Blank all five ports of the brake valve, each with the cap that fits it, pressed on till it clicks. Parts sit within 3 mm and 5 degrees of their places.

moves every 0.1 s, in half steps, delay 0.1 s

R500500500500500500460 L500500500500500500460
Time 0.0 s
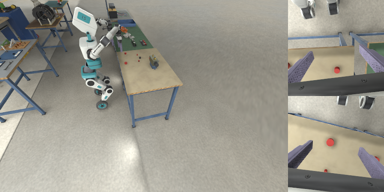C548 R422683625500600500464500593128e399628555 L382690685500600500464500593128e333636741

R506506508503508500460 L509508502497494500460
R515514519508518499460 L523518507490484502460
R532524536518536500460 L545530513482468505500
R547534552528556501460 L566542519474452509460
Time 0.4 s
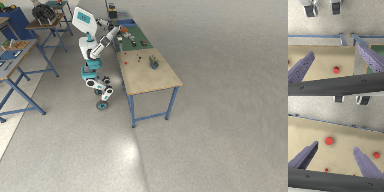C548 R424685628500600505474496596089e400629555 L385693686499600495456504590113e333638742

R555538562536566505460e512518489 L582548525470444513460
R558536565537570509460e512518489 L588546530467442516473
R559532566539570513467e517522493 L590542529469444520500
R562530569541568517500e520526496 L591540530472446523500
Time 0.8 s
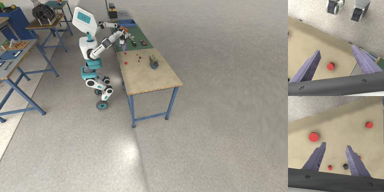C548 R436693641504596529524471593048e403633553 L403702692495595470422515561084e339647745

R565528568541566523500e521530500 L588544527473450524500
R565526568541564529500e524534506 L582550525475452526500
R566526570542562532500e526538510 L566560516479460524500
R566528570543558536500e529542515 L543566503484472518500
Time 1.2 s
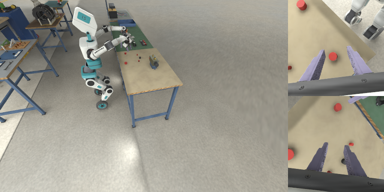C548 R450700656508584554570457557045e408639554 L422713698491586449404505526061e352658740

R565530571543554539500 L522556496491484510500
R565532571544552541500 L510536495
R562538569544548544500 L503516497
R558546567542544546500
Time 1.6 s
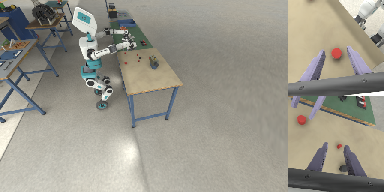C548 R465707671511566574595472511045e415650559 L426724697490582443401499516061e357667737

R548556561535534539500 L500500500
R534564549526522528500
R518554534515512516500
R507534519507506507500
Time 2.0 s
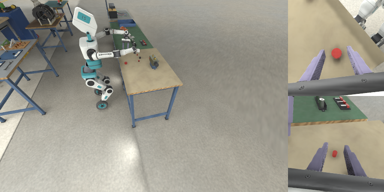C548 R474720683513552585599499486045e421668566 L426724697491582443401500516061e357667738

R501514508503502500500
hold
hold
R500504500 L499502499
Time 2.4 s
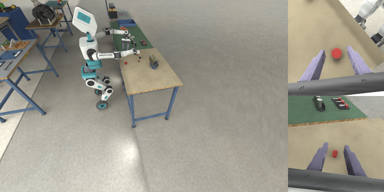C548 R474723685513550586599500484045e422673568 L426724697491582443401500516061e357667738

R503518505 L500518494
R505534512 L499534492
R502540515 L499540492
R502536513500500500460 L499536492500500500460
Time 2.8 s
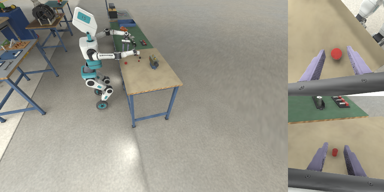C548 R475728686513550586599500484045e422676570 L426729696491582443401500516061e357669738

R503526508501500499460 L500524494e500504500
R500516506500500500460 L500516497
R500508503
R500502500500500500464
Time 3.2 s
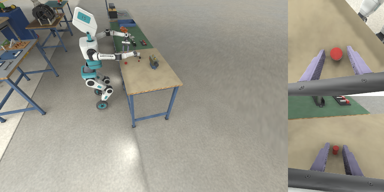C548 R475733688513550586599500485025e422680572 L426734695491582443401500516061e357671738

L500500500
hold
hold
hold
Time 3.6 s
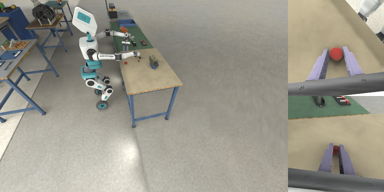C548 R475733688513550586599500485016e422680572 L426734695491582444401500516032e358671738

hold
hold
R500490500 L500488500
R501476499 L497474500
R499454492 L489448498
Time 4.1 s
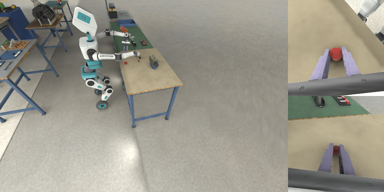C548 R475731688513550586599500485016e422680572 L426732695491582443401500516032e357670738

R496438483 L477428496
R492436464e493448459 L460416494e463452521
R491446447 L444414491
R493460456 L434414487
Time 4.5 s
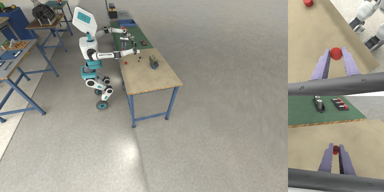C548 R474719682514550586599500484016e422671567 L419716694491582444401500516032e352663741

R496474478 L431416487
R498488493 L437418490
L444424491e458466511
L460444491
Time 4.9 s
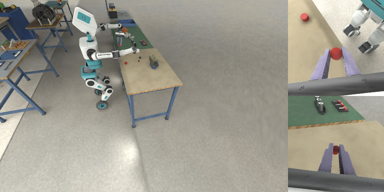C548 R473714678513550586599500485016e420667561 L405698691492582444401500515032e340654748

L477466496
L491484498
hold
L500500500
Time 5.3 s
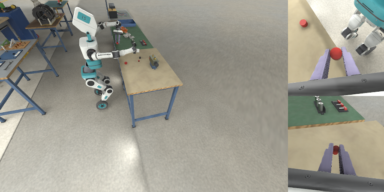C548 R474714677513550586599500485016e420667561 L400691691491582444401500516032e336651748

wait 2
B495500494
B485500483
B475501471
R497496495 B465501461
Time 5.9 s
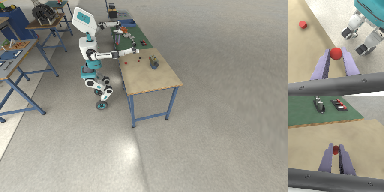C548 R473714673515550585598500482016e416667557 L400691688489582443402499518032e336651747

B457502451
R500498497 L500500497 B449503442
R500498497 B443503435
R500500497500502500500 B438504430
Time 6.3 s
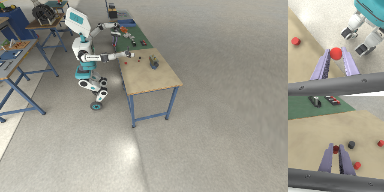C548 R460714643528550582595500468016e388667537 L390691669481582446405499532032e336651737

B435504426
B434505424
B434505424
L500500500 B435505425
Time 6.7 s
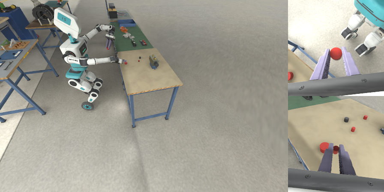C548 R433714602546550574585500447016e338667515 L371691643470582452415500553032e333651721

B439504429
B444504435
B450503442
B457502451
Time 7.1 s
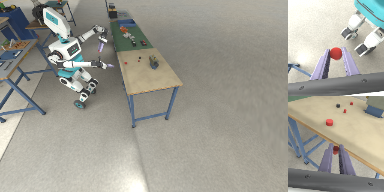C548 R398714569561549562571500430016e287667505 L346691622460582459429500570032e327651707

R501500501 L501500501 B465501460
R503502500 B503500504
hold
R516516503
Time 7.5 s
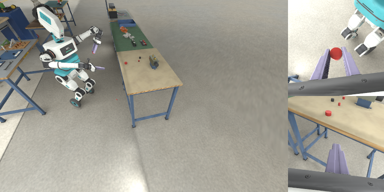C548 R379712557567549556564499423000e264667504 L332690615457583464436500576032e323651701

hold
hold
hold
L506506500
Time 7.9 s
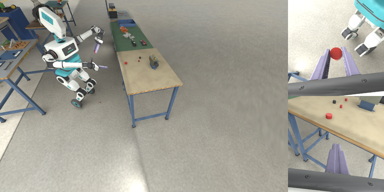C548 R385713560565549557566500425000e270666504 L337690617458582462434500575032e324650703

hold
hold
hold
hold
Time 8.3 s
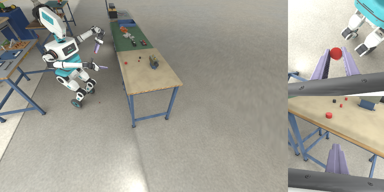C548 R386714560565550557566500425000e270667504 L338691617457582462434500575032e324651703

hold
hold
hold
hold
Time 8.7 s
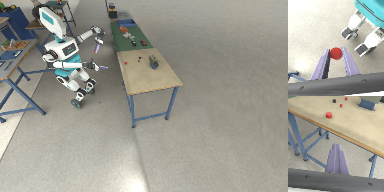C548 R386714560565550557566500425000e270667504 L338691617457582462434500575032e324651703

R488504489495494503540
R473512473491486508540
R455520452484478512540
R438530437476470518540
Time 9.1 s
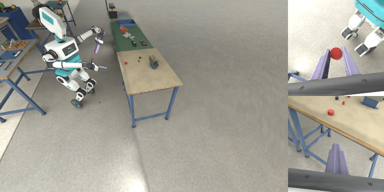C548 R383715557561554558570499428000e269666503 L338691617457582462434500575032e324651703

R423532421469462523540
R413538412465456525519
R409540406463454526500e514486518
R411538405465456528500
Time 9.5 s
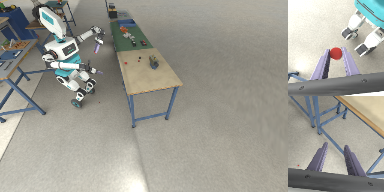C548 R366722541535574558587498450045e268665503 L338691617457582462434500575032e324651703

R418532411467460525500
R427530422470464522500
R447522442478472515500
R465514461485482511500
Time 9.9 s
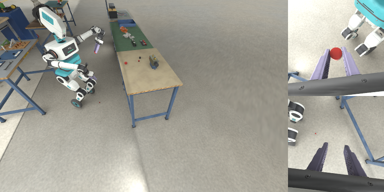C548 R348729522505590544597506478045e272664506 L338691617457582462434500575032e324651703

R482508481
R496502496497498503500
hold
hold
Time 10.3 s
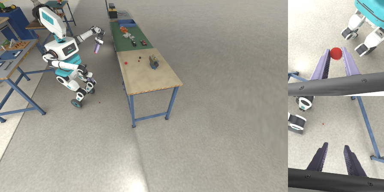C548 R344731517497592538598510485045e273664507 L338691617457582462434500575032e324651703

hold
R501504499 L500504500
R501514499e502510504 L500514500e500514500
R500526500e500522503 L500526500e500528500
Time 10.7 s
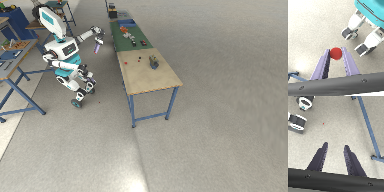C548 R344732517496592538598510485045e273664507 L338692617457582462434500575032e324651703

R499534501e500534500 L500534500e500536500
R500540500e500542500 L500540500e500540500
R500550500e501546499 L500550500e501546501
R500552500e501546499 L500552500e501546501
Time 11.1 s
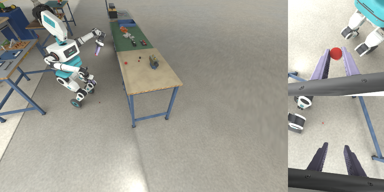C548 R344740517496592538598510485045e273671508 L338700617457582462434500575032e324658703

R500544500e500544500 L500544500e500542500
R500542500e500544500 L500542500e500542500
R500542500e500542500 L500542500e500542500
R500542500e500542500 L500542500e500542500
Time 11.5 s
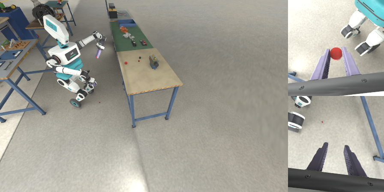C548 R344751517496592538598510485045e273681508 L337711617457582462434500575032e324668703

R500542500e500542500 L500542500e500542500
R500542500e500542500 L500542500e500544500
R500542500e500542500 L500544500e500544500
R500542500e500544500 L500544500e500544500
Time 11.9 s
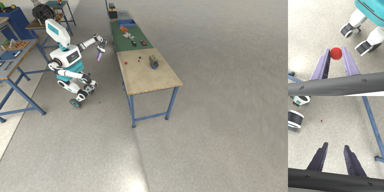C548 R344761517496592538598510485045e273691508 L337720617457582462434500575032e324678703

R500542500e500544500 L500542500e500542500
R500542500e500542500 L500540500e500542500
R500540500e500540500 L500540500e500540500
R500538500e500540500 L501540501e500540500
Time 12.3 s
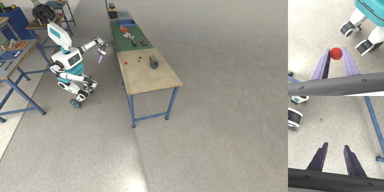C548 R344770517496592538598510485045e273700508 L337730617457582462434500575032e324687703

R500540500e500540500 L500540500e500540500
R500540500e500540500 L500538500e500540500
R500540500e500540500 L500540500e500540500
R500540500e500540500 L500540500e500540500
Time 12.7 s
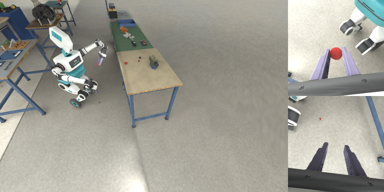C548 R344779517496592538598510485045e273709508 L338739617457582462434500575032e324696703

R500538500e500538500 L500538500e500540500
R500532500e500536500 L500530500e500536497
R500522500e500528503 L500522500e498528496
R500510500e501516501 L500512500
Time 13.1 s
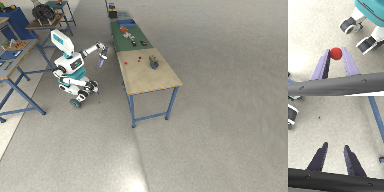C548 R344787517496592538598510485045e273718508 L338746617457582462434500575032e324705703

L500504500
hold
hold
hold
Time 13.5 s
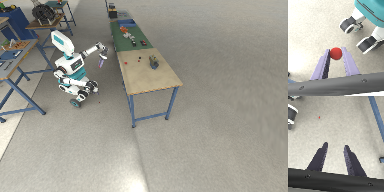C548 R344787517496592538598510485045e273719508 L338747617457582462434500575032e324706703

hold
B496500504
B484500516
B469499533
R500498503 L497498503 B456498546
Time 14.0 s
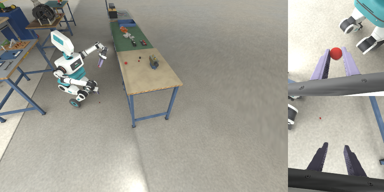C548 R343787522495592538599510489045e273720509 L334747622458582461431499573032e320706705

R502500504 B448498554
R500500503500498500500 B446498555
B452498550
B463498539
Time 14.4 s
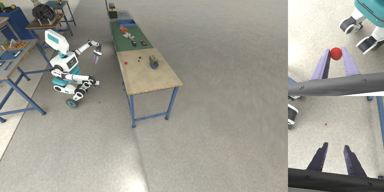C548 R336787548488592537599510506045e270720524 L310747645465582454420500560032e285707725

B478499523
R501502496 B493499509
R501502496500502500500 L503502497 B501500506
B503500512
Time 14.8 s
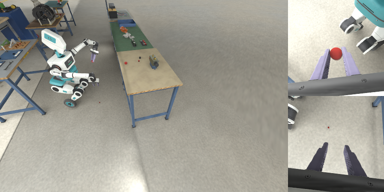C548 R333787557486592536599510512045e267720531 L301747652468582452417500555032e266707732

B501500521
L500500503 B500500529
R500500503 B499500537
B499500544
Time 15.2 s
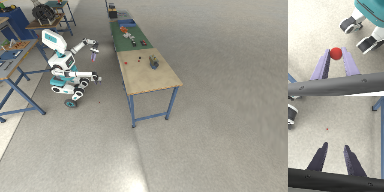C548 R338787567484592535598510518045e273720535 L300747660472582450413500549032e261706736

B500500551
B500500556
B500500562
L499500501 B500500567
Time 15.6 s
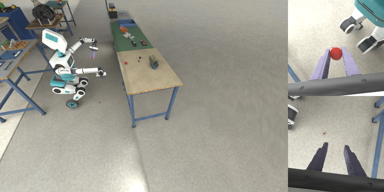C548 R346787591478592532594510534045e286720548 L293747677480582446406500535032e243707745

R500500503500498500500 B500500571
B500500575
B500500578
B500500580
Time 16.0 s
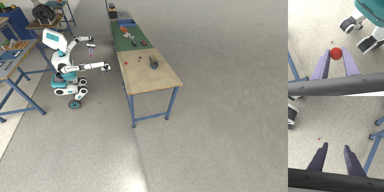C548 R351787627471592526583510555045e302720571 L280747698493582443401500513032e217707753

B500500581
B500500581
B500500581
B500500580
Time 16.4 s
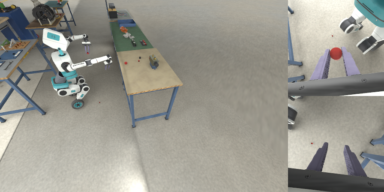C548 R346787666466592518567510573045e313720600 L260747718507582443401500488032e186707755

B500500578
B500500576
B500500573
B500500568
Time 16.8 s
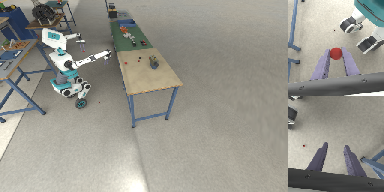C548 R333787702463592509548510587045e316720630 L237747731520582446407500464032e155707750

B500500563
B500500558
R501500499 B500500553
B500500546
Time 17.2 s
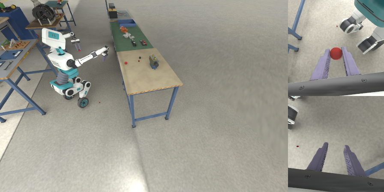C548 R317787727462592502530510595045e314720654 L217747738530582451415500447032e132707740

B500500539
B500500532
L501500499 B500500525
R503500500 L503500500 B500500517
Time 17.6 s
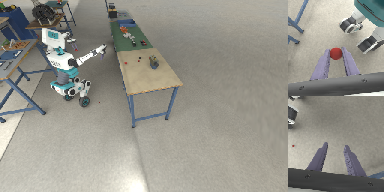C548 R305787740462592498519510598045e310720669 L205747740536582455422500438032e119707732

L503500500 B500500508
R501502499500502500500
hold
hold
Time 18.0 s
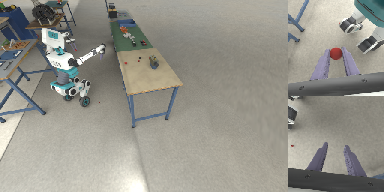C548 R303787742462592497518510598045e309720672 L202747740536582456423500436032e116707729

hold
R507510498499502499500
R515522495499504499500
R528542490497508495500
R539562484495512493500
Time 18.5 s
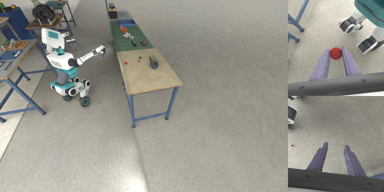C548 R304790742462593497519511598045e310721672 L202747740536582456423500436032e116707729

R547582477494516492500
R552594474492518491500
R553600467492520491500
R550604462492520491500
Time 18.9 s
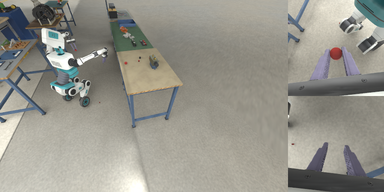C548 R314806737468595497531514594045e313728670 L202747740536582456423500436032e116707729

R547608456492518491500
R543610455494518489500
R540614449494518489500e517556475
R532614443492518491500e514558472
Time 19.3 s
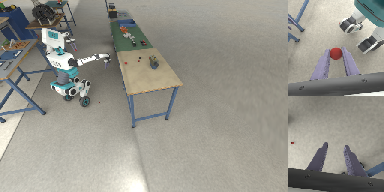C548 R325830728474596495545517588045e316738666 L202747740536582456423500436032e116707729

R527616436492518491500
R523614432494518489500
R517616427494518489500
R510616423494520489500
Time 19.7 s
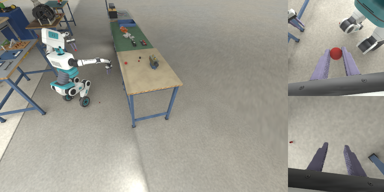C548 R331856714480598492558518579045e319750660 L202747740536582456423500436032e116707729

R504614418492520491500
R498610412492518491500
R490606408494518489500
R483602407494518489500e496550465
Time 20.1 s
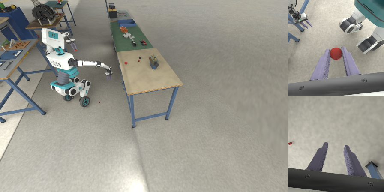C548 R331881695486598489570518569045e319761655 L202747740536582456423500436032e116707729

R477596405492518491500e492552464
R472590403492518491500
R467584401494518489500
R462578402494518489500e486544471
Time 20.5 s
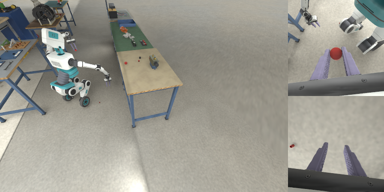C548 R326903674492599485581515557045e317772648 L202747740536582456423500436032e116707729

R457570401492518491500e484544464
R452564401492520491500e481542470
R449558404492520491500e481538473
R448550405492518491500e480538471
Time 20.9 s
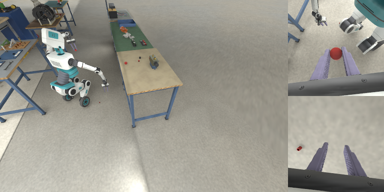C548 R317919652497598480589512544045e313782641 L203747740536582456423500436032e116706729

R446542407492518491500e478534470
R444538410492520491500e478532467
R443532414492520491500e478530470
R444524418494518492500e479526479
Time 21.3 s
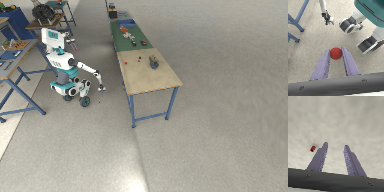C548 R305929631501597475595508531045e308790635 L202747740536582456423500436032e116707729

R449518428495516490500e479522481
R455514436494514492500
R463508451495512493500
R471504463497510495500
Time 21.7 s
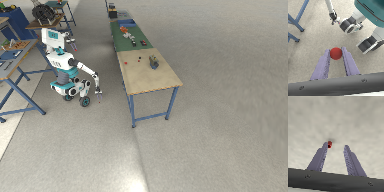C548 R293933615503595470598502519045e304795630 L203747740536582456423500436032e116707729

R482502478497508497500
R492502488
R497500495
hold
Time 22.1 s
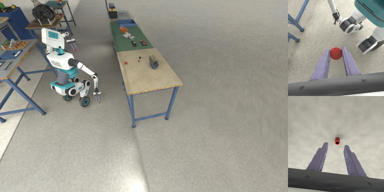C548 R289934610504595468599500513045e302797628 L202747740536582456423500436032e116707729

hold
hold
R506514500
R508528499499500499500
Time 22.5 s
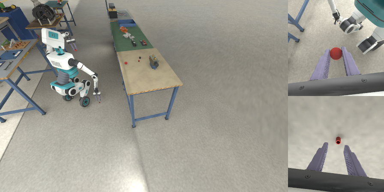C548 R288934609504595468599500513045e302797628 L202747740536582456423500436032e116707729

R504536498
R506536500
R504534501
R501530501
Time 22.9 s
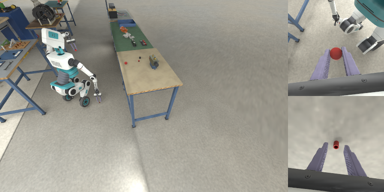C548 R290942609504594467599500513045e294803628 L202747740536582456423500436032e116707729

R500522500
R500514500501500499460
R500510500501500499460
R503506500500500500460
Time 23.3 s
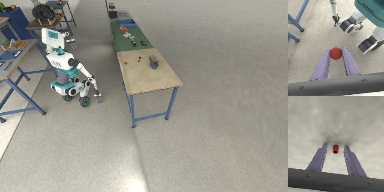C548 R290946609505594467599500513045e285807626 L202747740536582456423500436032e116707729

R500502500
hold
R500500500500498500470
hold
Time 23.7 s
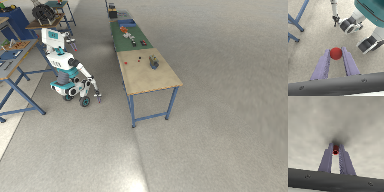C548 R290947609504594467599500513016e283808626 L202747740536582456423500436032e116707729

hold
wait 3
R500498500 L500498500
R500490500e503490503 L500490500e500490500
R503480500e499480501 L500480500e500480500
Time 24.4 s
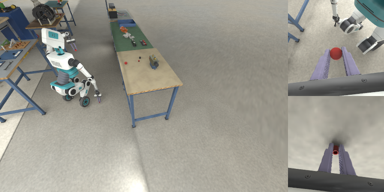C548 R290947609505594467599500514016e284808626 L202747740536582456423500436032e116707729

R500470500e497470500 L500470500e500470500
R499462499e503462500 L500464500e500462500
R500454500e516452503 L500454500e501458499
R500448500e527446508 L500450500e503458500
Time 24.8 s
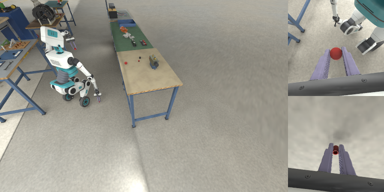C548 R290940609505594467599500514016e284802627 L202741740536582456423500436032e116700729

R500454500e514452505 L500454500e501460501
R500460500e503460500 L500460500e500460500
R497460500e503460500 L500462500e500460500
R500462500e499462499 L500464500e500462500
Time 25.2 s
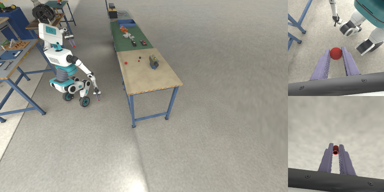C548 R290930609505594467599500514016e287791627 L202730740536582456423500436032e117691729

R500462500e500460500 L500462500e500462500
R499462499e500462500 L500462500e500462500
R500462500e497462500 L500462500e500462500
R500460500e500460500 L500460500e500460500
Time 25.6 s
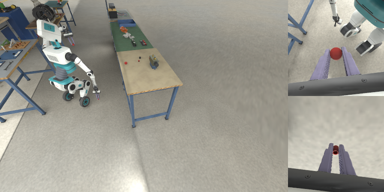C548 R290921609505594467599500514016e288783627 L202722740536582456423500436032e117682729

R500462500e497460500 L500462500e500460500
R500460500e500460500 L500460500e500460500
R499462499e496462499 L500462500e500462500
R501462501e499462499 L500462500e500462500
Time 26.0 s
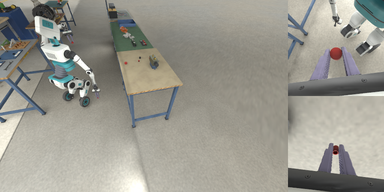C548 R290913609505594467599500514016e288774627 L202713740536582456423500436032e117674729

R500460500e501460501 L500462500e500462500
R500460500e500460500 L500462500e500460500
R500460500e499460499 L500460500e500460500
R500460500e500458500 L500458500e500460500
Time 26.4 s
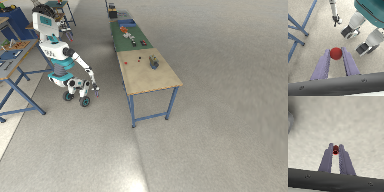C548 R290904609505594467599500514016e287765627 L202704740536582456423500436032e117665729

R500460500e501460501 L500460500e500460500
R500462500e500462500 L500462500e500460500
R500464500e494464498 L500464500e500462500
R499472499e477472493 L500472500e499464501
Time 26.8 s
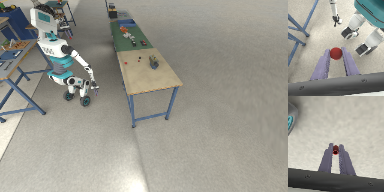C548 R290895609505594467599500514016e287756627 L202696740536582456423500436032e117656729

R499482499e471482493 L500482500e499474501
R501492499e484492497 L500492500
Re497498500
hold
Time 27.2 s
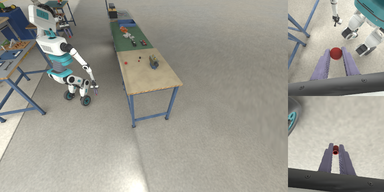C548 R290891609505594467599500514016e283752626 L202691740536582456423500436032e116651729

hold
hold
R503496511503502500500
R509490526506502500500
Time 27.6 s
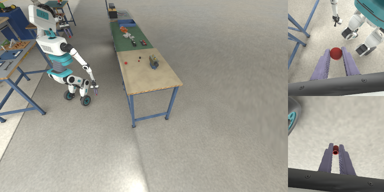C548 R290891609505594468599500513016e283752626 L202691740536582456423500436032e116651729

R520482550510500501500
R528472573514500502500
R535462593519502503500
R536456604521502503500
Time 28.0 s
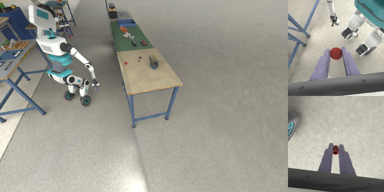C548 R295886622504597476599499513016e293747630 L202691740536582456423500436032e116651729

R536448613521500503500
R537442615521500503500
R537438615523502501500
R535434617524502503500
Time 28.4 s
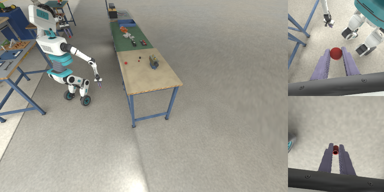C548 R304874647502600493599499512016e307736634 L202691740536582456423500436032e116651729

R534426618524500503500e543444512
R533420620521500503500
R528414619521500503500
R525408619523502501500
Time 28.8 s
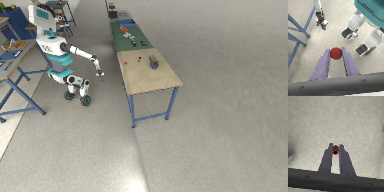C548 R311857673501600510599498511016e316723636 L202691740536582456423500436032e116650729

R524402618523502501500
R521396615521500503500e526448507
R517390614521500503500e523446507
R512386610523502501500e520450502
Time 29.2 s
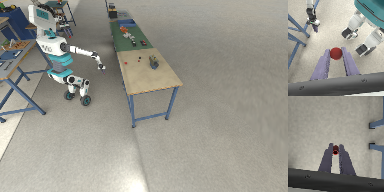C548 R316835699499596527599498510016e323711637 L202691740536582456423500436032e116651729

R508382609524502503500
R505378603524500503500
R499372598521500503500
R494370594521500503500
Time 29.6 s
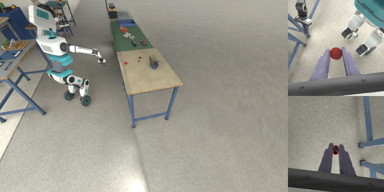C548 R318808723498590543600498509016e327701636 L202691740536582456423500436032e116651729

R491368588523502501500e508460499
R486368582523502501500e507460501
R482368575523500501500
R480370568521500503500
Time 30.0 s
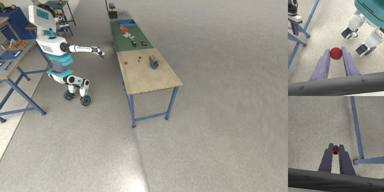C548 R315779742498582558600498507016e329692636 L202691740536582456423500436032e116651729

R477370562523502504500
R472370555524502503500
R469372550523500501500e503470500
R469376544523500501500
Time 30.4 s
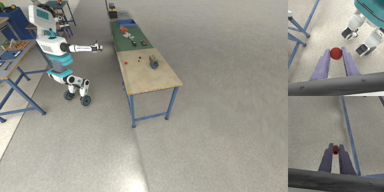C548 R310750755497570571600498506016e330687636 L202691740536582456423500436032e116651729

R465380539523500501500
R465384533521500503500
R465386528521500503500
R464390522523502501500e500482503
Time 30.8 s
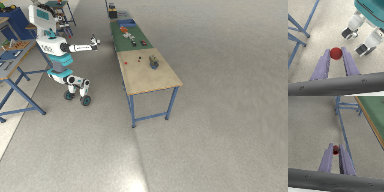C548 R303723763496558582600499506016e330682637 L202691740536582456423500436032e116651729

R464394519524502503500e499480504
R465400515521500503500
R469412510520500502500
R473424506518500500500
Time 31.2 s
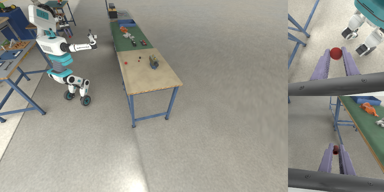C548 R295701767496543590600499505016e329678638 L202691740536582456423500436032e116650729

R478438504516500500500
R482454502511500502500
R490470502509500502500
R494484500
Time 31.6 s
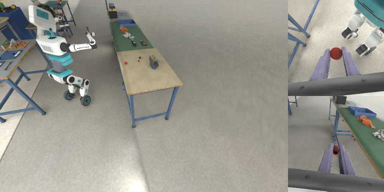C548 R290688768496534594600500504016e329677639 L202691740536582456423500436032e116651729

hold
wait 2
B500500499
B502500496
B504500493
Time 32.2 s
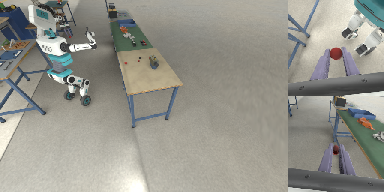C548 R290687768496532595600500504016e329677639 L203691740536582456423500436032e116650729

B506500489
B507500485
B509500481
B512500478
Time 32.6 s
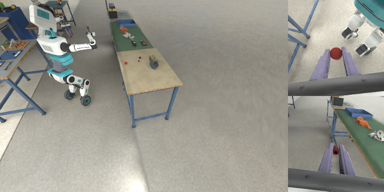C548 R295687767499532595600500501016e330677637 L207691742535582455421500439032e120650734

R503500500 B514500474
L501500501 B515499470
B517499466
B519499463
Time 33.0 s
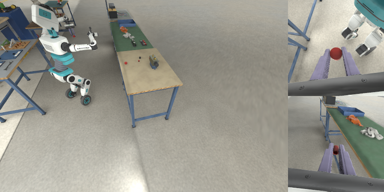C548 R308687763507532594600500493016e333677631 L218691746531582452416500445032e131650745

B520499460
B522499457
R501500499 L501500499 B523499453
R501502499500502500500 B525499450
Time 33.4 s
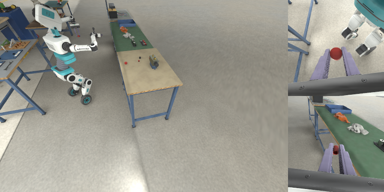C548 R328687756518532593598500481016e335677622 L236691750525582449410500456032e150650760

B527499447
R500500500 B529499444
R501500501 B530498441
L501500499 B531498438
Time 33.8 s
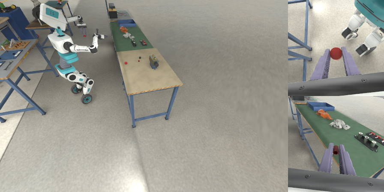C548 R351687743534532588593500464016e337678610 L260691752516582445404500471032e176650776

B532498436
B533498433
B535498431
B536498429
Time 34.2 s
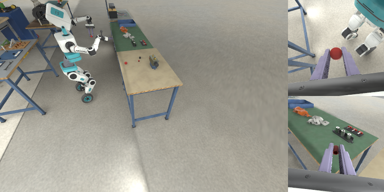C548 R377687722550532580585500447016e337678595 L289691749505582443400500491032e212650789

B537498427
B538497424
B539497422
R501500499 L501500499 B540497421
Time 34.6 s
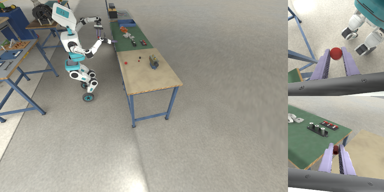C548 R401687693567532567570500429016e333678578 L321691739492582443401500513032e255650795

B541497420
B541497419
B541497418
R499500499 B542497416
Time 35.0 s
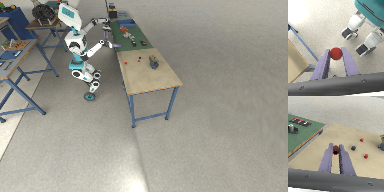C548 R419687656581532548551500414016e324678561 L352691720478582447407500537032e302650791

B543497415
B543496415
B543496414
B543497414
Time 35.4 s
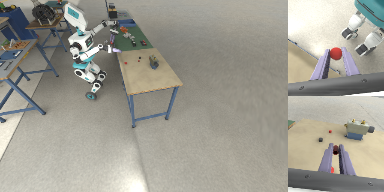C548 R426687614591532525527500404016e311678546 L379691692465582454420500560032e349650774

B544497414
B544497414
B543496414
B543496414
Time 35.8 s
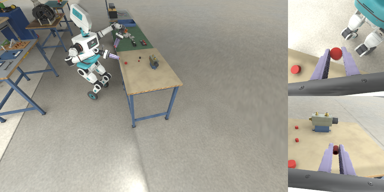C548 R423687570595532500500500400016e294678535 L398691658454582465439500579032e391650745

B543497415
B543497416
B542497416
B541497417
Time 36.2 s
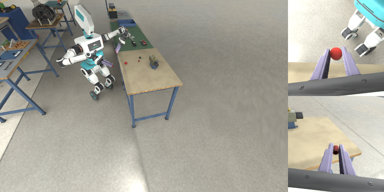C548 R408687528591532476474500403016e274678529 L408691620447582478462500592032e423650706

B541497419
B541497420
B540497421
B539497423
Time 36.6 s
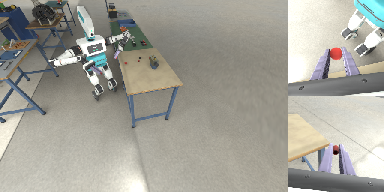C548 R385687494582532453451500413016e255678528 L407691583443582492486500599032e443650662

B538497425
B537497427
B535498429
R500500500 B534498431
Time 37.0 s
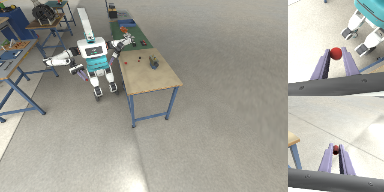C548 R355687468569532436432500427016e237678531 L398691549443582506509500600032e451650618

B533498434
B533498436
B531498439
B530498442
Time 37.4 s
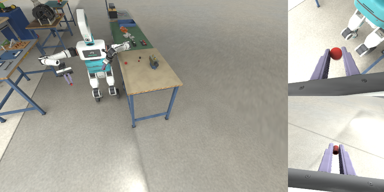C548 R325687451555532423418500442016e223678538 L384691522445582517530500596032e450650578

B528499444
B526499447
L501500501 B525499451
B524499454
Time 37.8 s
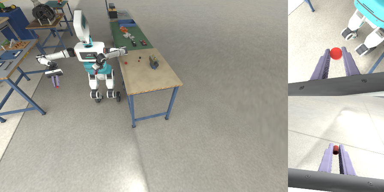C548 R298687442540532414410500457016e212678545 L368691502449582527546500589032e443650546

R501500499 B522499457
B520499460
B518499463
B516500467
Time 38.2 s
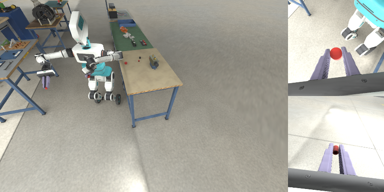C548 R276687439528532410405500470016e204678552 L353691489453582533557500582032e433650522

B515500471
R503500500 B513500475
B511500478
B509500482
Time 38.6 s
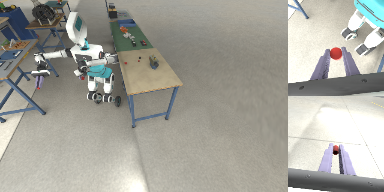C548 R261687438520532408402500479016e200678558 L342691481457582537565500576032e425650506

R501498501 L503500500 B507500486
B505500489
B504500493
hold
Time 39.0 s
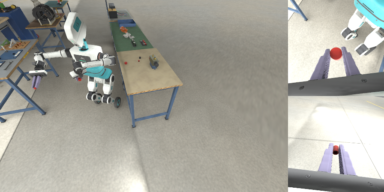C548 R253687438516532407401500484016e198678560 L336691477458582539568500573032e421651499

R501500499
hold
hold
hold
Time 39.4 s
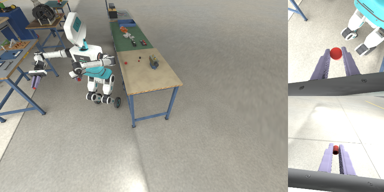C548 R253687438515532407401500484016e198678560 L336691477458582539568500573032e420651498

hold
B503500502
B507500505
B511500508
B515500511
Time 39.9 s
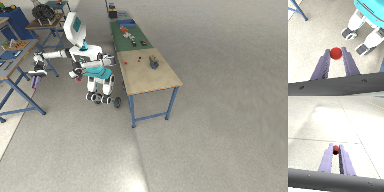C548 R253687436516532407401500483016e198678558 L336691476458582539568500573032e421651497

B519500514
B523501517
B526501520
R501500499 B530501523
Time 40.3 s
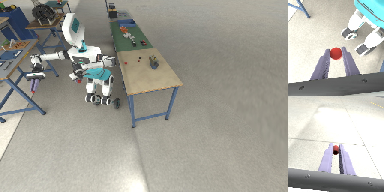C548 R258687425520532407402500479016e198678545 L339691468457582537565500576032e423651493

R501500499 B534500525
B537500528
B540501530
L503500500 B544502533
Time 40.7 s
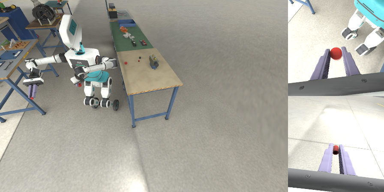C548 R268687406527532409404500472016e198678520 L346691455454582534559500581032e427651486

B547502535
B550502537
B553502539
L500500500 B556502542
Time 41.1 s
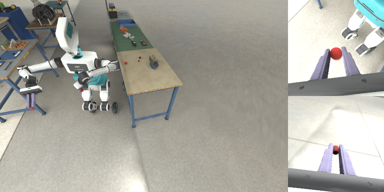C548 R285687380536532413408500462016e203678486 L357691437450582529550500587032e434651477

R503500500 B558502544
B560502546
B563503547
B565503548
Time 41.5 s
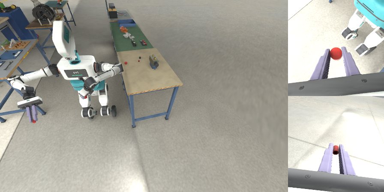C548 R309687350548532418414500449016e214678444 L372691416447582522537500593032e443651466

B567503550
B568503551
B570504552
B571504553
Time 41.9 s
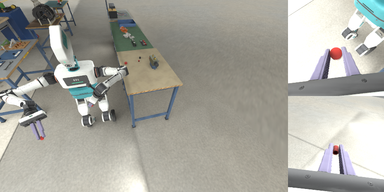C548 R341687320560532427422500437016e233678398 L394691395444582513523500597032e456651456

B572503554
B573503555
R500500500 B574504556
B575504556
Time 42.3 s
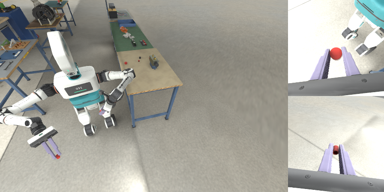C548 R381687294571532438434500425016e261678353 L420691376443582504506500600032e472651446

B575504556
B574504556
B574504555
B574504555
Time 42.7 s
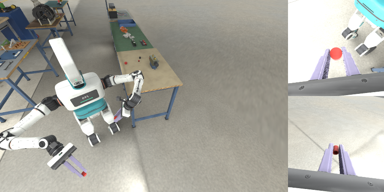C548 R427687274581533451448500415016e298678311 L451691362443582494489500599032e490651440

B573504555
B572503554
B571503553
B570503553
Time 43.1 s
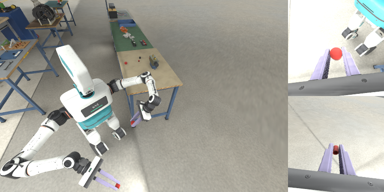C548 R474687262588533465463500407016e341678277 L483691353445582484472500596032e508651437

B569504552
B568503550
B566503549
B563503548
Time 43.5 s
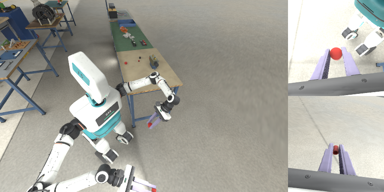C548 R520687259592533480479500402016e386678252 L514691350448582476457500590032e525651436

B561503546
B558502544
B556502542
B554502540
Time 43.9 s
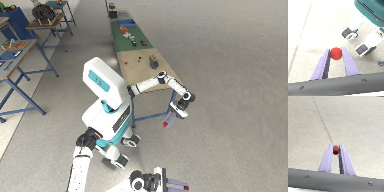C548 R560687262594533493493500400016e429678236 L542691352452582468445500583032e540651439

B551502538
B547501536
B544501533
R499498499 B541501530
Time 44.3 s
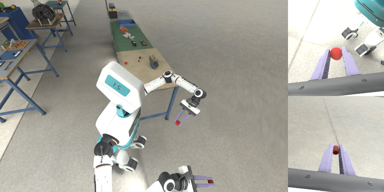C548 R594687269594533504505500400016e466678228 L564691356456582463435500576032e553651442

R499500499 B538501528
B535501526
B531501523
B527501521
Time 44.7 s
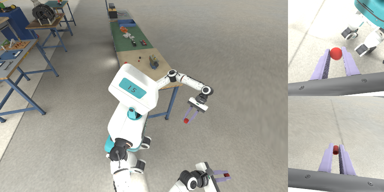C548 R618687276594532513514500401016e494678225 L581691360460582459429500570032e562651445

B523500518
R499498499 L499500499 B520500515
B516500511
B512500509
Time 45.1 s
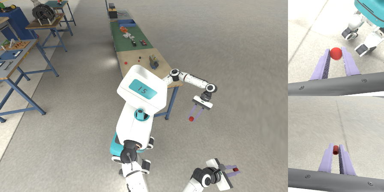C548 R632687282593533518519500402016e512678224 L591691364462582457425500566032e567651448

B508500506
hold
hold
hold
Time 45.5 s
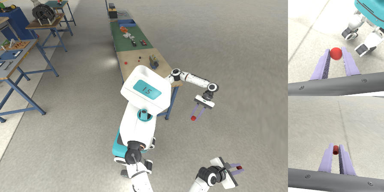C548 R638687284592533520521500402016e518678224 L595691366463582456424500565032e569651449

hold
hold
hold
B502500502
B505500504
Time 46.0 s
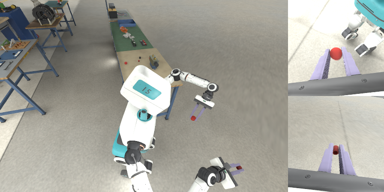C548 R637687284593532520521500402016e518678224 L594691366463582456424500565032e569651449

B509500507
B512500509
B515500512
B519500514
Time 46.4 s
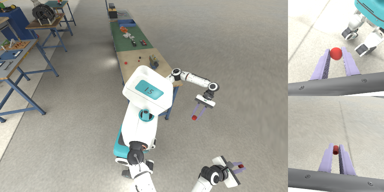C548 R642687287592532522523500403016e524678224 L598691367464582456423500563032e571651450

B522500517
B525501520
R501500501 B528501523
B531501525
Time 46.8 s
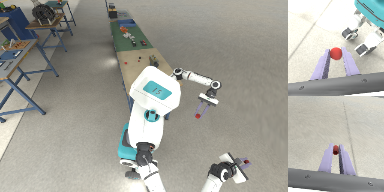C548 R655687293591532526528500404016e540678224 L606691371466582454419500559032e575651453

B535501527
R500500500 B538501529
B540501531
B543501534
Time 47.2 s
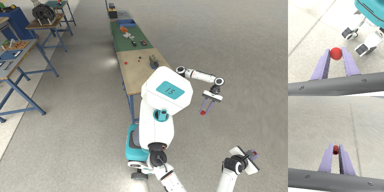C548 R674687306588532534536500407016e566678228 L620691380470582451415500552032e582651458

L499500501 B546501536
B548502538
B551502540
B553502542
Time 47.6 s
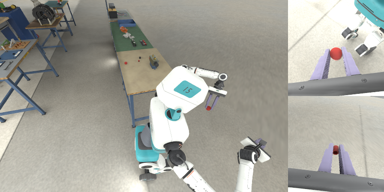C548 R699687325584532543546500411016e599678235 L636691392476582448409500542032e590651466

B556502544
B558503546
R500500503 B560503547
B562503549
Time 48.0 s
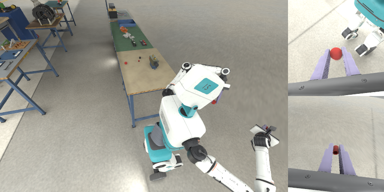C548 R725687351578532554557500418016e639678249 L654691409483582445405500530032e598651476

B564503550
B566503552
B567503553
B568503554
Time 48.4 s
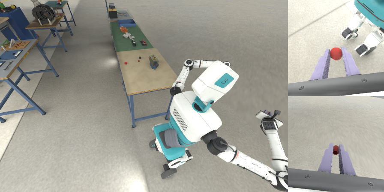C548 R751687386568532566569500428016e682678271 L672691432491582443401500515032e606651490

B570504555
B571504556
B572504557
B573504557
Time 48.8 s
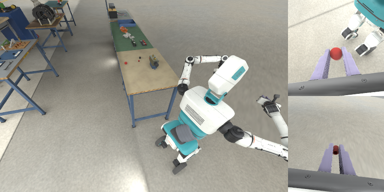C548 R773687428556533576581500441016e724678303 L687691460501582443400500498032e613651505

B574504558
B574504559
L499500501 B574504559
B575504559
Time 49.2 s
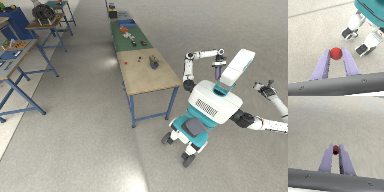C548 R788687476541533585590500456016e762678344 L698691492511582444402500480032e616651523

B575504559
B575504559
B575504559
B575504559
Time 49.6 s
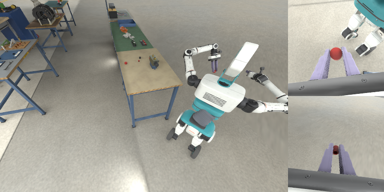C548 R794687526525533591596500473016e793678392 L702691526521582447407500462032e617651542

B574504558
B573504558
B573504557
B572503557
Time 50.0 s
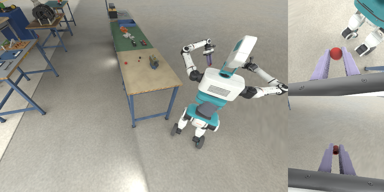C548 R791687577508533594600500491016e814678445 L701691559531582452416500446032e614651560

B571503556
B569504555
B568504553
B566503552
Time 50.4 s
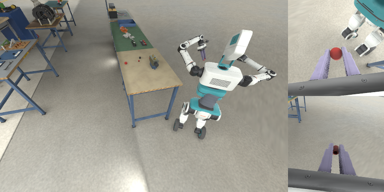C548 R780687623492533594600500508016e825678498 L694691591539582458426500432032e608651576

B565503551
B563503550
B561503548
B559502547
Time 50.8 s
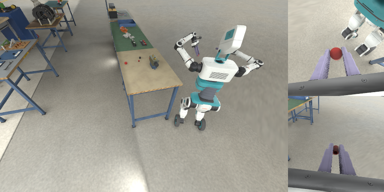C548 R763687664477533592597500524016e827678547 L683691618545582464438500422032e601651590

B557502545
B555502543
L500500500 B553502541
B550502540
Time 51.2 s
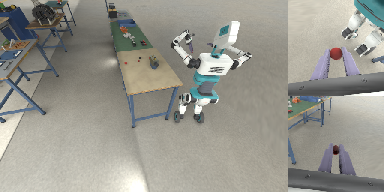C548 R742687697465533588593500537016e823678590 L670691641549582471449500414032e592651601

B548502538
B545501535
B542501533
B539501531
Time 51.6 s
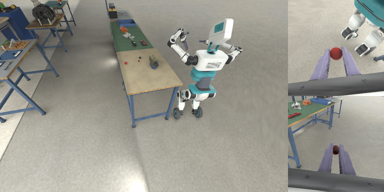C548 R721687723455533583588500548016e814678626 L656691658552582477460500408032e584651610

R501498499 B536501529
B533501526
B530501523
B527500521
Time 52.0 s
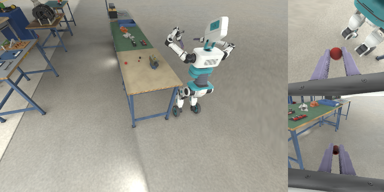C548 R704687740447533578583500556016e805678652 L644691670554582482468500405032e577651616

B524500519
B521500517
R501500499 L503500500 B518501514
B514500511
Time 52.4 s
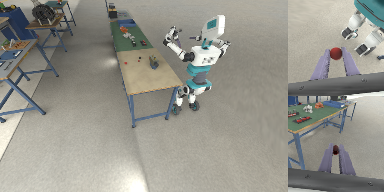C548 R691687751443532575580500561016e797678669 L636691678555582485474500403032e572651619

B510500508
B507500506
B504500503
hold
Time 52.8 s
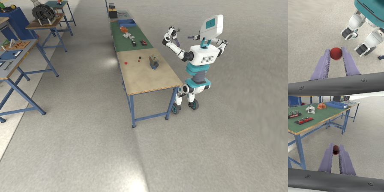C548 R686687756441532574578500563016e794678677 L633691681556582486477500403032e570651621

hold
hold
hold
hold
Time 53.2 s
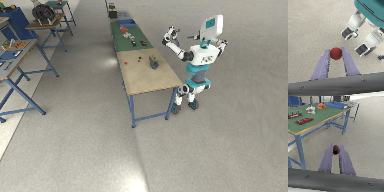C548 R685687756441532574578500563016e794678677 L632691681556582487477500403032e570651621

B501500505
B504500514
B507500526
R496502502 B510500537
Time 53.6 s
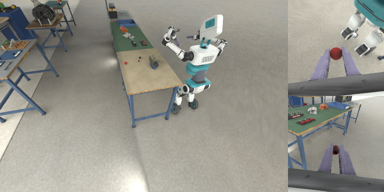C548 R680687757438532572576500565016e792678680 L630691680556582488480500402032e569651619

L499500499 B513501546
B515501555
R497500500 L497500500 B516501562
B518501568
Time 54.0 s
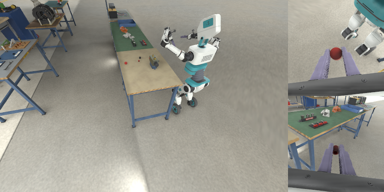C548 R652687759428532562565500576016e776678698 L614691675557582497495500400032e564651607

L499500499 B520501573
B520501576
B520502577
R500498497 B520502577
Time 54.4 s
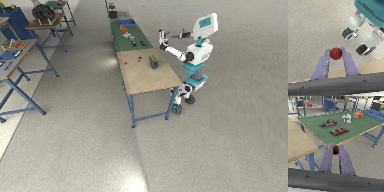C548 R611687753416533544546500589016e746678722 L592691663556582510517500402032e559651586

B520501575
B519501571
B518501566
B516501560
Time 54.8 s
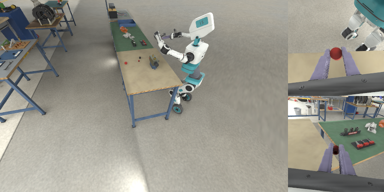C548 R572687739408532524525500597016e710678739 L574691647553582522539500408032e559651564

R501500501 B514501552
L501500501 B511501543
B509500533
R504500501 L501500501 B506500522
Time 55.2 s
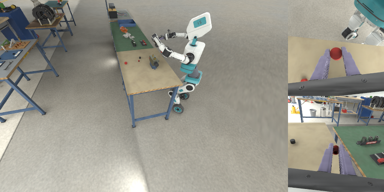C548 R548687724406533510510500599016e683678745 L564691634549582530553500415032e562651548

R503500503 B503500511
R503498503 L501500501
hold
hold
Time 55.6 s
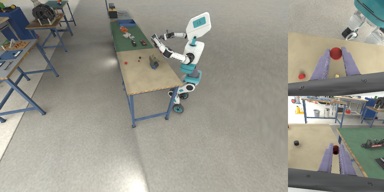C548 R544687722406532507507500600016e676678747 L563691632548582531555500417032e564651545

hold
R501500496 L497500497500498500500
R507506477501494499500 L488500484499490501500
R513514452501486496500 L472496465499480501500
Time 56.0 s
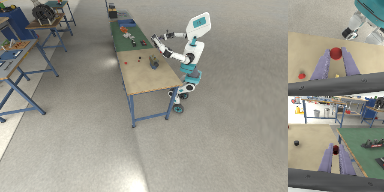C548 R545687721406532506507500600016e676678747 L562691631547582532556500417032e564651545

R521530417501474496500 L450484439499466501500
R527544385501460493500 L432474420499454501500
R533546369501454493500e500500500 L424470411501452501500e534506423
R534542365500454494500e489496498 L428474412500456500500e534506434
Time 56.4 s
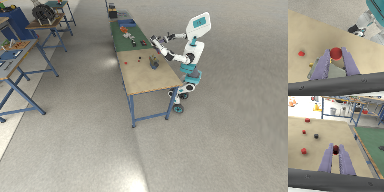C548 R550694701408537485484499599016e677679747 L550687617536583544577500437032e568652532

R534538362501454496500e479500497 L442502430500462500500
R533538363500454497500e466504494 L457530452501470499500
R534536365499456499500e460504491 L477534474501484499500e510512477
R537534365499458499500e451504489 L492524491e504514490
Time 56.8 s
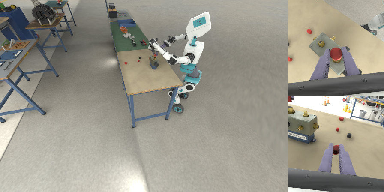C548 R557702670419539455451499587016e672679746 L538689603524582553591500459032e574656519

R539534366499458499500e441510485 L500512500
R539536366497458500500e435508480 L500504500
R538542370497460503500e432512474
R537544377496462504500
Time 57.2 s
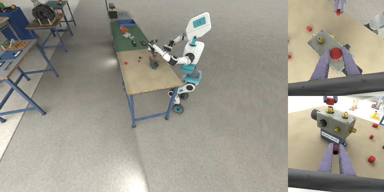C548 R565710641437538432426500568016e660681743 L538692603523582552591500459032e574658517

R535550389495464503500
R530554406495466503500
R520562435497474503500
R513562461499484501500
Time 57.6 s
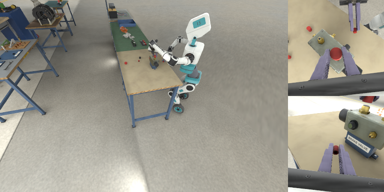C548 R572722618457534416411501546016e646689735 L538691603523582552591500459032e574658518

R507546483499492501500
R503528497
R499512501
hold
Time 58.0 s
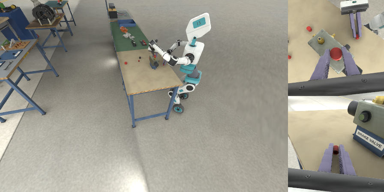C548 R573731614461533414409500541016e645701732 L538691603524582552591500459032e574658518

hold
hold
L500504503
L500510506
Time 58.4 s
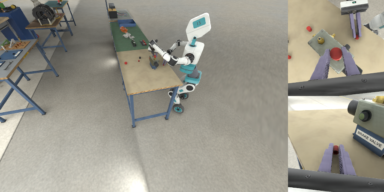C548 R573731614461533414409500541016e644701732 L538692603524582553591500459032e574658518

L500510506
L500510503
L500512500
L501514499
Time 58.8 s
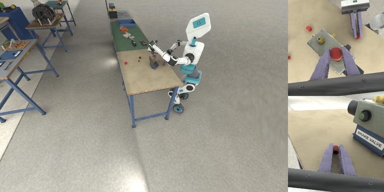C548 R573731614461533414409500541016e644701732 L538694604523582552591500459032e574659518

L500516500
L500518500
L500520500
L499522499497500500500
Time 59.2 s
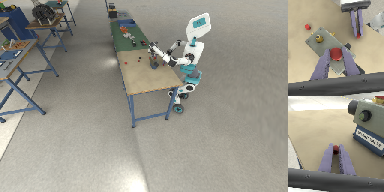C548 R573731614461533414409500541016e645701732 L538697604524582553591500459032e574660517

R500502500 L499526499496500499500
L499532499493500499500
L499532499
hold
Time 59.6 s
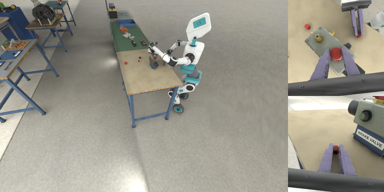C548 R573731614461533414409500541016e645701732 L538698604523582552591500459032e574661517

hold
R497506500
R497512500500500500517
hold
hold
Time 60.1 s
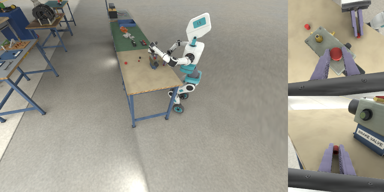C548 R573732614461533414409500541016e645702732 L538698604523582552591500459032e574661517

hold
hold
hold
hold
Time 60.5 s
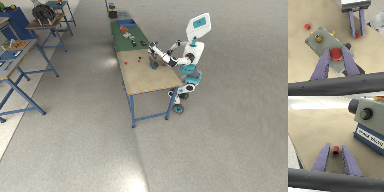C548 R573732614461533414409500541033e645702732 L538698604523582552591500459032e574661517

hold
hold
hold
R494502500
hold
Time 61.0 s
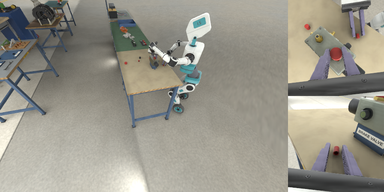C548 R573732614461533414409500541033e645702732 L538698604523582552591500459032e574661517

hold
hold
R496488502 L499518499497500500517
R493472505500502500520 L500504500500500500500
R481450518504510498500 L500502500
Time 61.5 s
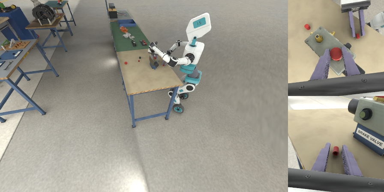C548 R573731614461533414409500541033e645702732 L538698604524582553591500459032e574661517

R468436536504516496500 L500500500
R450440560507524493500
R435454576508532491500 L500498503
R424466588508538491500 L500486500
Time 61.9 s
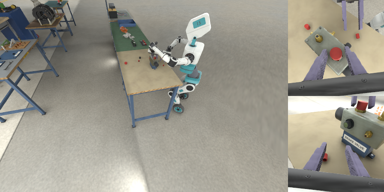C548 R566719622452537421415501552053e644686735 L538698604524582552591500459049e574661517

R418474596508540491500 L495472503500498500500
R414482600507542493500e503474500 L470460519499488501500e490474526
R411492600507542493500e496486496 L440460538496476502500e483462546
R411506597507544495500e487502491 L412484553494466500500e475468561
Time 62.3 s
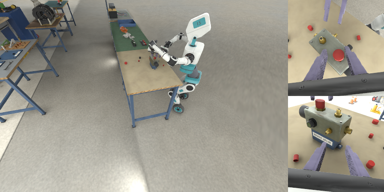C548 R548713643434545440434502575053e646675736 L536692605521582553593500463049e573658519

R416516589505544497500 L396516563497460500500e470482567
R430534564504536496500 L391540566499458501500e470494567
R447546539503526497500 L393550566499458501500e470504570
R468540517501514501500 L395558564500458503500e472512571
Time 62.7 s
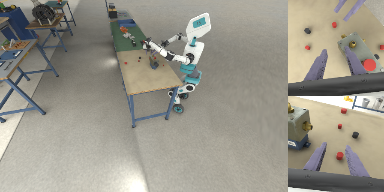C548 R531716662421550464459501591053e642677733 L515693619506584554599499490049e566653535

R486528504501504501500 L399566563502458504500e473520570
L406574561504460504500e474532565
R500504497 L414580555506462502500e477536565
L433580542504470501500
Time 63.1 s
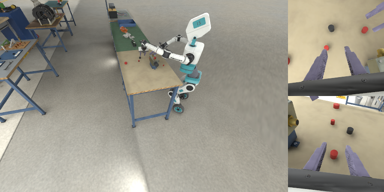C548 R526722664419550470465500594053e639682731 L493707633489583554598500520049e560658551

L456574531503480503500
L478554518
L492530506501496501500
L499512501
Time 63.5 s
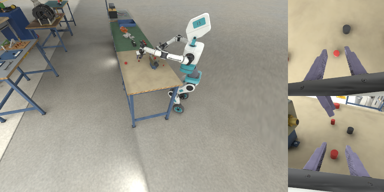C548 R526723664419550470465500594053e639682731 L483722640480582553594500535049e558665560

hold
hold
hold
hold
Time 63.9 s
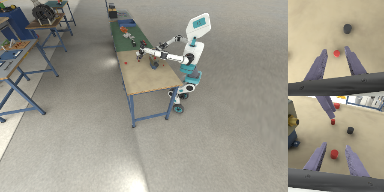C548 R526723664419550470465500594053e639682731 L483724640480582554593500536049e557666560

hold
R501500501
R503500500
R503500500
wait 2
R494518498 L499518504499500501500
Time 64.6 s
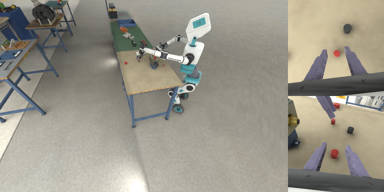C548 R527723664419550470465500594053e640682731 L483724640480582554593500536049e557666560

R487534497 L496534507
R486540495499500499500 L495542509
R488536495499500499460 L496534507500500500460
R491526498 L499526504500500500460
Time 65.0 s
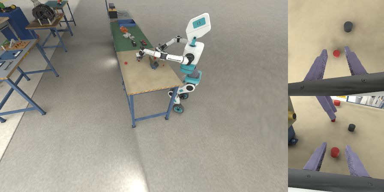C548 R525729663419550469465500594053e638686730 L482730642479582553593500536049e557669561

R496518499 L497514503500500500460
L499508501
L501502501500500500460
L500500500501500501477
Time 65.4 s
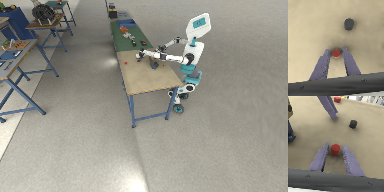C548 R523733663419550469465500594029e637689729 L482734642480582553593500536023e556671563

hold
L500500500500500500500
R500500500
hold
hold
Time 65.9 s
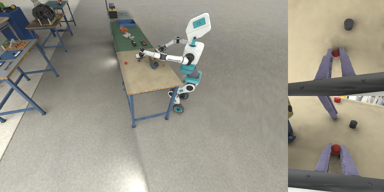C548 R523733663419550469465500594024e637689729 L482734642479582553593500536019e556671562

L500486500
L503468500
L517440493499506499500e508464488
L533418487497514500500e510450477
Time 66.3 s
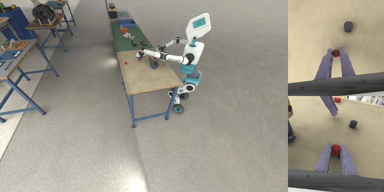C548 R523733663419550469465500594024e637689729 L483729642480582553594500535019e557670562

L555404480496524499500e515448465
L575406473496532499500e516452455
L586410467497536497500e518460449
L593414465497540497500e520464453
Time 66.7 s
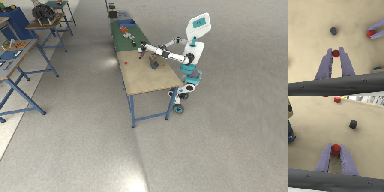C548 R523733663419550469465500594024e637689729 L496708637489583554599502517019e560658554

L598420464498542496500e521470455
L600426463500542497500e520478456
L601438461503544497500e519488455
L600454463503546497500e516492461
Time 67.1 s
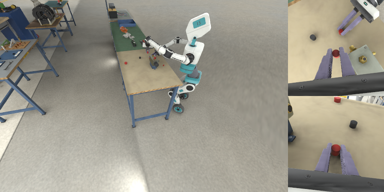C548 R523733663419550469465500594024e637689729 L517691629507584554599501486019e564652542

L583488470503540497500e509508465
L560520478503532497500e502524470
L532530488503518497500e499522480
L511522497e499510492
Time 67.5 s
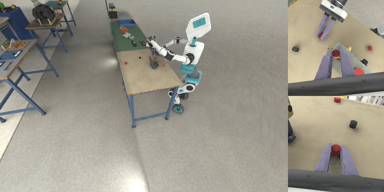C548 R523733663419550469465500594024e637689729 L533690623522582552592501461019e567653534

L503512500
hold
hold
L499504499
L497510500501502499500
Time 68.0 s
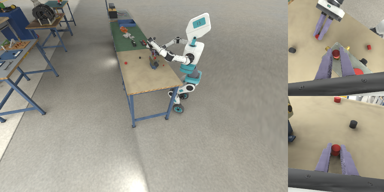C548 R523733663419550469465500594024e637689729 L533692622523582552592500460019e567655533

L497514500
L500516500
L500518500
L500518500
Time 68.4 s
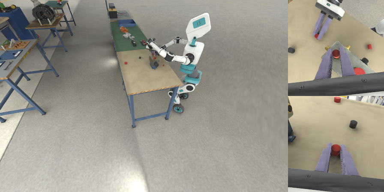C548 R523733663419550469465500594024e637689729 L533695622524582553591500459019e566656532

L499522499497500500500
L499524499
L499528499496500499500
L497536497493500499500
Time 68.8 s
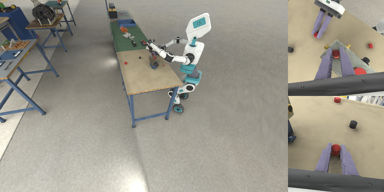C548 R524732663419550469465500594024e637689729 L533698622524582553591500459019e566657532

L497536497
hold
hold
R499488501500500500500 L499518499496500499517
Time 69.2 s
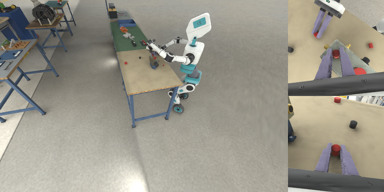C548 R524732663419550469465500594024e637689729 L533698622523582552591500459019e566657532

R501472501497502500500 L500504500500500500500
R500456497483506493500e502470504 L500502500
R499446492465510485500 Le503492500
R499452489450514477500 L500494500
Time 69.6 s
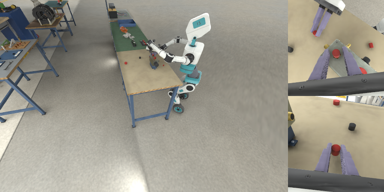C548 R524727662419550468467506594024e638686729 L533699622524582553591500459036e566658532

R496466486443516474500 L499494501
R496474483440516471500 L500486500
R499478480440516468500 L503470500500504503509
R500482479441516467500 L513446498502520513500
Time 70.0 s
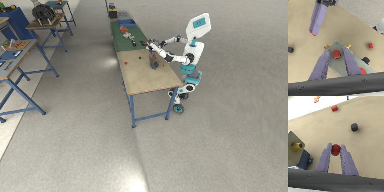C548 R523718659425549457483549585024e637684729 L533697622524582552591500459036e566656532

R500484476441516464500 L521432495504538525500
R503486473444516461500 L528434493505552537500
R502486470445516459500 L532446494507564541500e509476505
R504490466448516459500 L535460494507570541500e509480502
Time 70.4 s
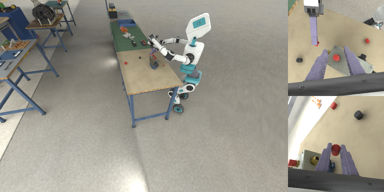C548 R523714654432547444511582555024e635688727 L537684621522584549576517437045e568652534

R505492464452514460500 L536472492507570541500
R507494458460510464500 L538484491507572541500
R510496455470508471500 L538496491505574539500
R509498465485504484500 L539506492502574537500
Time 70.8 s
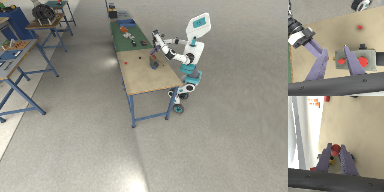C548 R525712646439544434541589520024e632691724 L545677620519589543524538411045e569649533

R507498477496500496500 L541516491504574535500e502504491
R504500490 L539524492502576534500e502508489
R501500496500500500500 L538532491503576532500e498512490
L536544492502576531500e497518489
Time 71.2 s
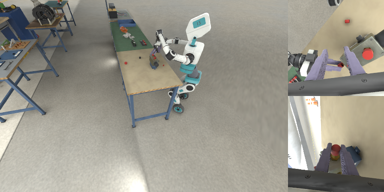C548 R526712640441543432548587513024e631690723 L554680618515592535462538416045e569651532

L538552491500578530500e497518492
L536558492500578527500
L536566492500576524500
L534574492499576523500
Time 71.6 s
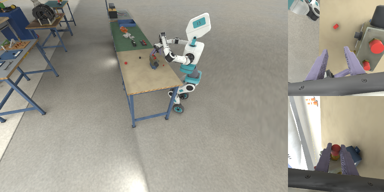C548 R526712640441543432548587513024e631690723 L562691616512595528414524454045e568655529

L531578493499576523500
L528584493497574521500e493528496
L525586496497568519500e493524499
L520582496497558513500e492526503
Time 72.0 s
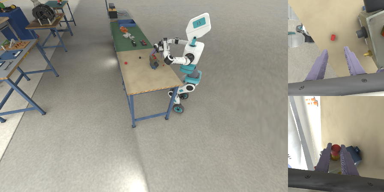C548 R526712640441543432548587513024e631690723 L569708614509598520401507509045e566662528

L514572496498544509500e493526502
L508550499499524504500
L504528501
hold
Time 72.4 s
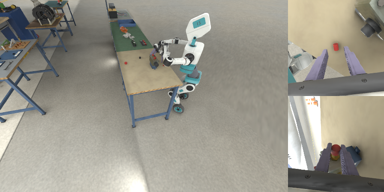C548 R526712640441543432548587513024e631690723 L572724614507599516409500541045e565667529

hold
L497500500
hold
R500502500 L500504500
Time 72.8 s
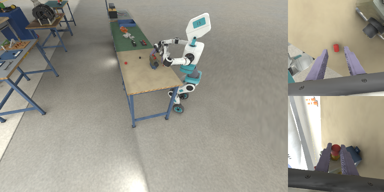C548 R526712640441543432548587513024e631690723 L573725614507599515409500542045e565668528

R500504500 L501516501501500501500
R500504497 L500532503
R501502496 L500538503
R501502493 L500534503500500500460
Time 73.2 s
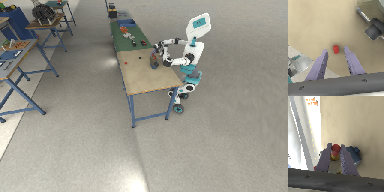C548 R526713640441543432548587513024e631690723 L572729614507598516409500542045e565669528

R504500490 L500526503500500500460
R505500486 L501516501500500500460
R505500483 L500506500
R506500481499498499500 L500502500500500500460
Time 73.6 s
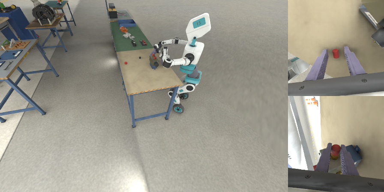C548 R526713638441543432548587513024e631690722 L573735614507598516409500542044e564672529

R507502477499496499500 L499500499500500500478
R507502471499496499500
R509502465499494499500 L500498497
R512502460498492496500
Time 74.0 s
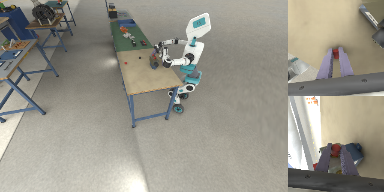C548 R527713635441543431548587513024e630689722 L572735614507599516409500542016e564672529

R513502458 L501500496
R512504460
R512504457
hold
R510504458
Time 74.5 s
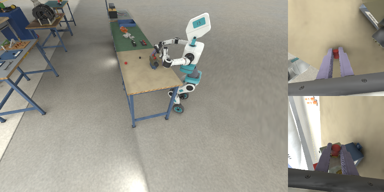C548 R527713635441543432549586513024e630689721 L573735614507599516409500542016e564672528

hold
L500500494
R512504457
L500500494
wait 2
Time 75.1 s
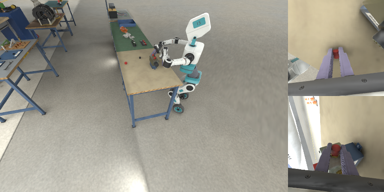C548 R527713635441544432549586513024e630689721 L573735614507599516409500542016e564672528

R506502478499496499517 L498488496
R501500496500500500500 L498474496500496500500
R500500500 L497462503501480501500
L496456510503460500500e504474501
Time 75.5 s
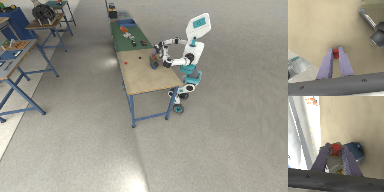C548 R527712634441544432549586513041e630688722 L572731613506598516408499538016e565671527

R500500506499500499500 L495460517504448498500e504472501
R500498506 L495468517505442497500
R497500516 L494476516508438497500
R489500528503500503515 L491480516510434495500
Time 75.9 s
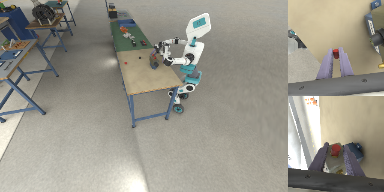C548 R527713636441544432549586513041e630689722 L571723617500598521400500499016e565666528

R472498547518500516500 L491482516511434494500
R454500561536498529500 L490482515514436494500
R444500560552496541500 L490484515514436494500e507486493
R438500552562494544500 L488486516515436492500
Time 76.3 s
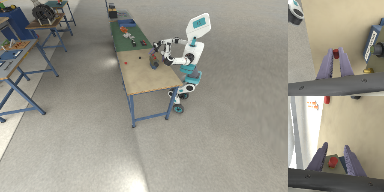C548 R520713647435546440536589530055e630688722 L569719620492596528413507451016e566664527

R435500546568492544500 L488486516516436491500
R435502544572492540500 L487488515518436489500
R436506539573492535500 L485488514519438488500
R438508536574492531500e473458458 L484488512521440489500
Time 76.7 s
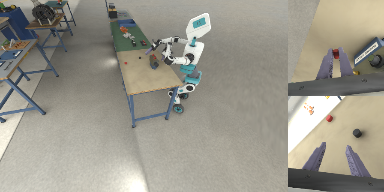C548 R506713657423550461506567574056e626682718 L566716624484593534447520418016e567662527

R441514533575494527500e472464451 L482490511522442487500
R445518529572494521500 L481492510522442487500
R452530521562494515500 L478492510522444487500e504494496
R460538515549496511500 L475492507520448486500
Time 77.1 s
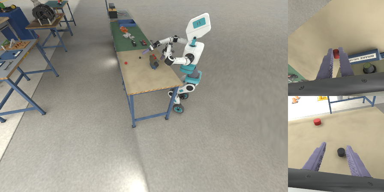C548 R493716664415551484492518598056e619675707 L562714626476589539489538408016e568662526

R475534507527498505500 L469494502520454486500
R487524502 L464496498518462489500
R494510500 L469498496511478494500
R500504500 L479498497504492498500
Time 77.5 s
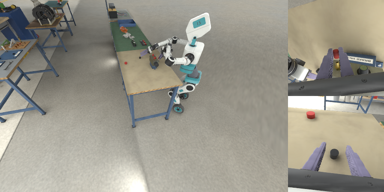C548 R488723665414550491490500600056e615677699 L556712626471585543521550416016e569663523

R501502499500500500500 L490500496
hold
L500500500
hold
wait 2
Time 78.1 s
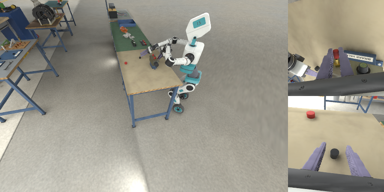C548 R488723665414550492490500600056e615678699 L553712626470585543523550417016e569664522

L500500503
L500500506
hold
hold
R499502501
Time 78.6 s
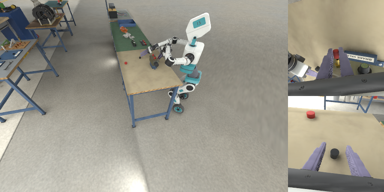C548 R488723665414550492490500600056e615678699 L554712627470585543523550417016e569664523

R494516500 L494498498
R489532498499498501500 L488498495500500497500
R486538498 L484500494
R487536499500500500460 L483500495
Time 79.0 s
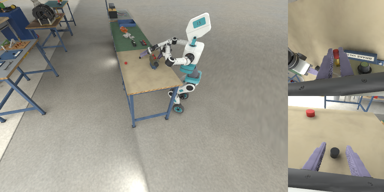C548 R487726665414550491490500599056e615680697 L552712626471585543523550417016e569664522

R490526499 L484500497
R494516498 L481500494
R496508499 L480500493500498503500
R497504500 L480500493499496504500
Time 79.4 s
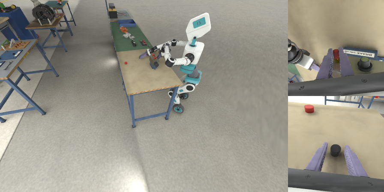C548 R485732665414550491490500599037e613685694 L549712625472586543523550417016e569665522

R499504499 L475498492
L471498490499494507500
R496506499 L468498491
L471498490
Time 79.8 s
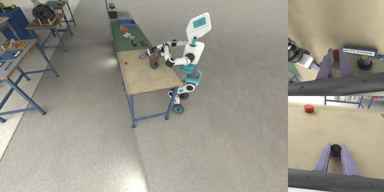C548 R485733665414550491490500599027e613685693 L548712625471586543523550416016e569665521

hold
hold
R500488500 L486498495500496503517
R504468501 L496500499500500500500
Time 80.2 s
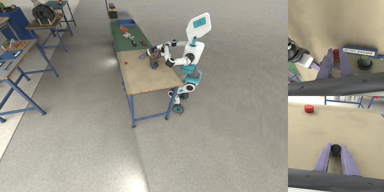C548 R485732665414550491490500599027e613685693 L548712625471585543523550417016e569666521

R514432496504494501500 L499500499
R525406487509486502500 L500500500
R540392476516476503500
R552392469521466503500 L504498501
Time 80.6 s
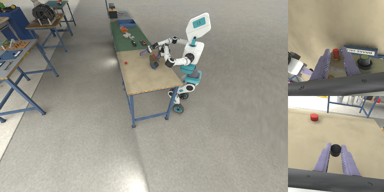C548 R489716663414549487483495598027e615677699 L548712625471585543523550417033e569666521

R561396461524458506500e535436547 L510500504
R568404456527454508500 L522496506e500488506
R574416453529450512500 L541482505e503478505
R578424451529448515500 L557462499
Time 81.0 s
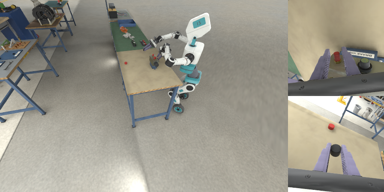C548 R502694654418549471454475585027e623663709 L551711626471585543523550417033e569664522

R583436448530448521500 L550436489
R587448444530446524500 L538416478
R589462442530444527500 L529406470
R589478442527444530500 L524404467
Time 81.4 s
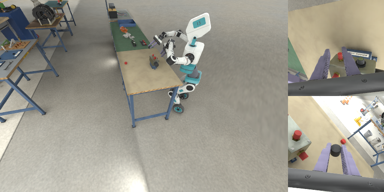C548 R521681643426545450433449553027e631660719 L561696622471585543523550417033e571659521

R589496440526444534500 L524408470e519468493
R587510441523444537500 L527416476e518464498
R586526443521446540500 L523440483
R580538443518448540500 L516466491
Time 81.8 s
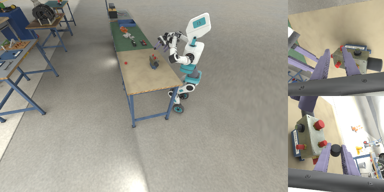C548 R540680630440539431436424513027e635668726 L567677616471585543523550417033e576652519

R572550446517452542500 L507486495
R566560449512454543500
R557566454510456543500
R547570456508460542500
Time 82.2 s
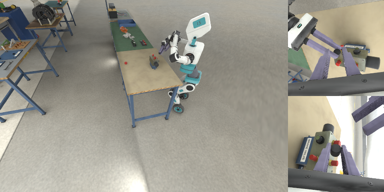C548 R556692618456531416464408484027e636686728 L569674615471585543523550417033e576650520

R534570458507464541500
R522568463504470538500
R501558469502476531500
R483546474501482523500
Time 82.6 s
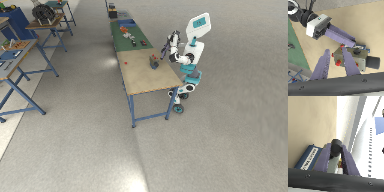C548 R562707610470524408497403476027e636707722 L569674615471585543523550417033e576650520

R479528481502490513500 L500500500
R481510491
hold
hold
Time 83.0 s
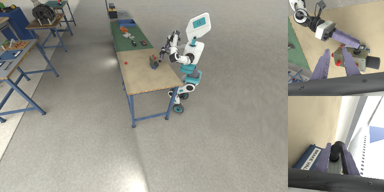C548 R558712606475522406507403475027e633714715 L569674615471585543523550417033e576650520

hold
R497502500501496499500
R497502500500490497500
R496500499500492497500
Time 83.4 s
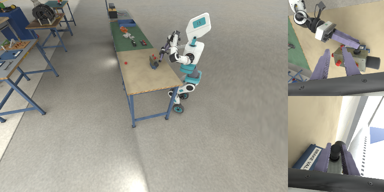C548 R558712606477523406507403475027e633714714 L569674615471585543523550417033e576650520

R494500498
R490500499
R486502498
R484500494
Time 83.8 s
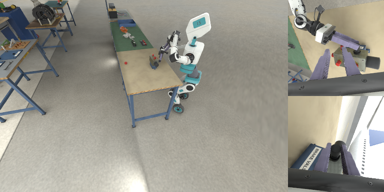C548 R556712606479523405506403475027e631714712 L569674615471585543523550417033e576650520

R481500494
R481500497500502503500
R480498498500504503500
R476498500499508501500
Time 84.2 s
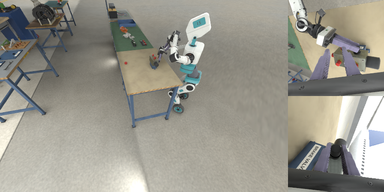C548 R553712605479523405507403475027e629713709 L569674615471585543523550417033e576650520

R473498500
R473498500
R473498500497508503500
hold
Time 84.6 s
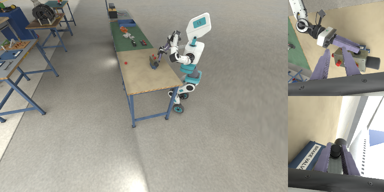C548 R553712605479523405507403475027e628713709 L569674616471585543523550417033e576650520

hold
R484500500499504501517
R494500500500502500500
R497500500
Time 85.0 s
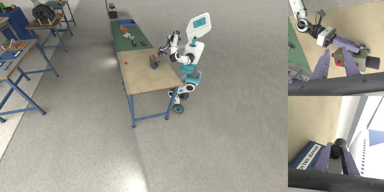C548 R553712605479523405507403475027e628714709 L569674615471585543523550417033e576650520

hold
hold
R504500501
R514500505
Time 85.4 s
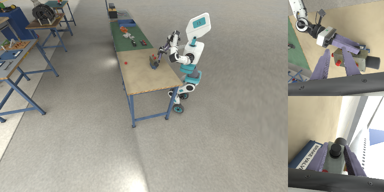C548 R553712605478523405507403475044e628713709 L568674615471585543523550417033e576650520

R526500510e516498525
R547492528
R561478552
R558462576
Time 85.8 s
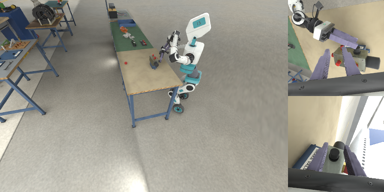C548 R561711610478523405507403475044e633713715 L568674615471585543523550417033e576650520

R549452592
R545448594
R542452585
R531466562e537482533
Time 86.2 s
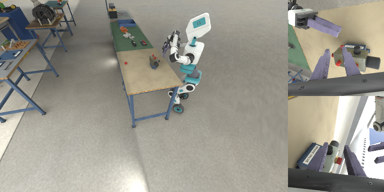C548 R572701629477523405507403475044e646710729 L569674615471585543523550417033e576650520

R521480537
R512490516
hold
R500500500
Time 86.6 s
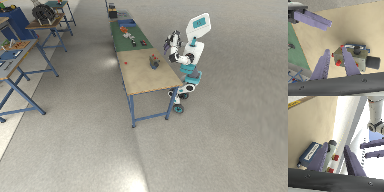C548 R576697636478523405507403475044e652708734 L569674615471585543523550417033e576650520

hold
hold
hold
hold
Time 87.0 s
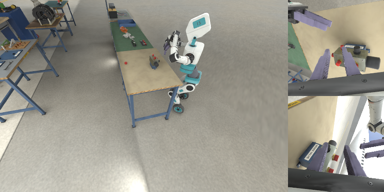C548 R576697636478523405507403475044e652708734 L569674615471585543523550417033e576650520

hold
hold
hold
hold
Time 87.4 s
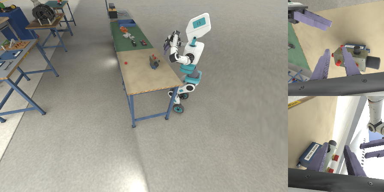C548 R576697636478523405507403475044e652708734 L569674615471585543523550417033e576650520

hold
hold
hold
hold
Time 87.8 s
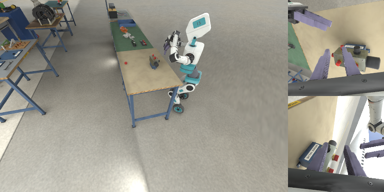C548 R576697636478523405507403475044e652708734 L569674615471585543523550417033e576650520

done
